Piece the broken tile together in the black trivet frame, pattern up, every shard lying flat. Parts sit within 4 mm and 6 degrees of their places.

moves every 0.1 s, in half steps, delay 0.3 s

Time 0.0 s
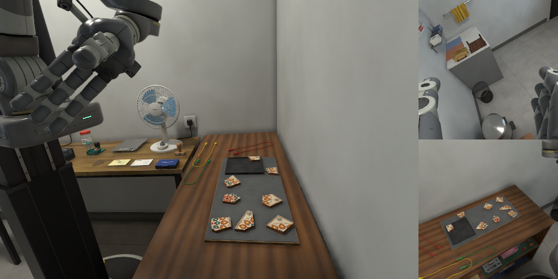C519 R444505333473545415421541546152t500408676i530590678m500590678r470590678e392407410

hold
B501500504
B503500514
B506500528
B509500541
R503500503 B511501552
B513501561
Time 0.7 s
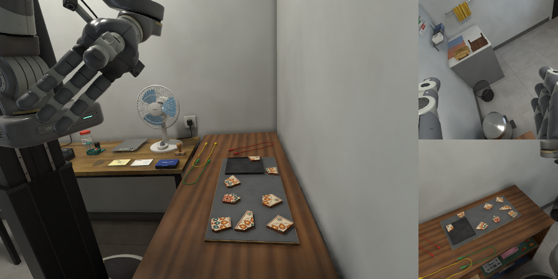C519 R448505335476546414420541544152t500408676i530590678m500590678r470590678e393407410

B515501567
R501500502 B516501572
B516501574
B515501572
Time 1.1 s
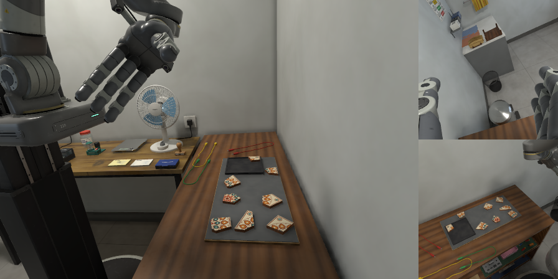C519 R467505352490545411414541530152t500408676i530590678m500590678r470590678e399407415

B515501567
B513501560
B511501552
R499500498 B509501541
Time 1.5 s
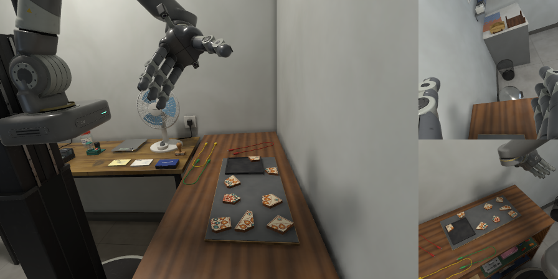C519 R488505378510545411409541510152t500408676i530590678m500590678r470590678e408407425

B506500528
R499500496 B503500514
hold
hold
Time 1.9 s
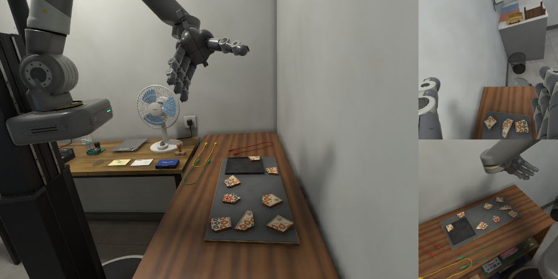C519 R498505398523545414409541497152t500408676i530590678m500590678r470590678e413407433

hold
hold
hold
Ri500507497r500507497
Ri500517491r500517491
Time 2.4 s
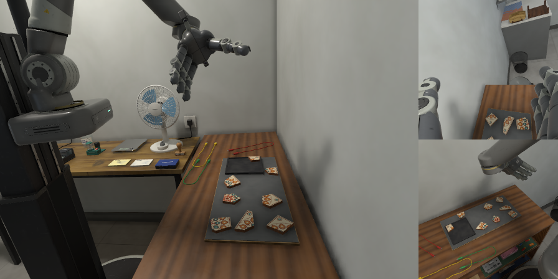C519 R499505399524545414409541495152t500408676i530590678m500590678r470590678e413407434

Ri500523487r500523487
Ri500522486r500522486
Ri500516489r500516489
Ri500511492r500511492
Ri500507495r500507495
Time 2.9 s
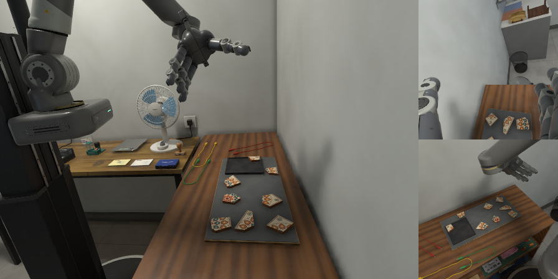C519 R499505399524545414409541496152t500408676i530604671m500590678r470604671e413407434

Ri500505496r500505496
R500504500502502499500t500505500m500495500
R500522503510506497500t500512500m500488500
R501544507519510492500m500489500
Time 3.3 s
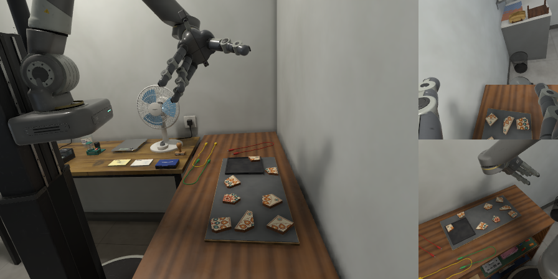C519 R499505399524545414409541496152t500407676i530622659m500590678r470622659e413407434

R500564510528514487500t500510499m500490499
R500576516536520484500t500508499m500490499
R498582523540526483500t500507500m500489500
R499586527543532480500t500507500m500488500
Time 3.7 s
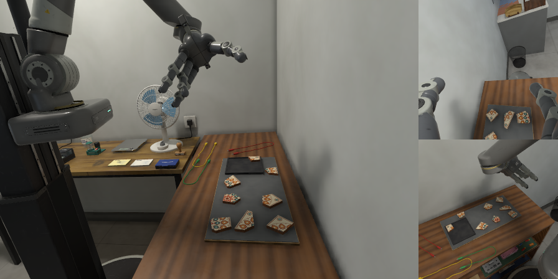C519 R499510400522551417410544503139t500417677i530624657m500579679r470624657e415407434

R503586529545538476500t500507500m500488500
R504582530544540475500t500507500m500488500
R505576532541544474500t500508500m500488500
R508570532541548474500t500508500m500488500
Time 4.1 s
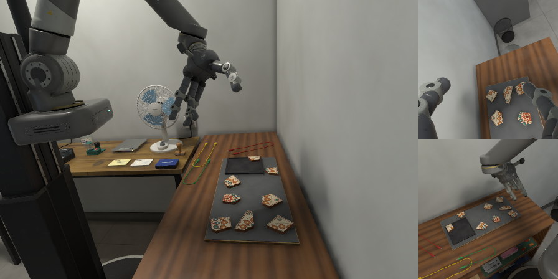C519 R498526404516567428419550529121t500425676i530625657m500569678r470625657e421410432

R511564530541550474500t500509500m500488496
R511558527538552477500t500509500m500488491
R515552524535554477500t500510499m500487484
R518550522532556476500t500510500m500495493
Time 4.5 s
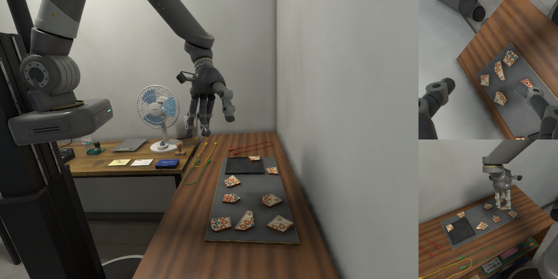C519 R500546412510586450450548572095t500434676i530625657m500552678r470625657e428414428

R518546516529558479500t500510500m500496493
R519542511529558482500t500511494m500498495
R519540505527560483500t500512489m500498495e523518474
R520538502525562483500t500512485e522518477
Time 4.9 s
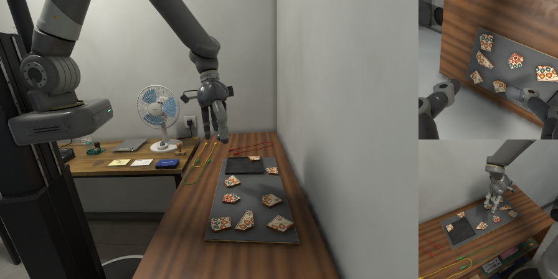C519 R503559418510594469494532595069t500444676i530625657m500537665r470625657e434418424

R520536499523562484500t500510492m500497499
R519536495521562485500t500508500i500495504m500489496r500495504
R517534489520564486500t500499499i500501500m500501500r500501500
R514534486520564489500t500500496i500501499m500502501r500501499
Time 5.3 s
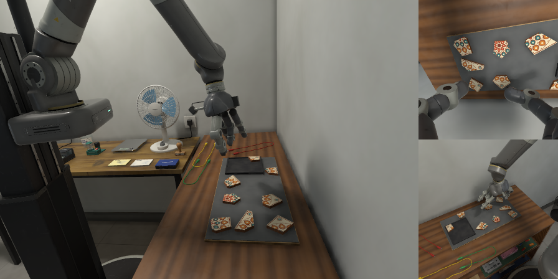C519 R507568420512598482542511590053t500459667i530625657m500535660r470625657e440422420

R515534483518564491500t500498495m500506502
R512536480517564492500t500499497
R510534477517564492500
R506536472515566493500t500499499
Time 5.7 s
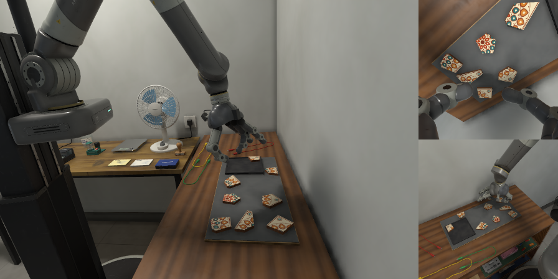C519 R511576419515599491580494560045t500464662i530624658m500532659r470624658e445427418

R502536470515566496500
R499536470513564497500
R494538467512566498500
R491538466513566500500
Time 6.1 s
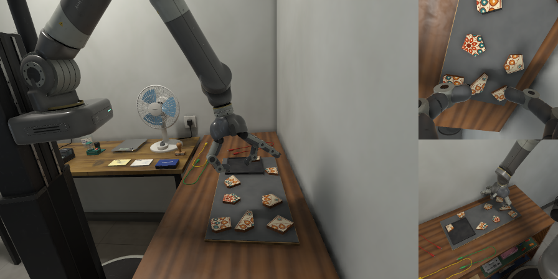C519 R513583415516598495597485518048t500463659i530624657m500534660r470624657e450432417

R487540464511566501500
R484540464510566502500
R478540466508566504500
R474540467508566507500
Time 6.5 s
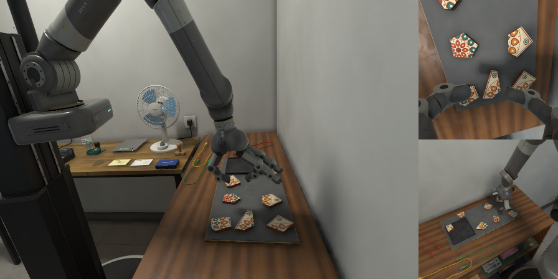C519 R512592407515599497590485460048t500463658i530624657m500534660r470624657e454437414

R469540466506564508500
R468538470506560508500
R468534477503552507500
R472528479502542509500
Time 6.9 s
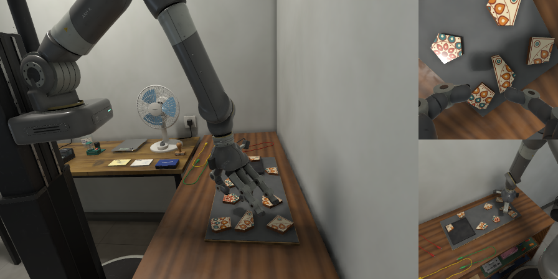C519 R507601399510599497559492419048t500463658i530624657m500534660r470624657e459444413

R477520485502532506500
R483514488501524504500
hold
R497502500
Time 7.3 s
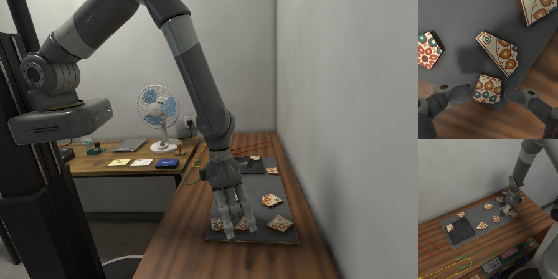C519 R501609393502600498522498402048t500463658i530624657m500534660r470624657e462450412

hold
R500500500500500500500
R502502499
R500516500
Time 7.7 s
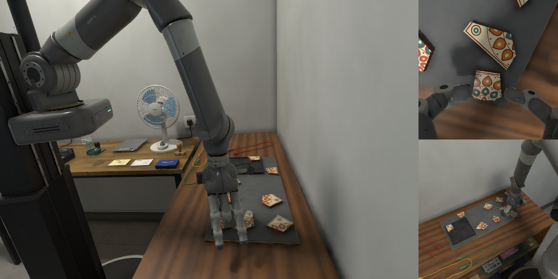C519 R498611392500600499511499401048t500463658i530624657m500534660r470624657e463451411

R500528500
R500526500
R498518501
R498510501
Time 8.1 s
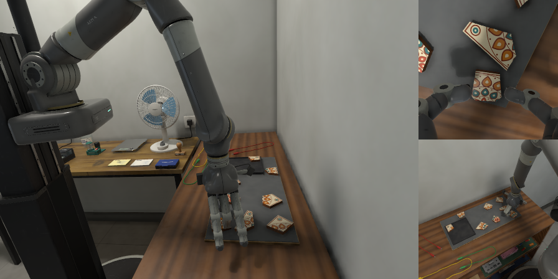C519 R498612392500600499511499401048t500463658i530624657m500534660r470624657e464452411

R500506500
hold
hold
Rt500505500m500495500
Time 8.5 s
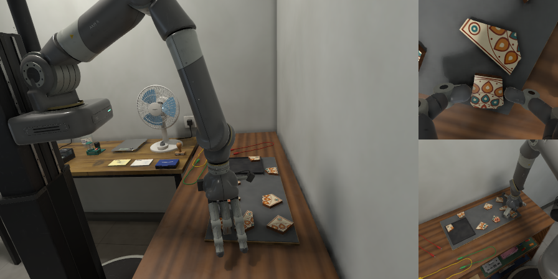C519 R498617392500600499511499401048t500463658i530624657m500534660r470624657e465456410

hold
Rm500495500
Rm500499500
Rt500504499i500498502m500495498r500498502
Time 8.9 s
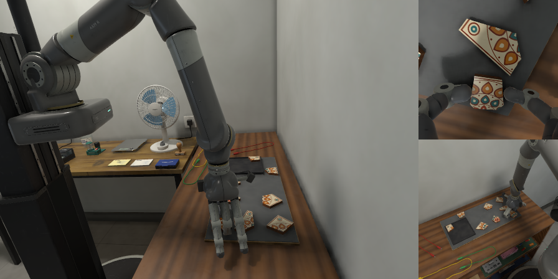C519 R498617392500600499511499401044t500464658i530624657m500532660r470624657e465456410

Rt500508497i500494505m500490495r500494505
Rt500511496i500493506m500485493r500493506
Ri500492506r500492506
Ri500492506m500484494r500492506
R500494500i500492506r500492506
R500488500i500492505r500492505
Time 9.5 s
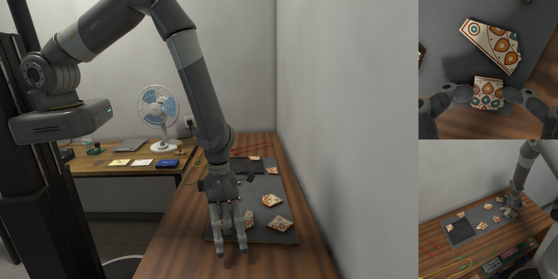C519 R498617392500600499511499401041t500466658i530620661m500531660r470620661e465456410

R500478500i500492505m500484493r500492505
R497472500i500492505r500492505
R498472501i500492505r500492505
R500476500i500492505r500492505
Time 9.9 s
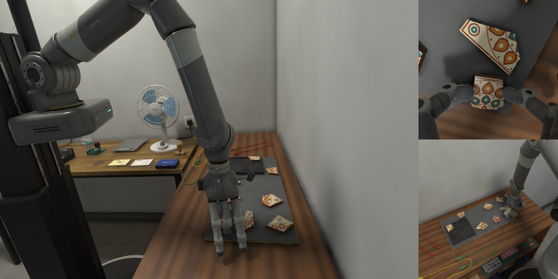C519 R498616392500600499511499401041t500467659i530612667m500531661r470612667e465455410

R502486499i500493504r500493504
hold
hold
hold
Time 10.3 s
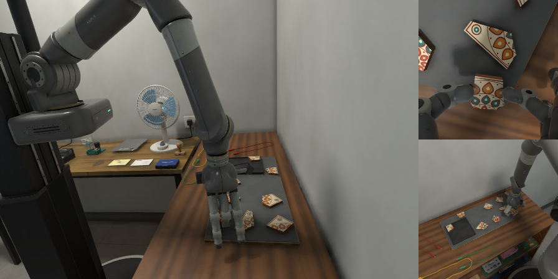C519 R498610392500600499511499401041t500467659i530601674m500531661r470601674e463450412

R505494519500492500500
R511488542500484500500
R517488566500478500500
R521490580500472500500
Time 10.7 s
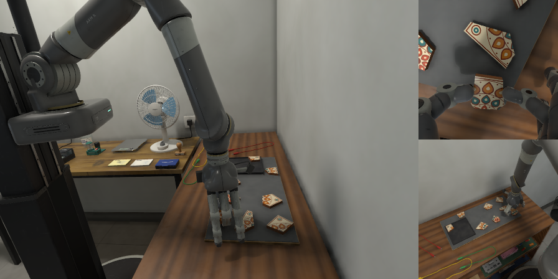C519 R498609392500600499512499401041t500467659i530597676m500531661r470597676e462450412

R526492589498466501500
R528494595498464501500
R528496601500464500500m500485494
R527498599500466500500e501506546
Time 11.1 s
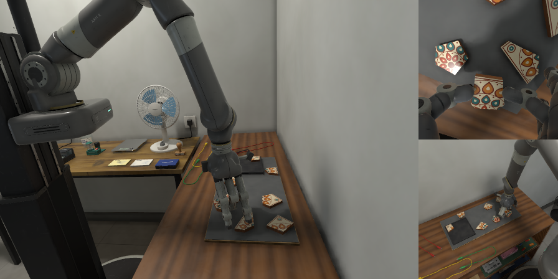C519 R503607407501600499531499405041t500467659i530597676m500531661r470597676e463448420

R527498597500464500500e501508546
R528498595502464499500e502512550
R527500599501464502500e502514550
R527500597500464500500
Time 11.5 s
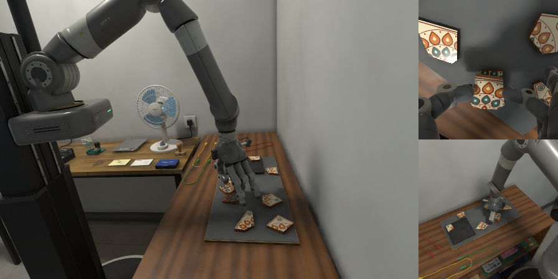C519 R509606429501600498555498417041t500467659i530597676m500531661r470597676e463449433

R528500595500464500500
R528500598500466500500
R527500599500466500500
R528500598502464499500
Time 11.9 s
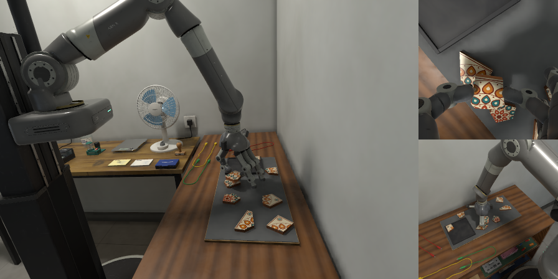C519 R514606448501600498574498433041t500467659i530597676m500531661r470597676e464452444

R527502597502464499500
R527504597500464500500
R527506597500464500500
R527506597502466499500
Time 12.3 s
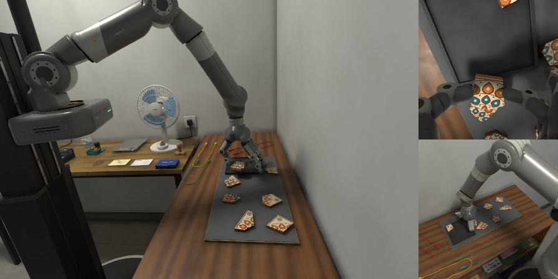C519 R521607472501600499591499459041t500467659i530597676m500531661r470597676e464458454

R524506584502470499500
R520510569500474500500
R514516546500482500500
R508520522500492497500
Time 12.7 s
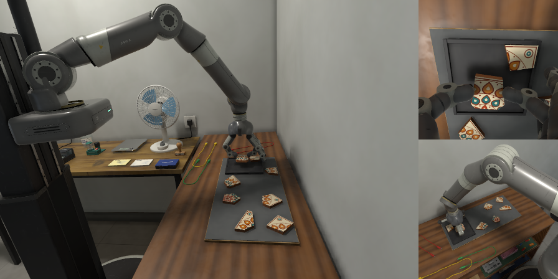C519 R527608493501600499599499484041t500467659i530597676m500531661r470597676e464467463

R502514506
R500504500502500499500
hold
hold
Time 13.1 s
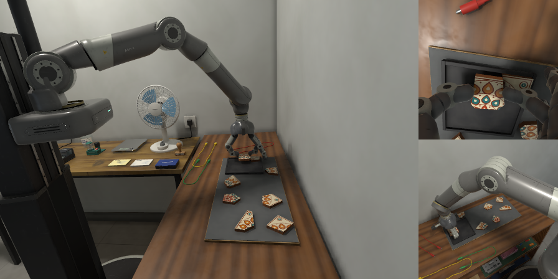C519 R530611502501600499600499495041t500467659i530597676m500531661r470597676e465475468

R500502500
R500504500498500501500
R500506500
R500506500
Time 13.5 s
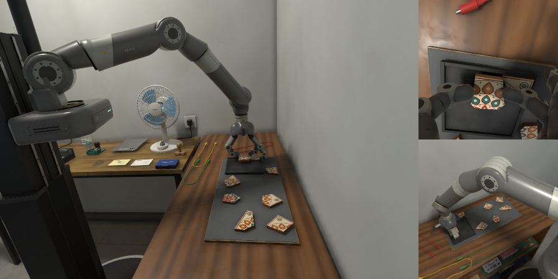C519 R530612502501600499600499495041t500467659i530597676m500531661r470597676e465475468

R500504500
R502502499
R502502499
R500504500
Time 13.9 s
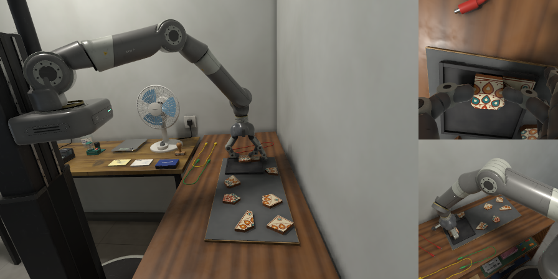C519 R530613502501600499600499496041t500467659i530597676m500531661r470597676e465477468

hold
R500502500
hold
hold
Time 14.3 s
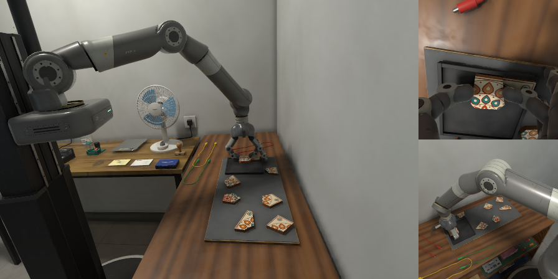C519 R530614502501600499600499495041t500467659i530597676m500531661r470597676e465478468

hold
R498500501
Rt500508497m500489496
Rt500503499m500496499
Rt500499500m500501500
Rt500497500m500502500
Rm500503500
Rt500497500i500508496m500502500r500508496
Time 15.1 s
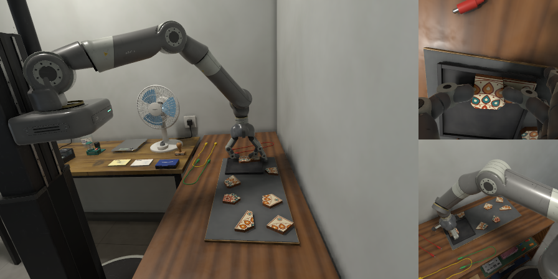C519 R530614502501600499600499495041t500467659i530597676m500531661r470597676e465478469

Rt500499500i500516491r500516491
Ri500520487m500500499r500520487
Ri500516488r500516488
Rt500500499i500512490r500512490
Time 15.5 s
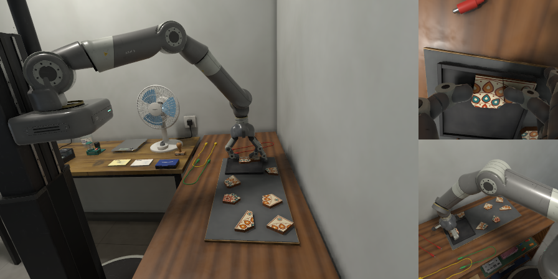C519 R530614502501600499600499495046t500465659i530598675m500534661r470598675e465478469

Ri500508493r500508493
Ri500505496r500505496
Ri500503498r500503498
R500496500i500502499r500502499
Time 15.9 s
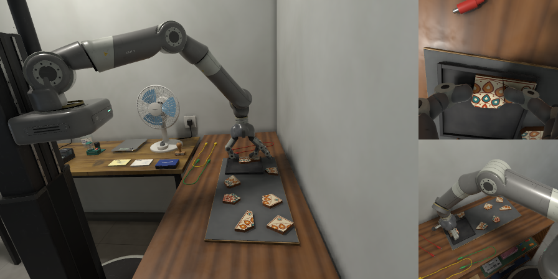C519 R530614502501600499600499495046t500464658i530619662m500533660r470619662e465478469

R500478500
R498460494500500497500t500498502m500503502
R490456475504496489500r500501499
R478464454508490481500t500498502m500502502
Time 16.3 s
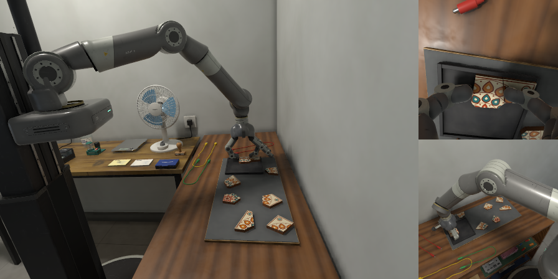C519 R530614502501600499600499495046t500464658i530625657m500533660r470625657e465478469

R469476433510486474500i500502498
R463486422509484472500t500499501
R458494413504484479500
R459502407500482487500
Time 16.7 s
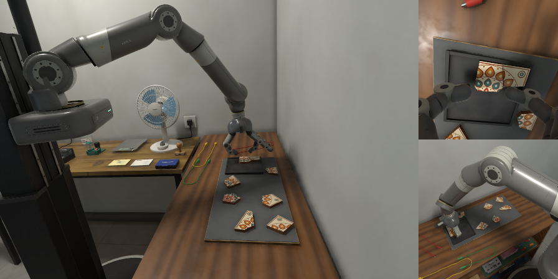C519 R529607498507600501600493498050t500463659i530623658m500536662r470623658e463464465

R460510403493482501500
R462514405489482514500
R466518417489482524500
R472520427490484529500
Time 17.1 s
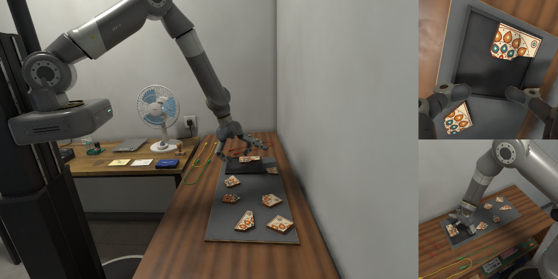C519 R519604478525597508596474511051t500462660i530623659m500536662r470623658e459450456

R482524445492490525500
R488524466495494517500
R495516484498496510500
hold
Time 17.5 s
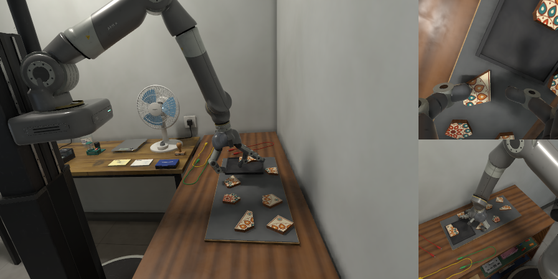C519 R511608459510599502596490526051t500462660i530623659m500536662r470623658e463451441

hold
hold
R500512500
R502524499
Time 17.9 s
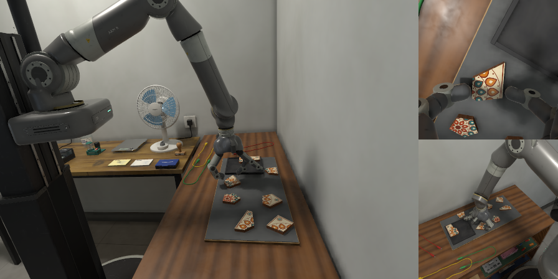C519 R509611455502600501596498529051t500462660i530623659m500536662r470623658e466455437

R502526499
R503518500
R500510500
hold
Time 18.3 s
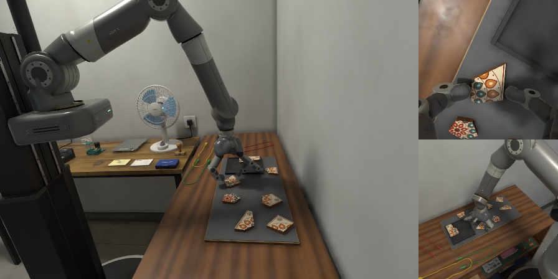C519 R509614455501600500596499529051t500462660i530623659m500536662r470623658e467457437

hold
R500500500
Rt500505498i500502498m500495498r500501499
hold
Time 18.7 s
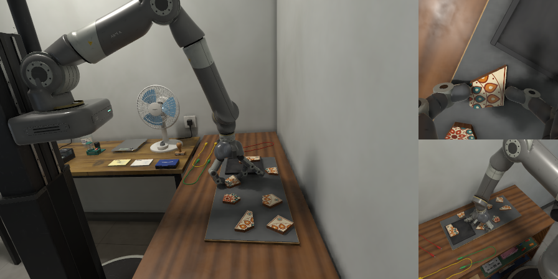C519 R510617455502600500596498529051t500462660i530623659m500536662r470623658e468459437

Rt500501499m500501500
Rt500502499i500501499m500497499r500501499
R500498500i500499501m500495499r500498501
R500494500t500503499i500497503m500494498r500496503
R500484500t500504499i500496503m500493498r500496503
R500474500t500505498i500496503r500498501
R500470500t500506498i500496503m500492497r500500499
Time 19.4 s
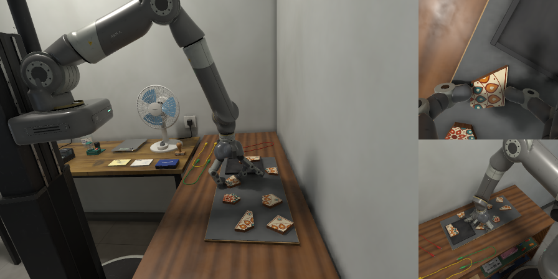C519 R510617455502600500596498529047t500464659i530621660m500534661r470621660e468459437

R500472500i500493505m500491497r500501499
R500480500t500507497i500493505m500490496r500502498
R500490500i500493504m500489496r500502498
Rt500508497i500494504r500502498
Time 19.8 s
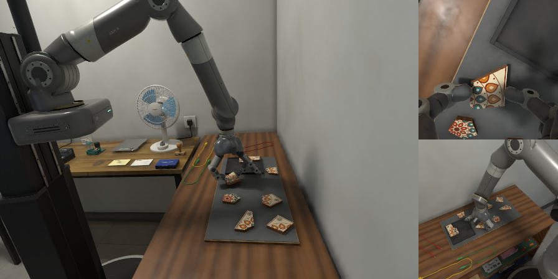C519 R510612455502600500596498529046t500464659i530617664m500533661r470611668e466455437

Ri500494504m500488496r500503498
Rt500509497i500493504m500487495r500503498
R501498502500494500500
R502492506500484500500
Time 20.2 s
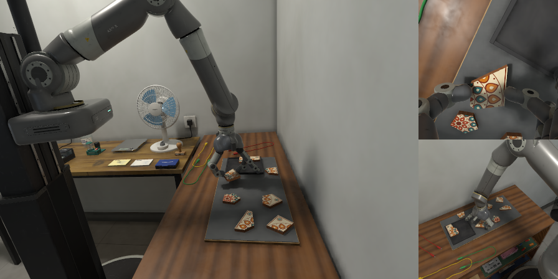C519 R510609455502600500596498529046t500464659i530609669m500534661r470607671e465453436

R502488512500472500500t500509496i500496502m500486494r500501499
R503490516500462500500i500495502
R504492520500452500500
R505494522500442500500i500496502m500486495e505508478
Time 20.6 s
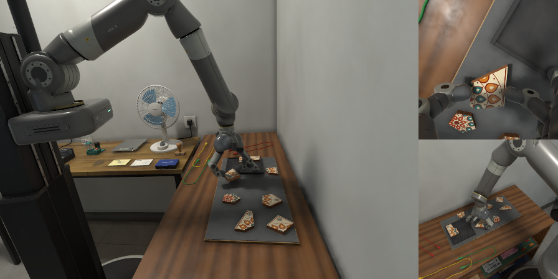C519 R510609455501600500594498534046t500464659i530601673m500534661r470607671e465453436

R505496525501436502500e507510477
R505496525501434502500e507512484
R505496529500434500500e507512487
R504498527500434500500e507514487
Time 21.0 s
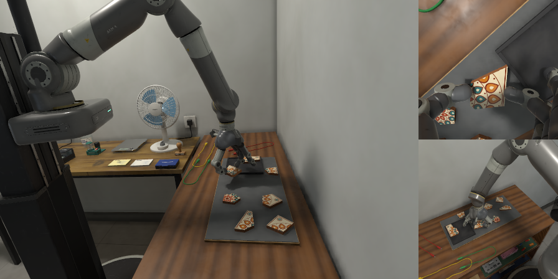C519 R511607460501600501575498566046t500464659i530596676m500534661r470603673e465453433

R506498526500434500500
R506498526501434502500
R504498527501434502500
R504500527500434500500
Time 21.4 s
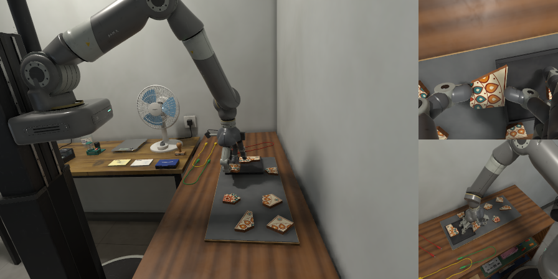C519 R512606465500600501533499594046t500464659i530595676m500534661r470603673e467456430

R504502527500434500500
R505502529500434500500
R504502527500434500500
R504502527500432500500
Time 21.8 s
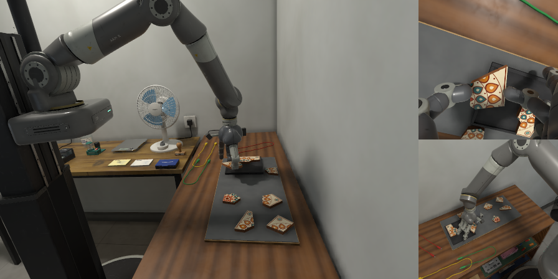C519 R513606471498600501482498598046t500464659i530595677m500534661r470603673e469460428

R504502527500434500500
R506504526500434500500
R506504526500440500500
R502506522500446500500
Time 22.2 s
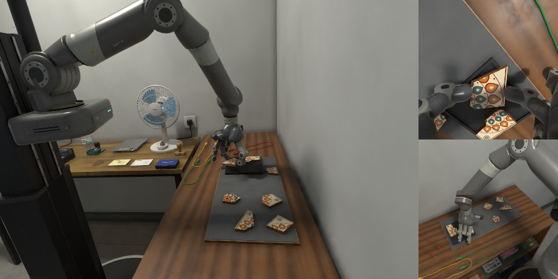C519 R514607477498600500435498576046t500464659i530595677m500534661r470603673e470464429

R504506517499456498500
R503508513499466498500
R500512510500476500500
R499518506500488500500
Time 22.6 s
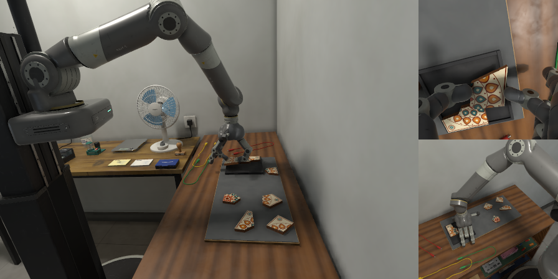C519 R515608483497600499408498539046t500464659i530595677m500534661r470603673e472468431

R501516502500496500500
R500508500500498500500
hold
hold
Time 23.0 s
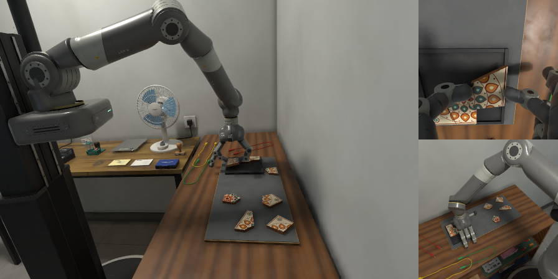C519 R515610485498600498402499520046t500464659i530595677m500534661r470603673e473471433

hold
R500502500
R500504500
R500504500
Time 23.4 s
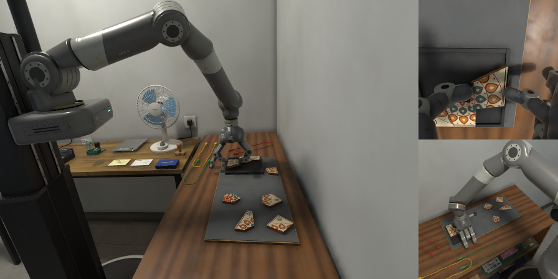C519 R515612485498600498402498519046t500464659i530595677m500534661r470603673e473472433

R500504500
R501504502
R501504502
hold
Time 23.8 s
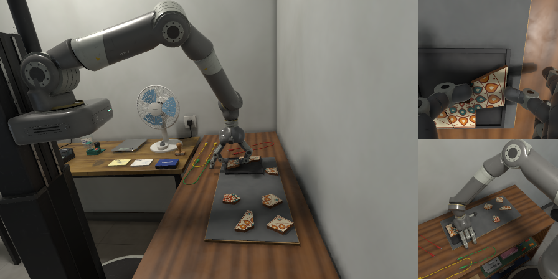C519 R515612485498600498402498520046t500464659i530595677m500534661r470603673e473473433

R500504500
R500506500
R500508500
R500506500
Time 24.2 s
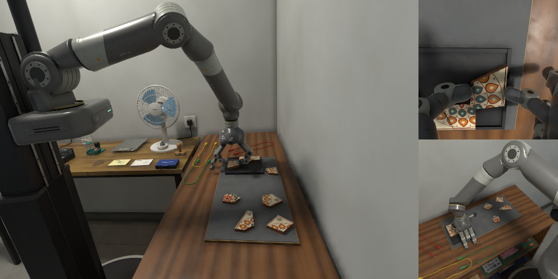C519 R515613485498600498402498520046t500464659i530595677m500534661r470603673e473473433

hold
hold
hold
R500500500500498500500
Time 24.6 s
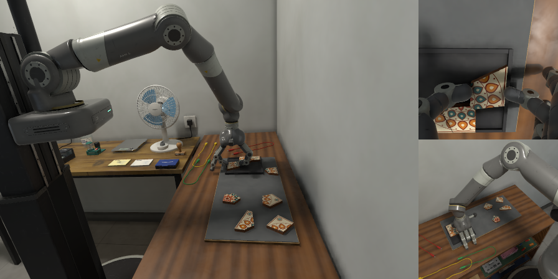C519 R515615485498600498402499520046t500464659i530595677m500534661r470603673e474475434

R500500503t500507497m500489496r500504498
Rt500502499m500496499r500501499
Rt500500501m500501501r500499500
Rr500499501
Rr500496502
Rt500499501
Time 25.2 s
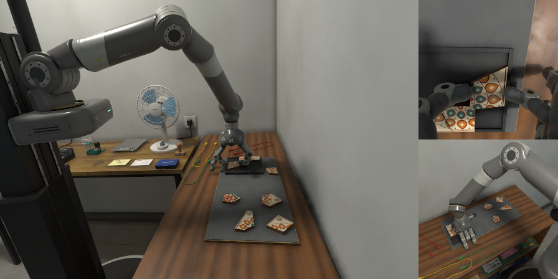C519 R515615486498600498402498519046t500464659i530595677m500534661r470604673e474475434

Ri500504498r500501500
R499496498r500502499
R500480497
R499460493502500499500t500502497i500527481m500498498r500521485
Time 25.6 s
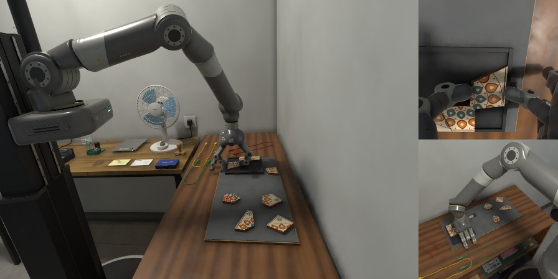C519 R515615486498600498402498519047t500464660i530595676m500534662r470600675e474475434

R499452467504504492500t500502498i500525483m500497499e486448460
R499454439506508488500t500502498i500522485m500499498r500519485
R498464414507510484500t500503498i500507495m500496497r500506495
R497474404506512482500t500500499i500503498m500500499r500503497
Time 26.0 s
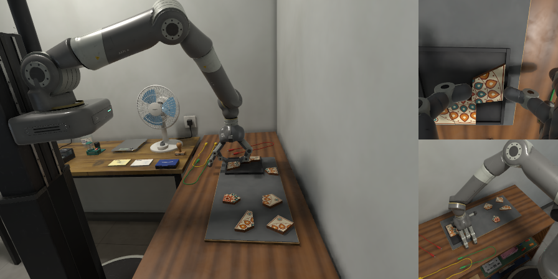C519 R515610485499600498402499519047t500463660i530603672m500534662r470606671e473471433

R496484400506512482500
R497490397505512483500m500502501
R497496397501514486500r500501499
R498498399500514490500
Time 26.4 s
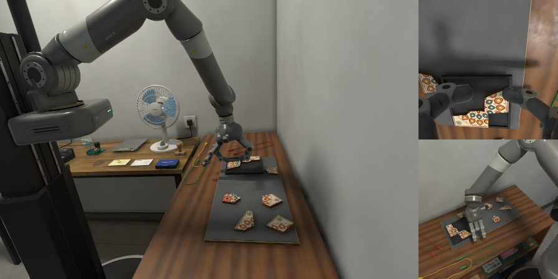C519 R515602466513599503405512527042t500466657i530625657m500531659r470623658e467456421

R499500400499514496500e485484466
R499502398499514498500e488494450
R499506398498512501500
R501506399498512507500
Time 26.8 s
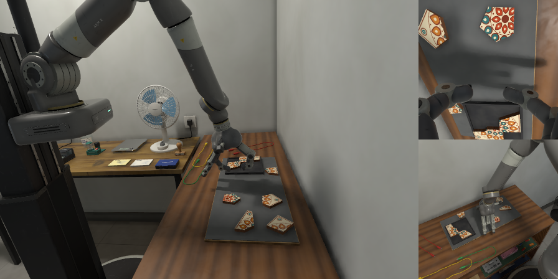C519 R515601443522597502409520537044t500465657i530625657m500532660r470624657e461447416

R501510399499514511500
R502512398501514514500
R503516399501512517500
R502520403502512519500
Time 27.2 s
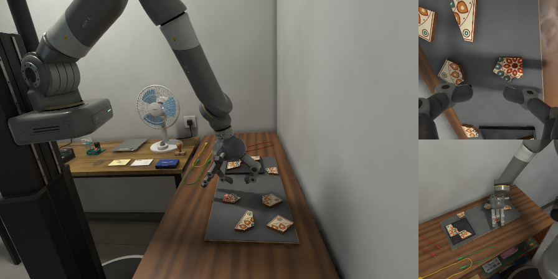C519 R515602421519598499413518546044t500465657i530625657m500532660r470624657e458447402

R500524415504512517500
R502524426503510516500
R503526449502506512500
R502526470501504507500
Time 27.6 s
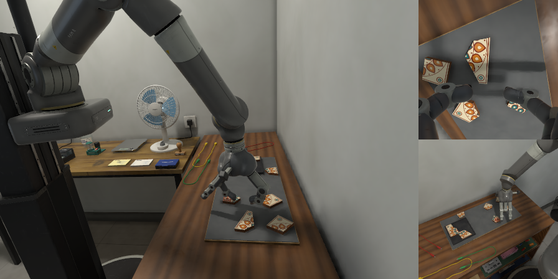C519 R515606399506600500416506554044t500465657i530625657m500532660r470624657e454456382

R500516487
R500504497500500500500
hold
hold
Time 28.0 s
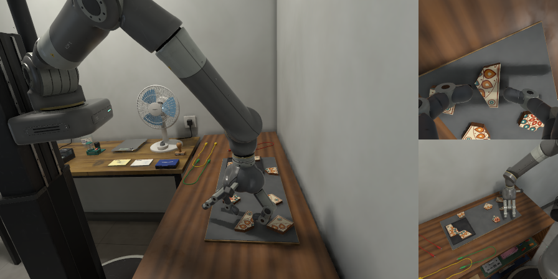C519 R515611389499600501418498558044t500465657i530625657m500532660r470624657e454466374

R500512500
R500522503
R500522503
R500516500
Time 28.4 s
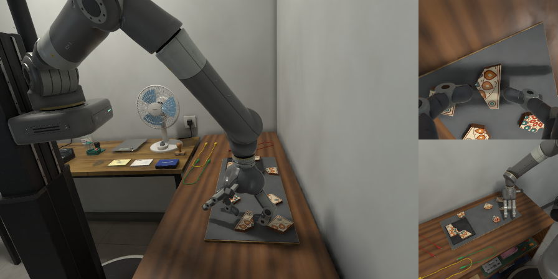C519 R515612389499600501418498558044t500465657i530625657m500532660r470624657e454467374

R500510500
R500506500
hold
hold
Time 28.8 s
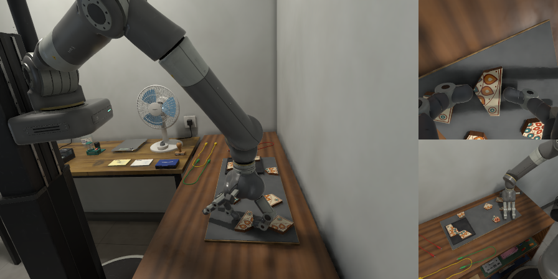C519 R515616389499600501419498558044t500465657i530625657m500532660r470624657e455470374

Rt500506500m500496500
Rm500495500
Rt500506500
Rt500499500m500499500
Rt500502499i500498501m500494498r500498502
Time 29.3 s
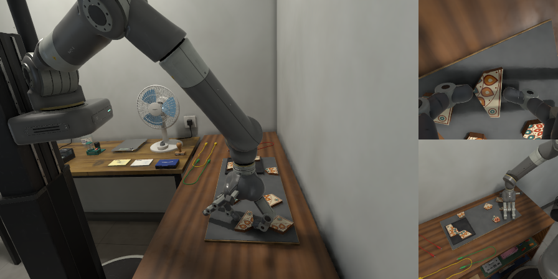C519 R515617389499600501418498558043t500466658i530625657m500532660r470624657e455470374

Rt500506497i500495505m500489495r500493506
Rt500509497i500493506m500485494
R500496500i500492506r500492506
R500490500i500492506r500492506
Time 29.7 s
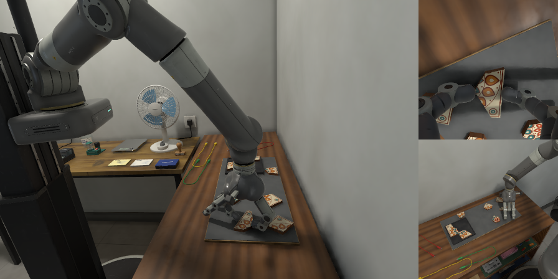C519 R515617389499600501418498558037t500469658i530623658m500529660r470624658e455470374

R500478500t500510496i500492506m500485494r500492506
R500470500i500492505r500492505
R500470500i500492505r500492505
R500476500i500492505r500492505
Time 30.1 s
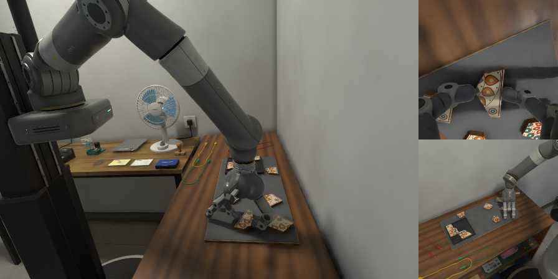C519 R515616389499600501418498558037t500469658i530615665m500529660r470615664e455470374

R500486500i500492505r500492505
Ri500492504r500492504
hold
Rr500496502
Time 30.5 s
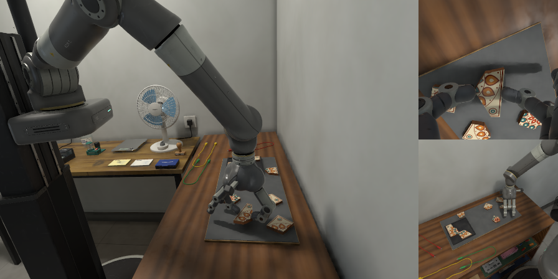C519 R515609389499600501418498558037t500469658i530605672m500529660r470604672e453465374

R500498503500502500500i500496501r500496502
R500494510500512500500
R501492517500524500500
R503492526500538500500e507490518
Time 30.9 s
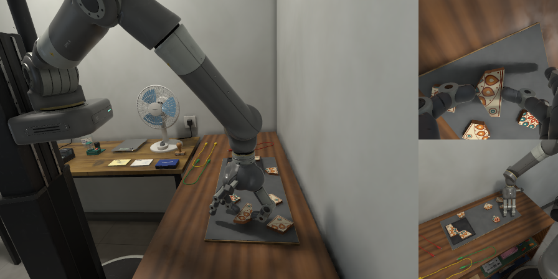C519 R515609389499600501419498558037t500469658i530597675m500529660r470597675e453465374

R503492536500550500500e510488525
R504494543500560500500e515484534
R503494549500566500500e517480543
R503494552500570500500e519482549
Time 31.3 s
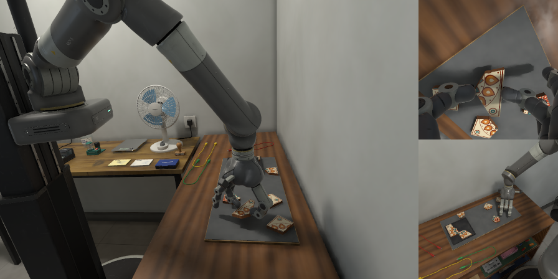C519 R515608394499600502434498575037t500469658i530594676m500529660r470595677e454463377

R503496552500570500500e517484550
R505496550500570500500e517484553
R503496552500570500500e517486556
R503498552500570500500e517486559
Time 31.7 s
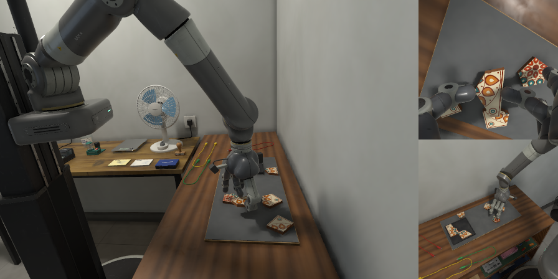C519 R516607405500600502480498598037t500469658i530594676m500529660r470595677e458459386

R503498552500572500500e515488560
R503498552500572500500e513490561
R502498550498570501500e512492562
R505498550498570501500e510492564
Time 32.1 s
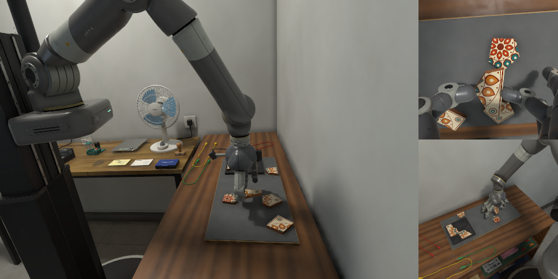C519 R517606416501600501534498594037t500469658i530594676m500529660r470595677e462456398

R506498552500572500500e508494563
R503500552499572498500e506496562
R503500552499570498500e505496563
R503498552500570500500e503498564
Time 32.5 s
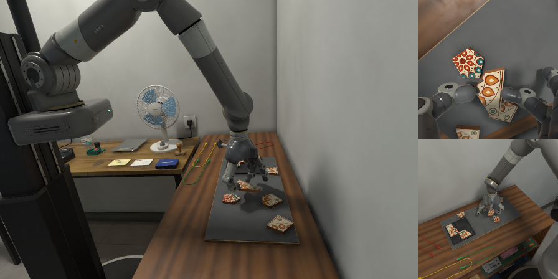C519 R518606426501600500574499568037t500469658i530594676m500529660r470595677e465454412

R503500552500572500500
R505500550500572500500
R505500550500570500500
R503500552500570500500
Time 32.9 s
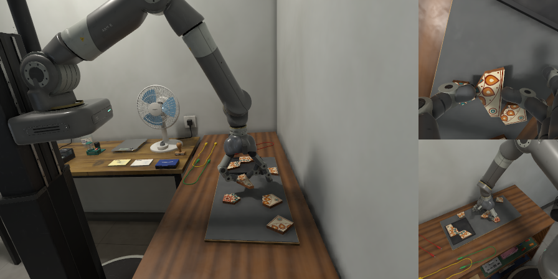C519 R519606438501600499599499512037t500469658i530594676m500529660r470595677e466454426

R503500552500570500500
R503502552500570500500
R505502550500572500500
R505502550500572500500
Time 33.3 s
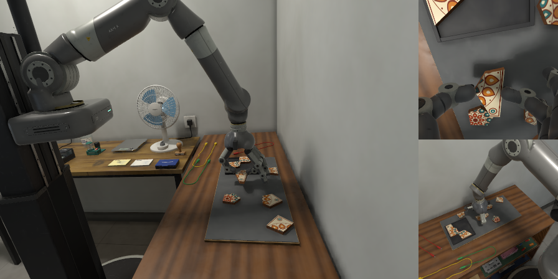C519 R520606450500600499591499458037t500469658i530594676m500529660r470595677e466455440

R505502550499570498500
R503504552499570498500
R502504550500568500500
R504504546500564500500
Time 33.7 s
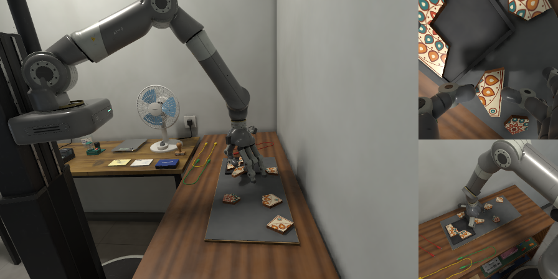C519 R521607460499600499560500420037t500469658i530594676m500529660r470595677e464457453

R505506537500556500500
R502506532500544500500
R502508524502534499500
R501514514502520499500
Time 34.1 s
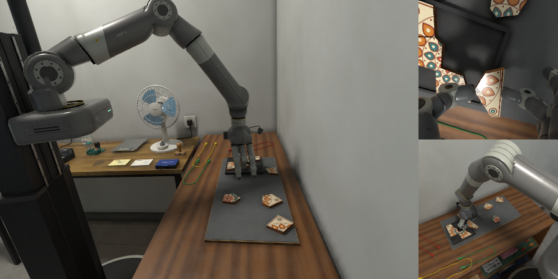C519 R522608472498600499506499400037t500469658i530594676m500529660r470595677e461461466

R499518506500510500500
R501512502
hold
hold
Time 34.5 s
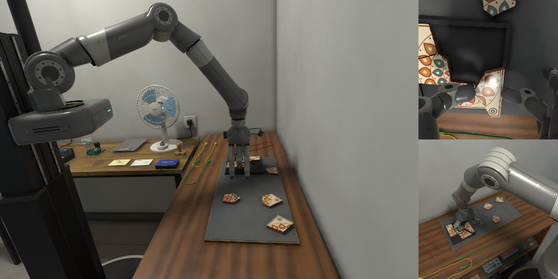C519 R522610476498600500484500401037t500469658i530594676m500529660r470595677e460465471

R500498500500500500500
hold
R500500500
R499502498
R499504498
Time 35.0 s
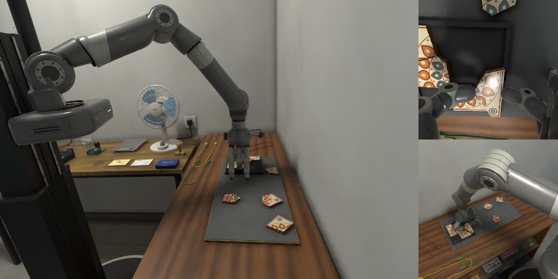C519 R522611476498600500483500402037t500469658i530594676m500529660r470595677e460466472

R500506500
R500506500
R500504500
R500502500
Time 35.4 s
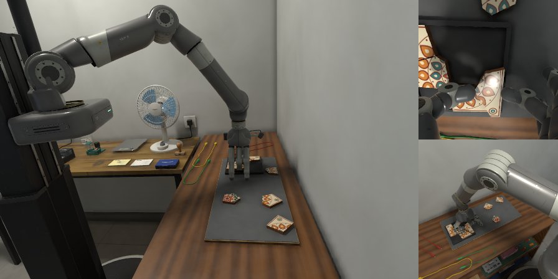C519 R522612476498600500483500402037t500469658i530594676m500529660r470595677e460467472

R500502500501502502500
R500504500
R500506500500500500500
R498506501
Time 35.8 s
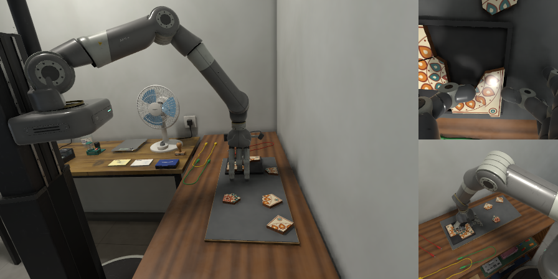C519 R522613476498600500482500402037t500469658i530594676m500529660r470595677e461468472

R498504501
hold
hold
hold
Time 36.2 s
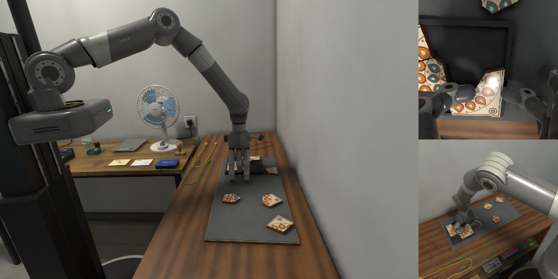C519 R522614477498600500482500402037t500469658i530594676m500529660r470595677e461469472

hold
R500500497t500508496m500489496
Rt500503499m500496499
Rt500499500m500501500
Rt500497500m500502500
hold
Ri500510495r500510495
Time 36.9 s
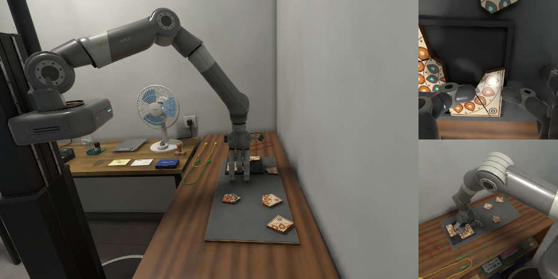C519 R522615476498600500482500402037t500469658i530594676m500529661r470595677e461469472

Rt500499500i500516491r500517491
Ri500521488r500519489
Ri500516490r500516489
Ri500511493r500513490
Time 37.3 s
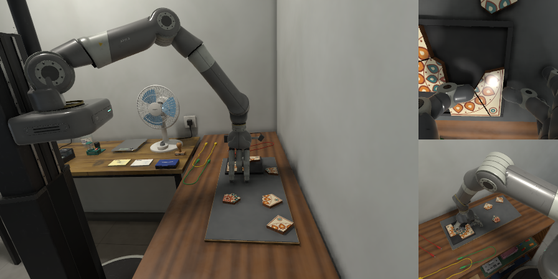C519 R522615476498600500482500402041t500467658i530596675m500531661r470596676e461469472

Ri500509493r500510492
R500496500i500507494r500507494
R500478497500498500500i500505496
R501462494500494497500t500497500m500503500
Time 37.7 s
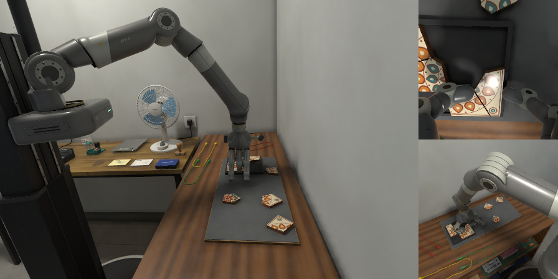C519 R522615476498600500482500402041t500467658i530616664m500531661r470616664e461469472

R502462483501484494500t500495502m500506503
R503472469501472492500t500495503
R508480452501462486500
R507484442500452484500
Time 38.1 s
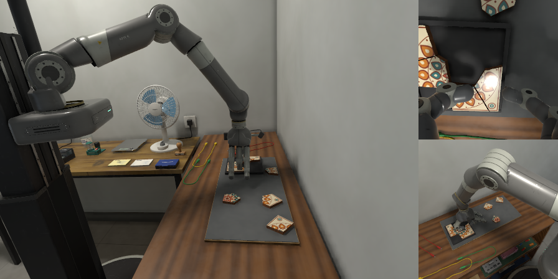C519 R522610476499600500484500401042t500466658i530625657m500532661r470624657e460465471

R507488432498444481500
R511490427494438479500
R512494423488434479500
R511496422486434480500
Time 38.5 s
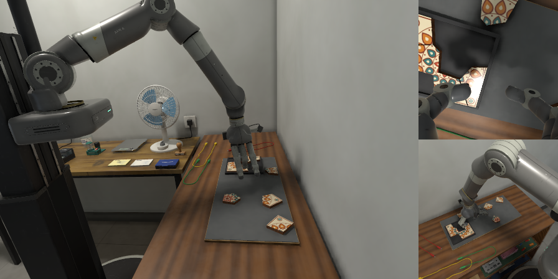C519 R523605466508600502513501401052t500462661i530625657m500537664r470624657e460456462

R510498423485436484500
R511498422481436487500
R511500422478436492500
R513502420476436496500
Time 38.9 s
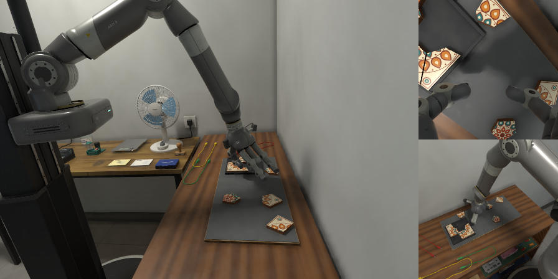C519 R526604450523597501558488420052t500461661i530625657m500537664r470624657e462450445

R514504419477434500500
R514504419478434505500
R514504419481436508500
R514506422482436512500e500524402
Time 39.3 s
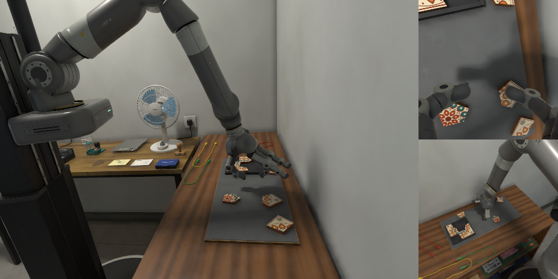C519 R528604434529596499585474455052t500461661i530625657m500537664r470624657e464450432

R515508421484434515500
R515508421487436519500
R515510423492438519500
R514512432495440519500
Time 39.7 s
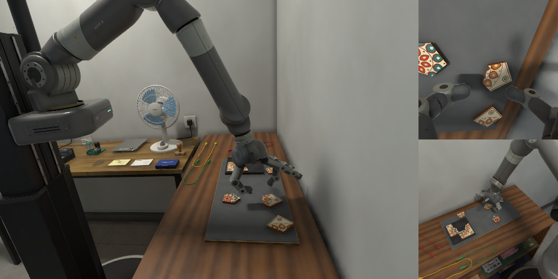C519 R531605417525597498597475507052t500461661i530625657m500537664r470624657e464453413

R513512440498448517500
R512514452501458514500
R507516464502470512500
R504516476501480507500
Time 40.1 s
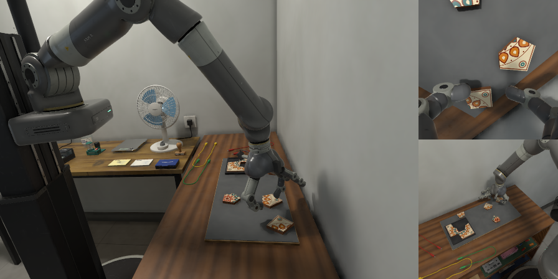C519 R535607398510599499580492559052t500461661i530625657m500537664r470624657e463464392

R504510489500490503500
hold
hold
R498500501500500500500
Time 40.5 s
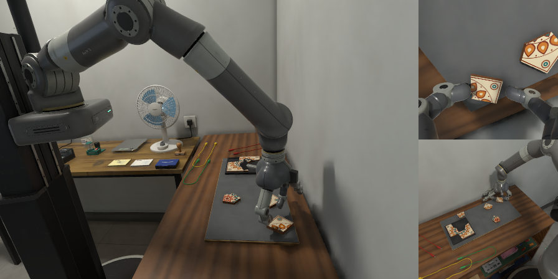C519 R536611390501600502563498577052t500461661i530625657m500537664r470624657e463474385

hold
hold
R500512500
R500524500
R501524502
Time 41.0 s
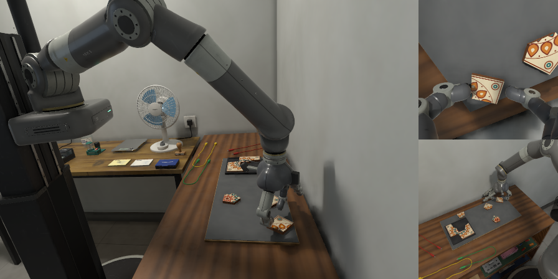C519 R536611389501600501562498578052t500461661i530625657m500537664r470624657e463475385

R501516502
R500510500
hold
R500502500
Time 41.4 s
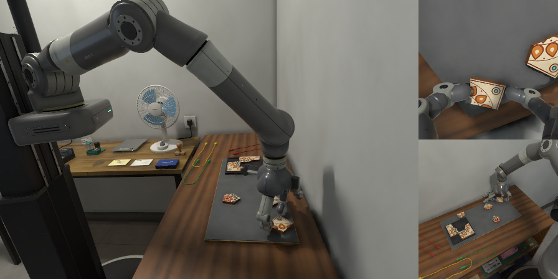C519 R536615389501600501562498578052t500461661i530625657m500537664r470624657e464478385

Rt500501498m500496496
Rt500503498m500497499r500499501
Rt500504498i500498502m500495499r500496504
Rt500504498i500496503m500496500r500493506
Rt500504498i500495504m500495499
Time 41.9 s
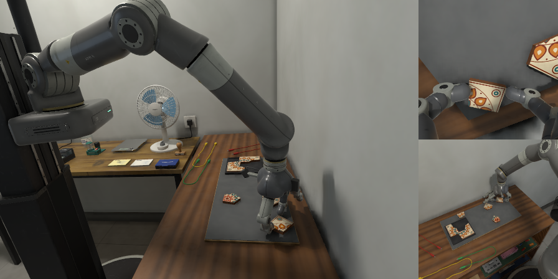C519 R536616389501600501562498578050t500462661i530625657m500535662r470624657e465479386

R500496500i500495504m500493498
R500490500t500505499i500492506r500495504
R500480500t500506498i500492506m500491497r500494505
R500472500i500492506m500490497r500494505
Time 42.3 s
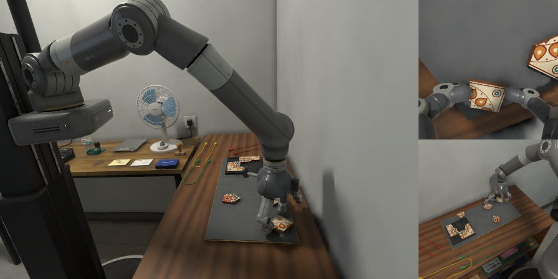C519 R536616389501600501562498578049t500462659i530620661m500535663r470618663e464479386

R500468500t500507498i500493505m500489496r500497502
R500474500i500494504r500500499
R500486500m500488496r500501499
Rt500508497i500497502m500487495r500502498
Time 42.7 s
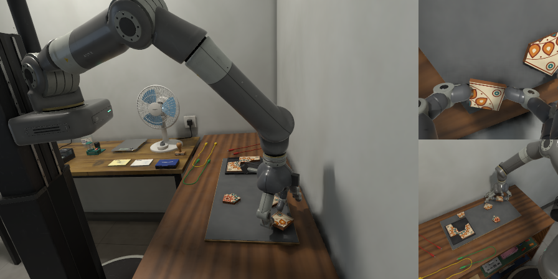C519 R536612389501600501562498578049t500463659i530611667m500535663r470612667e464476385

Rt500509497i500496502m500486495r500503498
Ri500496502m500485494r500502499
R498498504t500510497i500496502m500484494
R495494519500496500500i500495503r500501499
R491488540499492498500i500494503r500499500
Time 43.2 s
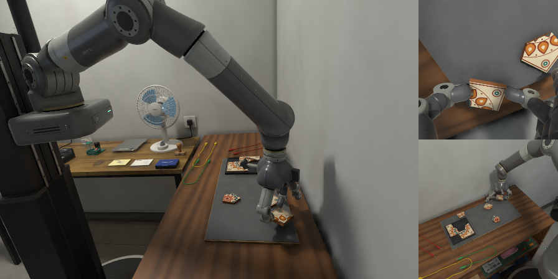C519 R536609389501600501562498578049t500463660i530606671m500535663r470608671e463473385

R486488563499488498500
R483490581499486498500r500495503
R480494593500484500500i500497501r500493504
R480494599502482499500
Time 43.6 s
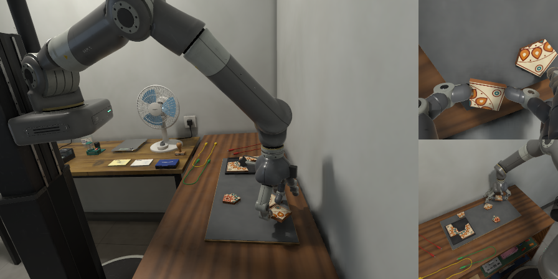C519 R535608394501600501560498580049t500463660i530600674m500535663r470608670e463470387

R477496601502482499500e507480541
R477496601500482497500m500483493r500496502e508482545
R477498601500482497500e509484549
R478498603500482500500e510488554
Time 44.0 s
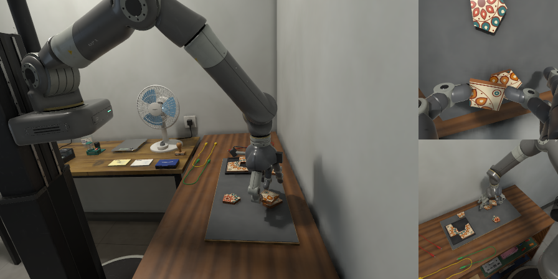C519 R532606410502600501551498586049t500463660i530596676m500535663r470603673e465465396

R479498602500484500500r500497501e510492556
R478498600500482497500e507492556
R477500601500482497500
R478500603502482499500r500498501
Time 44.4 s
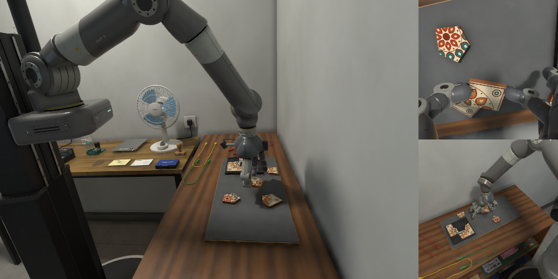C519 R527606436503600502537497593049t500463660i530595676m500535662r470599675e467461407

R479500602502482499500
R478502600500482497500
R477502601500482497500
R477502601502482499500
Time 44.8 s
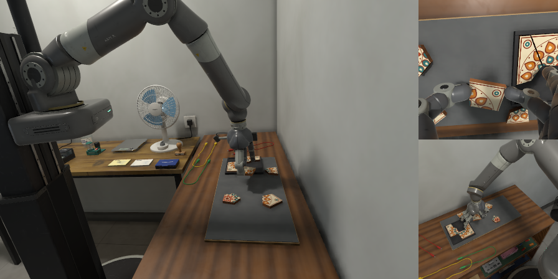C519 R522606458505600502524496597049t500463660i530595676m500535662r470596676e468460420

R480504599502482499500
R480506596500484497500
R482508586500486497500
R484510572502488499500e502520537
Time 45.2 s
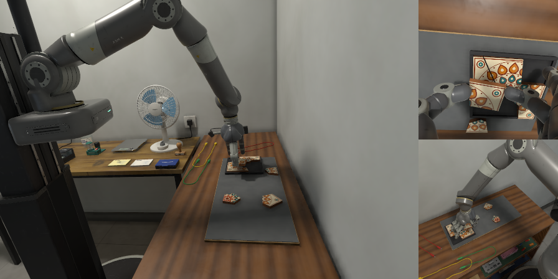C519 R517606481506600503511496599049t500463660i530595676m500535662r470595676e469461434

R491516543502492499500
R497520518502496499500
R498514507
hold
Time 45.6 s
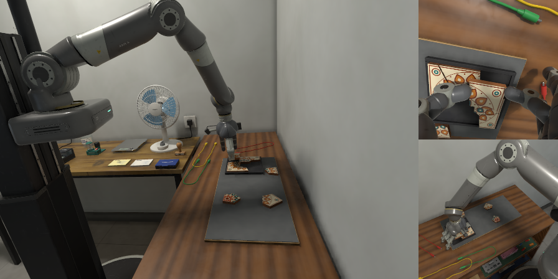C519 R514608498507600504501496600049t500463660i530595676m500535662r470595676e469465446

hold
hold
R500500500498500501500
R498504501496500501500
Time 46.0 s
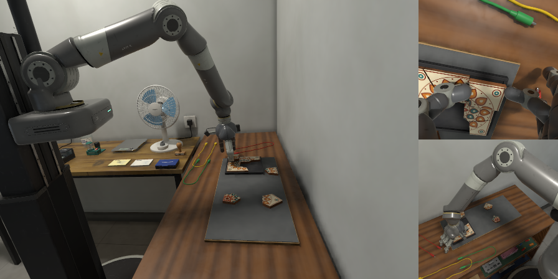C519 R513611503507600505498495600049t500463660i530595676m500535662r470595676e470467448

R498506501
R500506500
R502504496
R502502496
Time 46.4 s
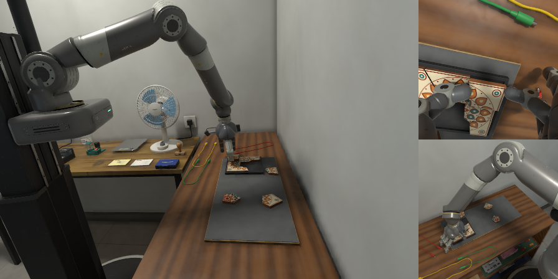C519 R513612503506600503498497600049t500463660i530595676m500535662r470595676e469468449

R503502497
R502504499
R500504500
hold
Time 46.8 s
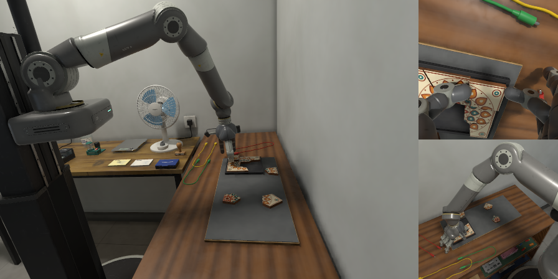C519 R513613502506600503498497600049t500463660i530595676m500535662r470595676e470469449

hold
hold
Rt500505499m500491497
Rt500501500m500499500
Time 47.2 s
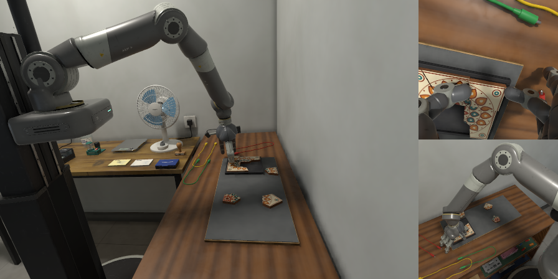C519 R513613502506600503498497600049t500463660i530595676m500535662r470595676e470469449

Rt500499502m500501502
hold
Ri500502499r500502499
Rt500499501i500515492m500501500r500515491
Ri500516491r500517491
R499490498t500499500i500514492r500514492
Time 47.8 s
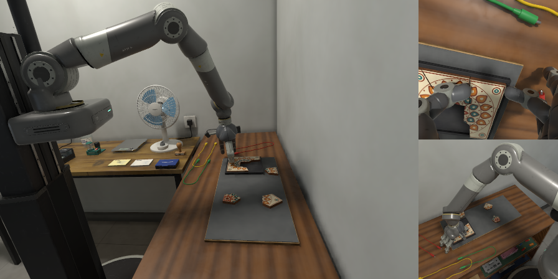C519 R513613502506600503498497600050t500462661i530595676m500535663r470595676e470469449

R499470496
R497458477503502497500t500501498i500515489r500514489
R493460447505504493500t500503498i500511492m500496499r500511491
R490472418506506488500t500502497i500510492m500498497r500510491
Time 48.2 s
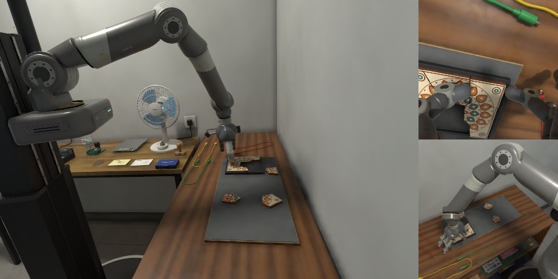C519 R513612502506600503498497600052t500461662i530609668m500536664r470611668e470468449

R489484404506506488500t500502499i500502498m500496499r500503498
R487492398504506489500t500505499i500497502m500492498r500495504
R485498396504506492500t500499499i500502498m500501499r500501499
R485502396501506494500t500500501i500501499m500500499r500501500
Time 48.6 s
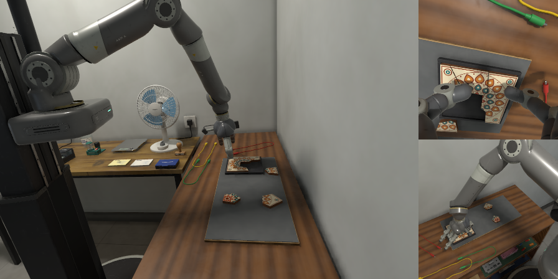C519 R512604492512599506500494600048t500463660i530622659m500534663r470622659e466456443

R488504396499506498500t500497499i500504497m500505499r500504496
R489506398495506504500
R491508397496506508500t500499499
R491512397496506511500
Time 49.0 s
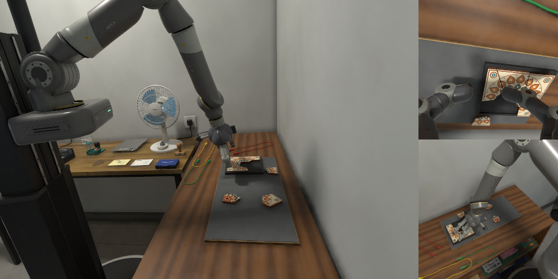C519 R509604469519598508504491600044t500465659i530623658m500532661r470622659e462447437

R489514398495506517500r500501500
R490516405497506518500
R492518417498506517500
R494520435499506514500e498534427
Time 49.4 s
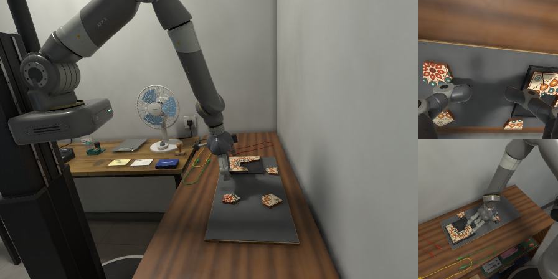C519 R506605446515599505509494599048t500463658i530625657m500534660r470624657e462447421

R496520457500504510500
R498516476499502506500
R500508490
hold
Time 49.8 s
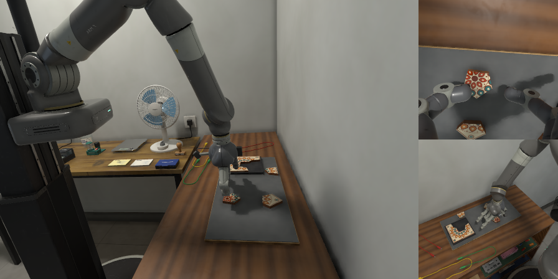C519 R504609428503600502514497599048t500463658i530625657m500535660r470625657e461454400

hold
hold
R500512500
R500524503
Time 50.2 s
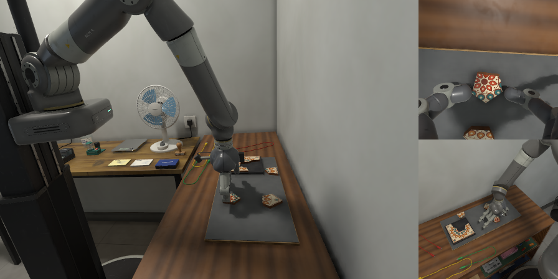C519 R504611425500600502515498599048t500463658i530625657m500535660r470625657e462457397

R500524503
R501516502
R500510500499500498500
R499506498
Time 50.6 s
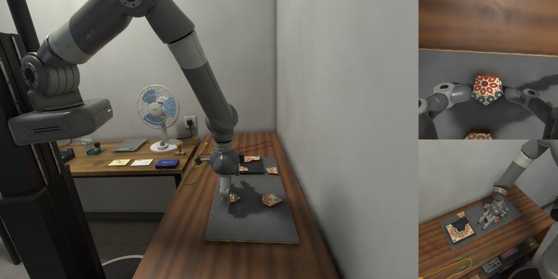C519 R504614425500600502515498599048t500463658i530625657m500535660r470625657e463459397

hold
R500500500
Rt500504500m500496500
Rm500495500
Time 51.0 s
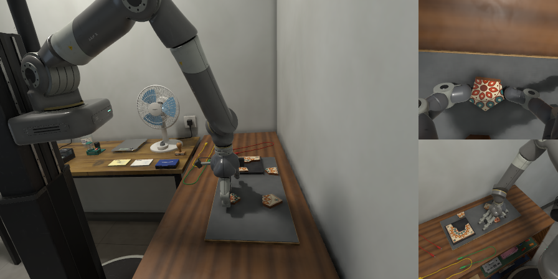C519 R504617425500600502515498599048t500463658i530625657m500535660r470625657e464460399

hold
Rm500496500
Rt500505498i500499501m500496498r500499501
Rt500508497i500495504m500490496r500496504
Rt500511496i500491507m500486494r500492507
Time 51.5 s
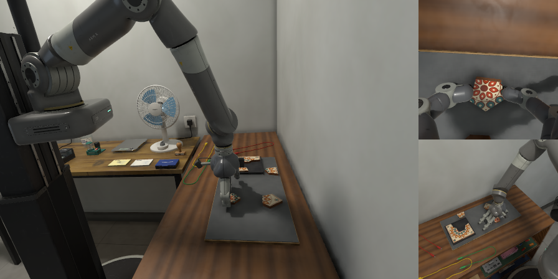C519 R504617425501600502515498599042t500466659i530625657m500531661r470625657e464460399

R500496500i500492507r500491507
R500490500i500492506m500485494r500492507
R500480500i500492506r500492506
R500472500i500492506r500492505
R500470500t500510496i500492505m500486494r500492505
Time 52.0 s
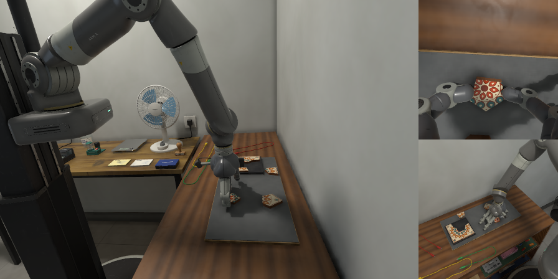C519 R504617425500600502515498599042t500466659i530618663m500532661r470618663e464460399

R499474498i500493504r500494504
R500484500i500497502r500493504
Rt500509496i500496502
Ri500496502r500496502
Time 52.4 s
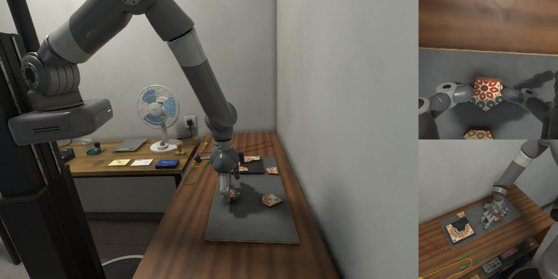C519 R504611425501600502515498599042t500466659i530609670m500531661r470608670e462456398

Ri500497501r500497502
R501500502500502500500i500497501r500497501
R507492518500512500500i500496502
R515486537500524500500
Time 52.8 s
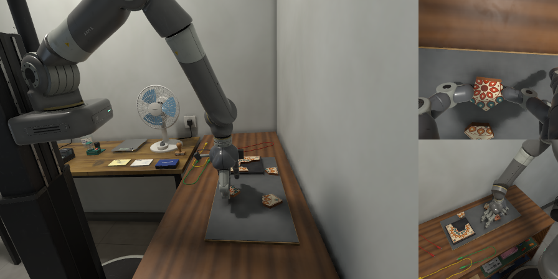C519 R504609425501600502515498599042t500466659i530603673m500531661r470602674e461455398

R524486558500536500500i500495502r500497501
R531490573500546500500
R536494589500556500500
R539496599500562500500
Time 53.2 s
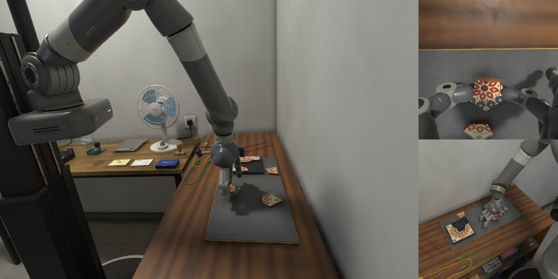C519 R506608429501600502524498597042t500466659i530598675m500531661r470598675e462454401

R541496601500564500500
R541498601499564498500
R542500600499564498500
R542502603500564500500e510532579
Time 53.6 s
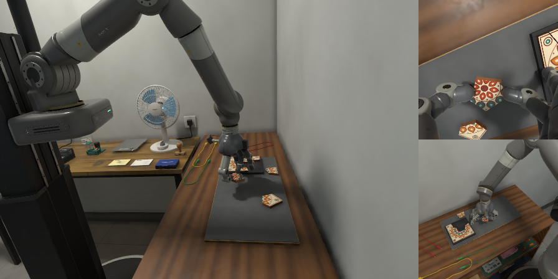C519 R513606447501600501562498579042t500466659i530595676m500531661r470596676e466455417

R538506595500560500500e506536575
R535508585500554497500e504536572
R528508570500544497500e501532556
R520510553500534497500
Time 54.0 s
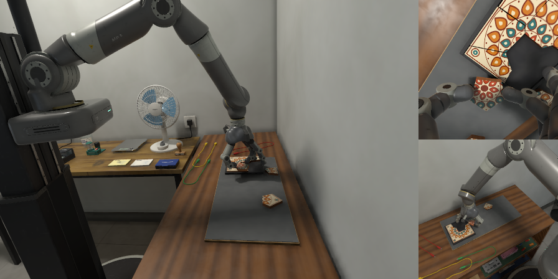C519 R523606470501600500592499539042t500466659i530595676m500531661r470595676e469461436

R514518530499520498500
R507520515500510500500
R503514503
hold
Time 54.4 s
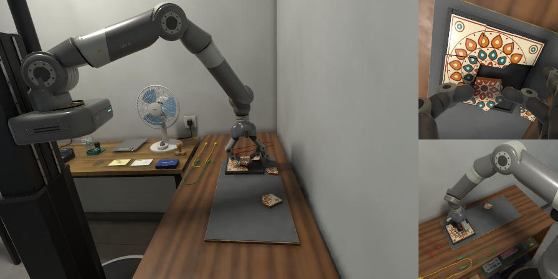C519 R529609486501600499600499505042t500466659i530595676m500531661r470595676e470469449

hold
hold
R500502500
R500504500
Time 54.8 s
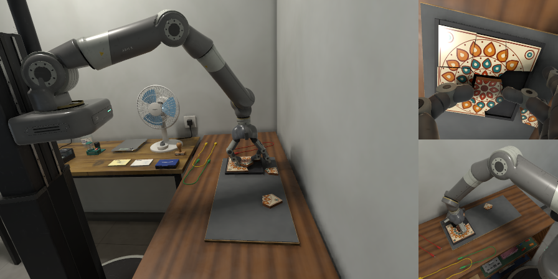C519 R530612487501600499600499500042t500466659i530595676m500531661r470595676e470472451

R500506500499500498500
R500506500
R497504503
R496502501
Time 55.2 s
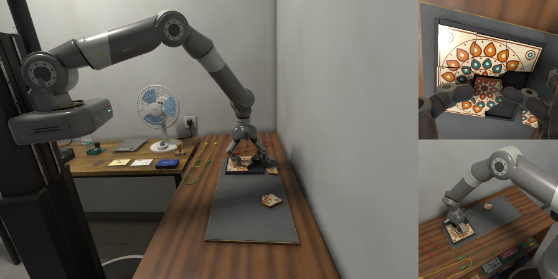C519 R530612487501600499600499500042t500466659i530595676m500531661r470595676e470473451

R496500501
R496500501
R498502501
R500504500
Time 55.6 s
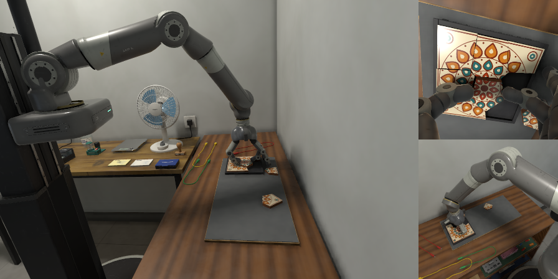C519 R530613488502600498600498500042t500466659i530595676m500531661r470595676e470473452

R500504500
R500504500
hold
hold
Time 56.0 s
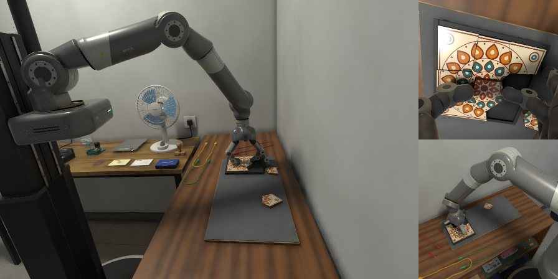C519 R529614488502600498600498500042t500466659i530595676m500531661r470595676e470473452

hold
R498498501
Rt500507497m500490496
R500500503t500502499m500496499
Rt500499500m500501500
R500500500t500498500m500502500
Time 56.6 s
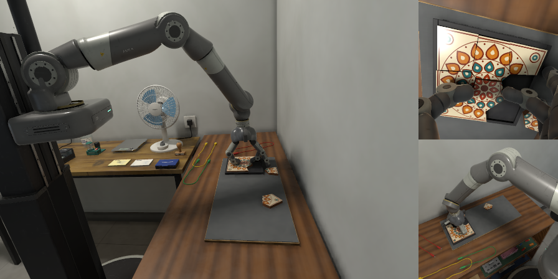C519 R529614488502600498600498500042t500466659i530595676m500531661r470595676e470474453

Rt500497500m500503500
Ri500511494r500511494
Ri500517491m500501499r500519489
Rt500500499i500517490r500520488
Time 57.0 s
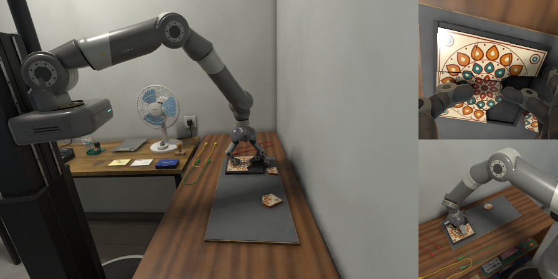C519 R529614488502600498600498500042t500466659i530595676m500532661r470595676e470474453

Ri500516490r500518488
Ri500514490r500511491
Ri500511492r500507494
Rr500503497
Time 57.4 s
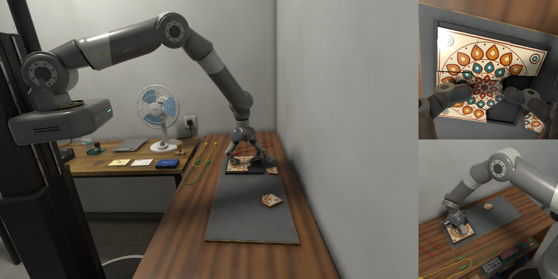C519 R529614488502600498600498500047t500464658i530609669m500534660r470612667e470474453

Ri500502498r500503497
R500496500i500502498r500503497
R500476500502500499500i500503497r500503497
R502458496503498497500t500497502m500503503r500503497
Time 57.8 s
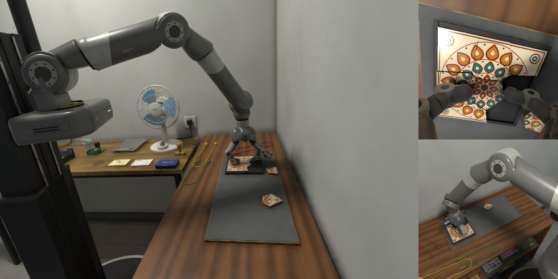C519 R529614488502600498600498500046t500464658i530622659m500534660r470620661e470474453

R508456491504488489500r500506494
R516464487506478482500t500498502m500502502
R523474481505470475500t500499501i500504496
R531482475505462468500
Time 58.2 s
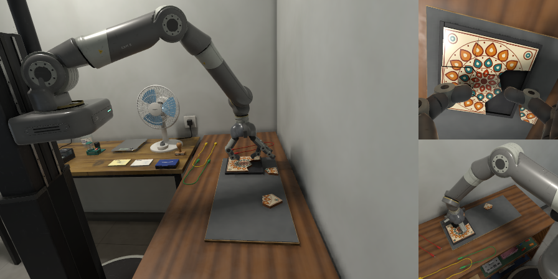C519 R530608488504600500600496502049t500463658i530622659m500535661r470618663e469469451

R539490469501450466500t500499501
R546496465493442469500
R551506461486440483500r500503497
R554510464479442496500e530546422
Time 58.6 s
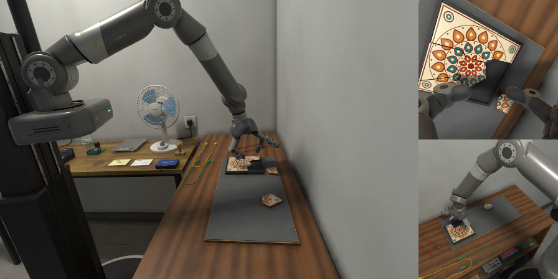C519 R536603483524597507593475528051t500462660i530622659m500537663r470619662e467460447

R550512467481450508500r500506495e531564418
R541512474484460515500e530576435
R533512481485466520500e525584451
R533514481488468523500
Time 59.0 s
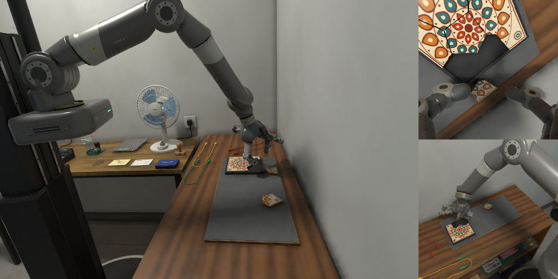C519 R547604476529595508568473568052t500461661i530622659m500537663r470617663e470463437

R530518480489470524500
R523520487492476522500
R515522493495482517500
R509518495498488510500
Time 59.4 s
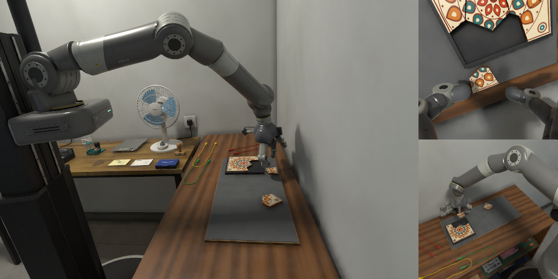C519 R555607470512599504550491586052t500461661i530622659m500537663r470624657e475481427

R505508496
hold
hold
R500502500
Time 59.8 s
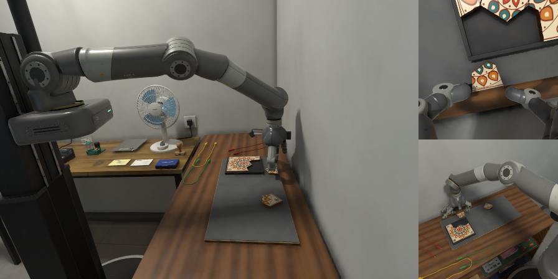C519 R557611469500600502540498592052t500461661i530622659m500537663r470624657e476497433

R500512500
R500522500
R500524500
R500518500
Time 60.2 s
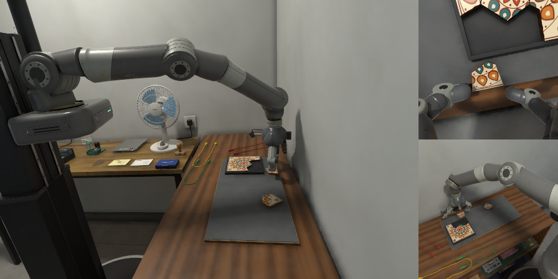C519 R558612469500600502540498592052t500461661i530622659m500537663r470624657e476497433

R501510502
hold
R500502500
Rt500505497i500503498m500495497
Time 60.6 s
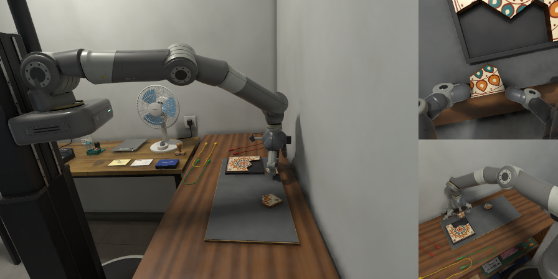C519 R557616469500600502540499592052t500461661i530622659m500537663r470624657e476501434

hold
Rm500495498
Rt500499501m500501500
Rt500502500i500498502m500494498r500498501
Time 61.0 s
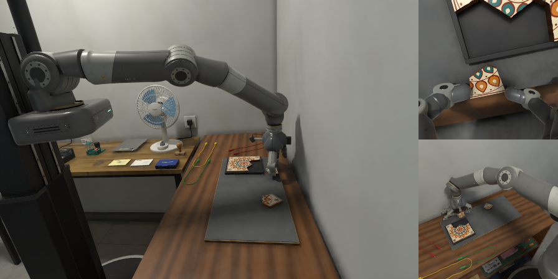C519 R558617469500600502540498592048t500463660i530623658m500534661r470624657e476502434

Rt500506499i500493506m500488496r500495505
Rt500509498m500485495r500492506
R500496500i500492506r500492506
R500490500t500510495i500492506m500484494r500492506
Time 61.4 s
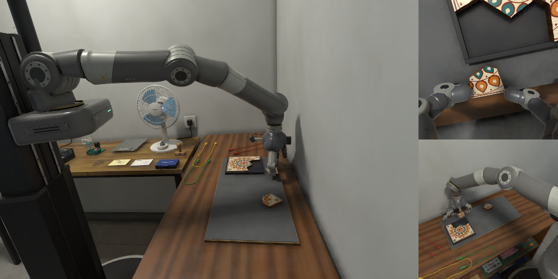C519 R558617469500600502540498592047t500463659i530624658m500534661r470623659e476502434

R500480500t500511494i500492506r500492505
R500472500i500492505r500492505
R500468500i500492505r500492505
R499474498i500492505r500492505
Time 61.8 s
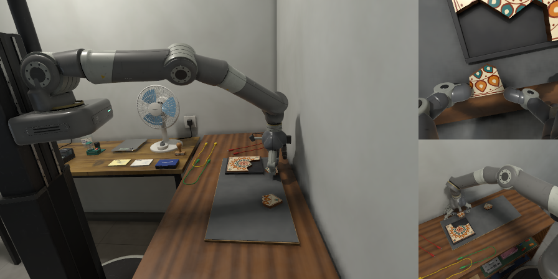C519 R558615469500600501540498592047t500463660i530614666m500533661r470614666e476501434

R499486498i500492505m500484493r500492505
Ri500492504r500492504
Ri500495502r500492504
hold
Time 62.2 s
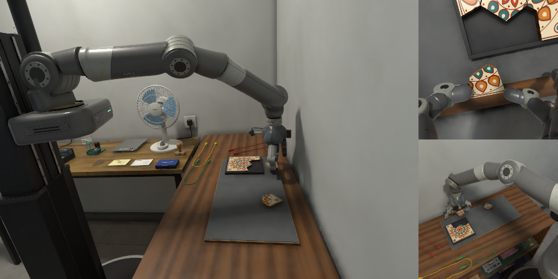C519 R558609469501600501540498592047t500463659i530604672m500534661r470604672e476495433

R498496504i500496501
R490490516
R478484530
R465486549
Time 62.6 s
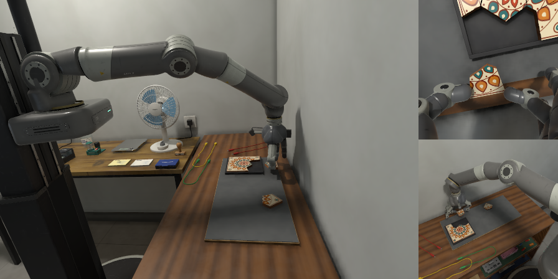C519 R557609469500600502540498592047t500463659i530598675m500534661r470596676e476495433

R456492564500502500500
R454502568
R460512558
R474520534
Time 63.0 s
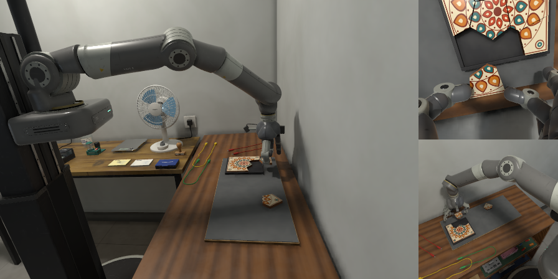C519 R552607477501600502540498592047t500463659i530594676m500534661r470595676e476490434

R489524514
R497518503501500502500
R498506501
hold
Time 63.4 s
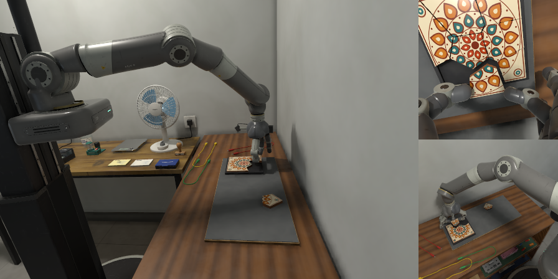C519 R545610487501600501541499591047t500463659i530594676m500534661r470595676e475487440

hold
R500502500
R500504500
R500506500
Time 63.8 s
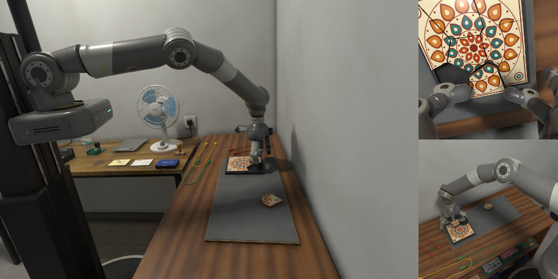C519 R544611488500600502541498591047t500463659i530594676m500534661r470595676e475489440

R500506500
R498504501
R497502503
hold
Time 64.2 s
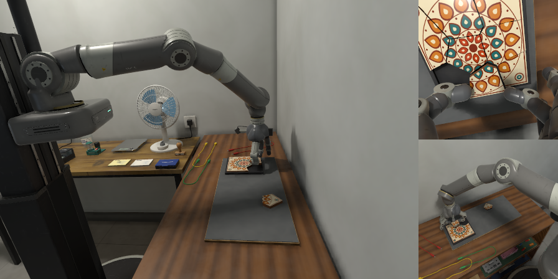C519 R544612488500600502541498591047t500463659i530594676m500534661r470595676e475490440

R498500501
R498502501
hold
R500504500
hold
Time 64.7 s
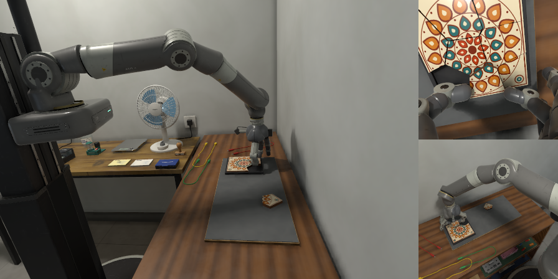C519 R544613488500600502541498591047t500463659i530594676m500534661r470595676e475490441

hold
hold
R499500498t500508497m500488495
Rt500503499m500496499
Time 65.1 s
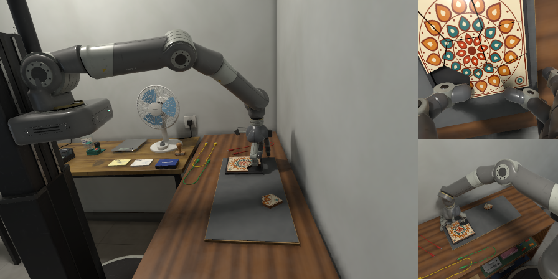C519 R544614488500600502541498591047t500463659i530594676m500534661r470595676e475491441

R500500500t500499501m500501501
hold
Rm500501501
Ri500511495m500501501r500511494
Ri500520489m500501501r500517491
R500496500i500517490r500517490
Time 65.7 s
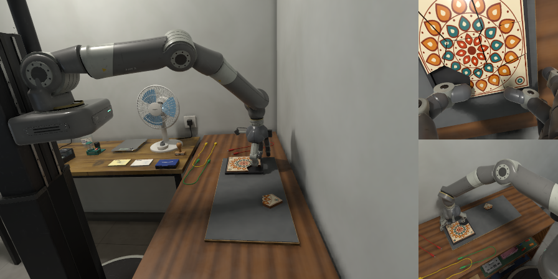C519 R544614488500600502541498591048t500463660i530594676m500534662r470595676e475491441

R499478498499502498500t500499500i500516490m500501500r500516489
R496460495500504497500i500511492r500513490
R493460485503514495500i500510492r500511492
R490470472505526491500i500506495
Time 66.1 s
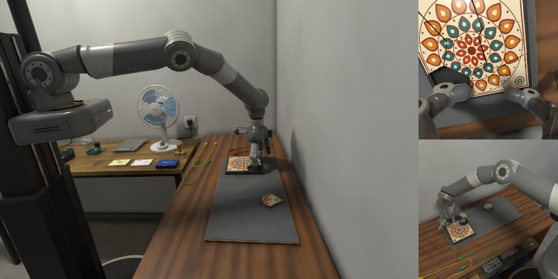C519 R544614488500600502541498591050t500462660i530607669m500535663r470607670e475490441

R489480458507538487500
R488484450511548481500r500501499
R488486440513556481500e478422482
R487490433516562482500e472422513
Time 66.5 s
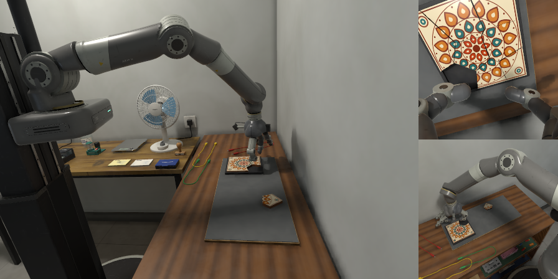C519 R543606485505600503551495586051t500461660i530623658m500536663r470624658e474479436

R490494431516566482500e472434525
R492496429519566485500e476450527
R494498425520566489500e482466522
R495500424518568493500
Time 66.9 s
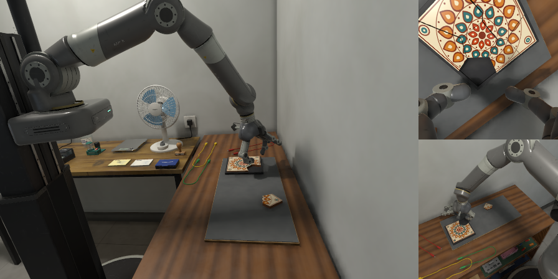C519 R540603473522597507579478557051t500461660i530624657m500536663r470623659e470462433

R495504427518568501500
R498504427517566505500
R498508424516568510500
R498508427514566514500
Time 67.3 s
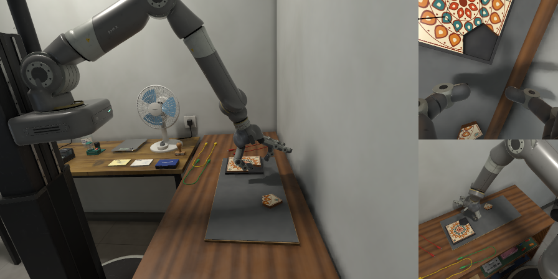C519 R539603456534594506594466506051t500461660i530624657m500536663r470623658e465454438

R499510429512566518500
R503510431510564522500
R504514435509560524500
R507516438506556523500
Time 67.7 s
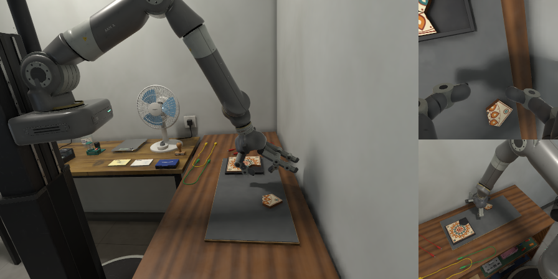C519 R538604440529596501585475454051t500461660i530624657m500536663r470623658e466454431

R511516447505548522500e517544476
R513514459502540519500e516546482
R515516470500528513500
R516518479501516507500
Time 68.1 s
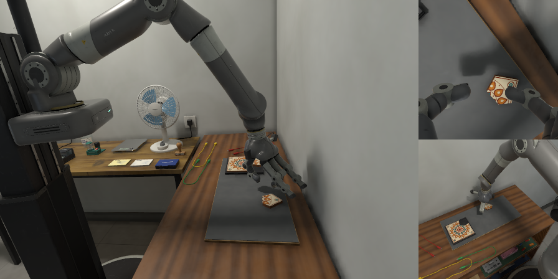C519 R539607425512599498557492418051t500461660i530624657m500536663r470623658e469461425

R510512490500508503500
hold
R500498500
hold
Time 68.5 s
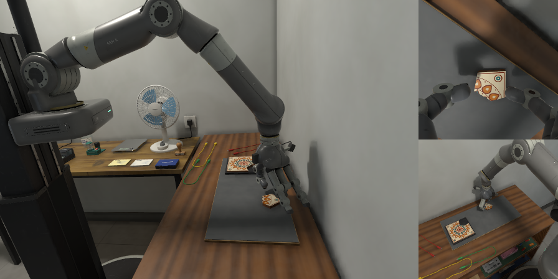C519 R542611418501600499537499407051t500461660i530624657m500536663r470623658e472471421

hold
R502512499
R502522499
R500524500
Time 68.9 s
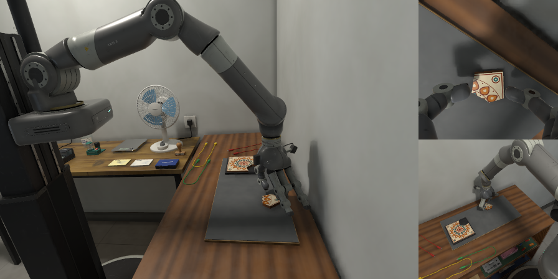C519 R542611418501600498536498407051t500461660i530624657m500536663r470623658e473471422

R500518500
R500510500
R500506500
hold
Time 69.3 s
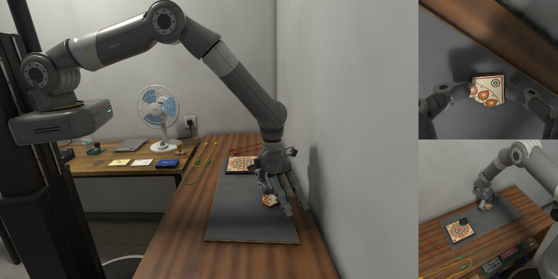C519 R542615417500600498536498407051t500461660i530624657m500536663r470623658e473474422

hold
Rt500505498m500496498
Rm500495498
Rt500505498
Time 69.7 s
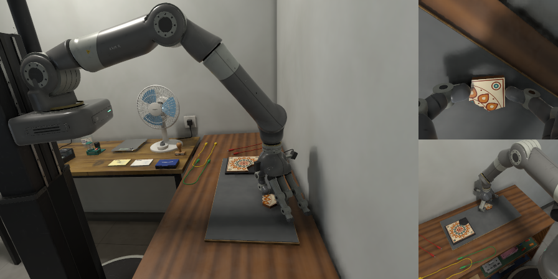C519 R542617417501600498537498407051t500461660i530624657m500536663r470623658e474476422

Rt500500499m500502500
Rt500501500i500499501m500496499r500500499
Rt500505499i500495504m500490496r500497503
Rt500508498i500491507m500485494r500493506
R500496500t500509498i500492507r500492506
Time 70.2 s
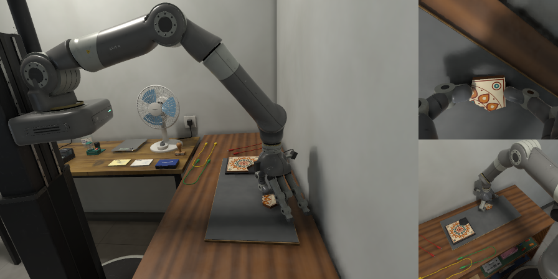C519 R542617417501600498537498407046t500464659i530624657m500534661r470623658e474476422

R500490500t500509497i500492506r500491506
R500478500t500510495i500492506m500485493r500493505
R500470500i500492505r500492505
R500470500i500492505r500492505
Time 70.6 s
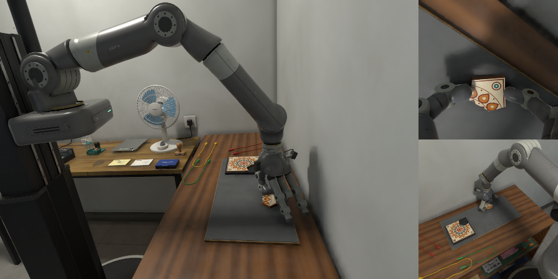C519 R542616417501600498536498407046t500464659i530617663m500533661r470617664e474476421

R497476500i500493504
R500484500i500492504r500494503
hold
Ri500494503r500495502
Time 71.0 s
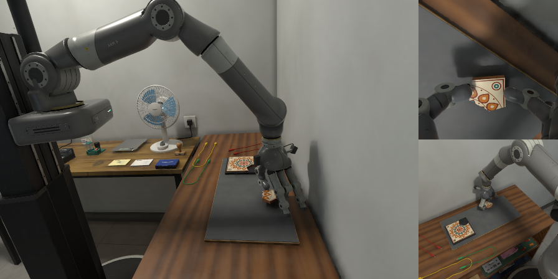C519 R542612417501600498536498407046t500464659i530609669m500533661r470608670e472471422

Ri500494503r500495502
R500498503
R499492518500506500500m500485494r500496502
R497486538501512502500
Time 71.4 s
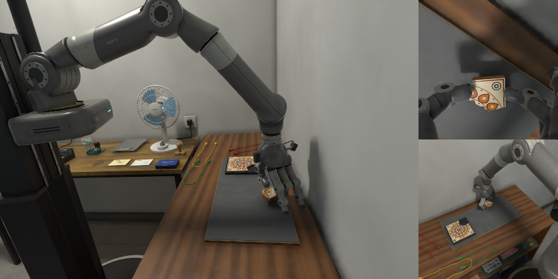C519 R542609417501600498537498407046t500464659i530600674m500533661r470600674e472470422

R496486562501520502500
R499488581500526500500
R499492594500530500500
R498496599500532500500
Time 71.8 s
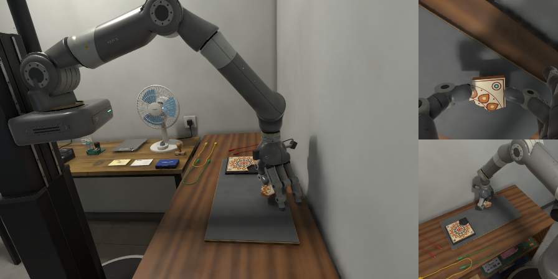C519 R542608421500600499532499405046t500464659i530595676m500533661r470595676e472468424

R497500601500534500500
R495502602501534502500
R495504602501534502500
R497504598500532500500e491516559
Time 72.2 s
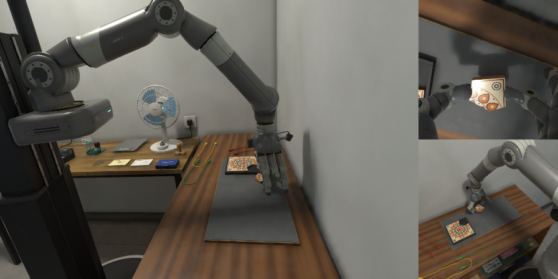C519 R541606438500600499513499401046t500464659i530595676m500533661r470594677e471468438

R497510585500528500500
R500514570502522499500
R500520544502514499500
R498522520500506500500
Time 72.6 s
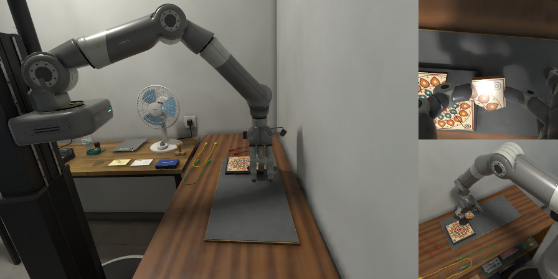C519 R541607463499600500484499401046t500464659i530595676m500533661r470594677e469471453

R500514503
R500504500
R500498500502500499500
hold
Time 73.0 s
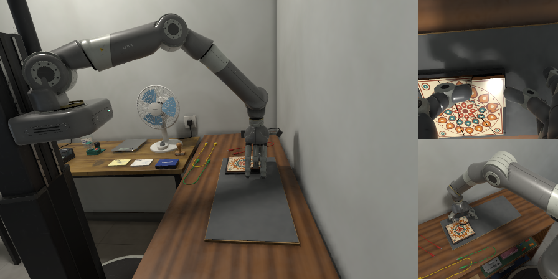C519 R540611474499600500472499404046t500464659i530595676m500533661r470594677e469476459

hold
R502502499
R502504499
R499506498498502501500
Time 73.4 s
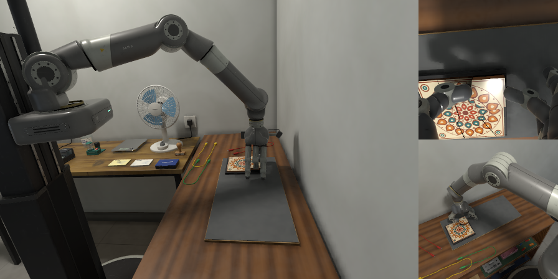C519 R540611474499600500472500404046t500464659i530595676m500533661r470594677e469476459

R500506500
R500504503500500500500
R497502503
R495502504
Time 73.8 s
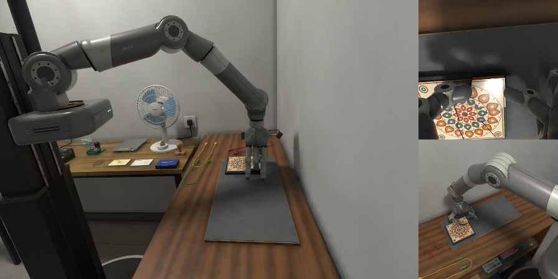C519 R540612474499600500471500404046t500464659i530595676m500533661r470594677e469477459

hold
hold
R500502500
R500504500
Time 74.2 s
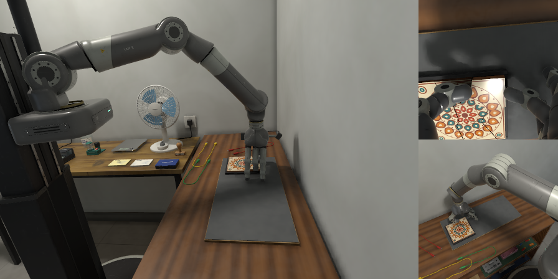C519 R540613474499600500471499404046t500464659i530595676m500533661r470594677e469478460

R500504500
hold
hold
hold
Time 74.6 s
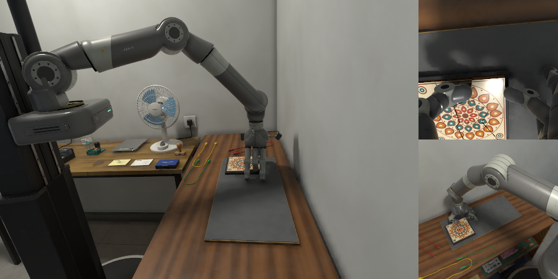C519 R540614475499600500471500404046t500464659i530595676m500533661r470594677e469478460

Rt500506498m500492498
Rt500499500m500499500
R500500500m500501501
hold
Rt500499501i500504498r500504498
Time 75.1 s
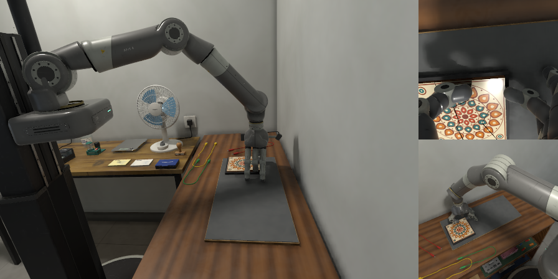C519 R540614475499600500471500404046t500464659i530595676m500533661r470594677e469478460

Ri500516491r500516491
Rt500499501i500522487m500502500r500517491
R497488500t500496507i500519488m500510512r500516490
R497468500t500487517i500514489m500508515r500515489
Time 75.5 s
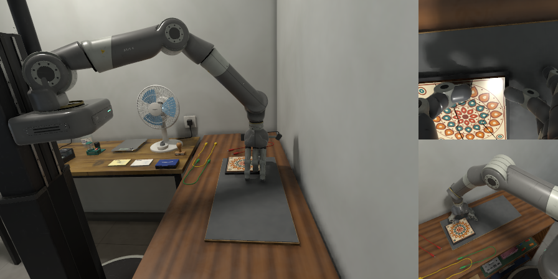C519 R540614475499600500471500404048t500463659i530596676m500534662r470595676e469479460

R493448498502500496500t500489515i500509493r500513490
R482436494504500486500t500493509i500506495m500504506r500510492
R470436491507500477500t500498503
R457442488509500472500t500499500i500501499
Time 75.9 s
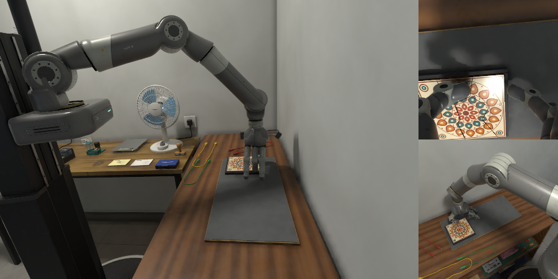C519 R540611475499600500471500404061t500458667i530618663m500543672r470614665e468476460

R447448486509500470500t500502499r500501499
R438450481509500470500i500503497m500501500
R428452478509500470500
R421456476509500470500
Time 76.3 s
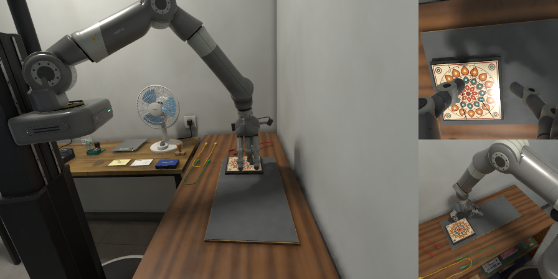C519 R534598473515599505472509404074t500449677i530622659m500546678r470624657e461454457

R420462475509500470500i500504497
R431472479507500477500e473462457
R449480485505500483500i500502498e481476477
R472492494504500492500e493490488
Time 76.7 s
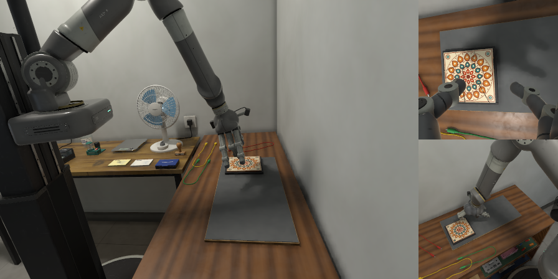C519 R519587469538592511476522405073t500451676i530622660m500547678r470624657e451435448

Re501498494
hold
hold
hold
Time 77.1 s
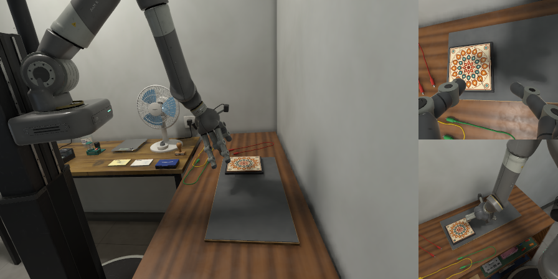C519 R508582466550585515479528406073t500451676i530625657m500547678r470624657e446429441

hold
hold
hold
hold
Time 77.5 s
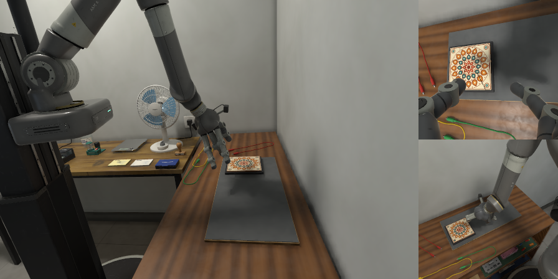C519 R508582466550585515479529406073t500451676i530625657m500547678r470624657e447429441

hold
hold
hold
hold
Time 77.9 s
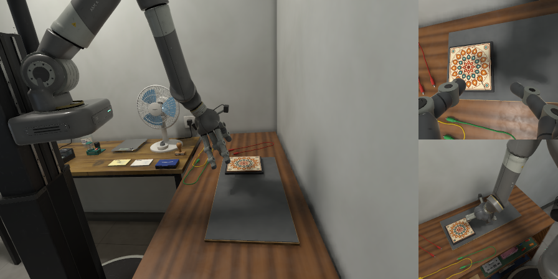C519 R508582465550585515479529406073t500451676i530625657m500547678r470624657e447429441

hold
hold
hold
hold
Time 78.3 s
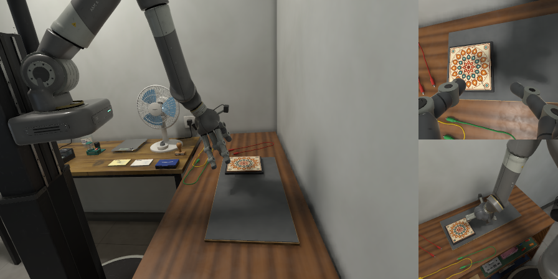C519 R508582465550585515479529406073t500451676i530625657m500547678r470624657e447429441

done
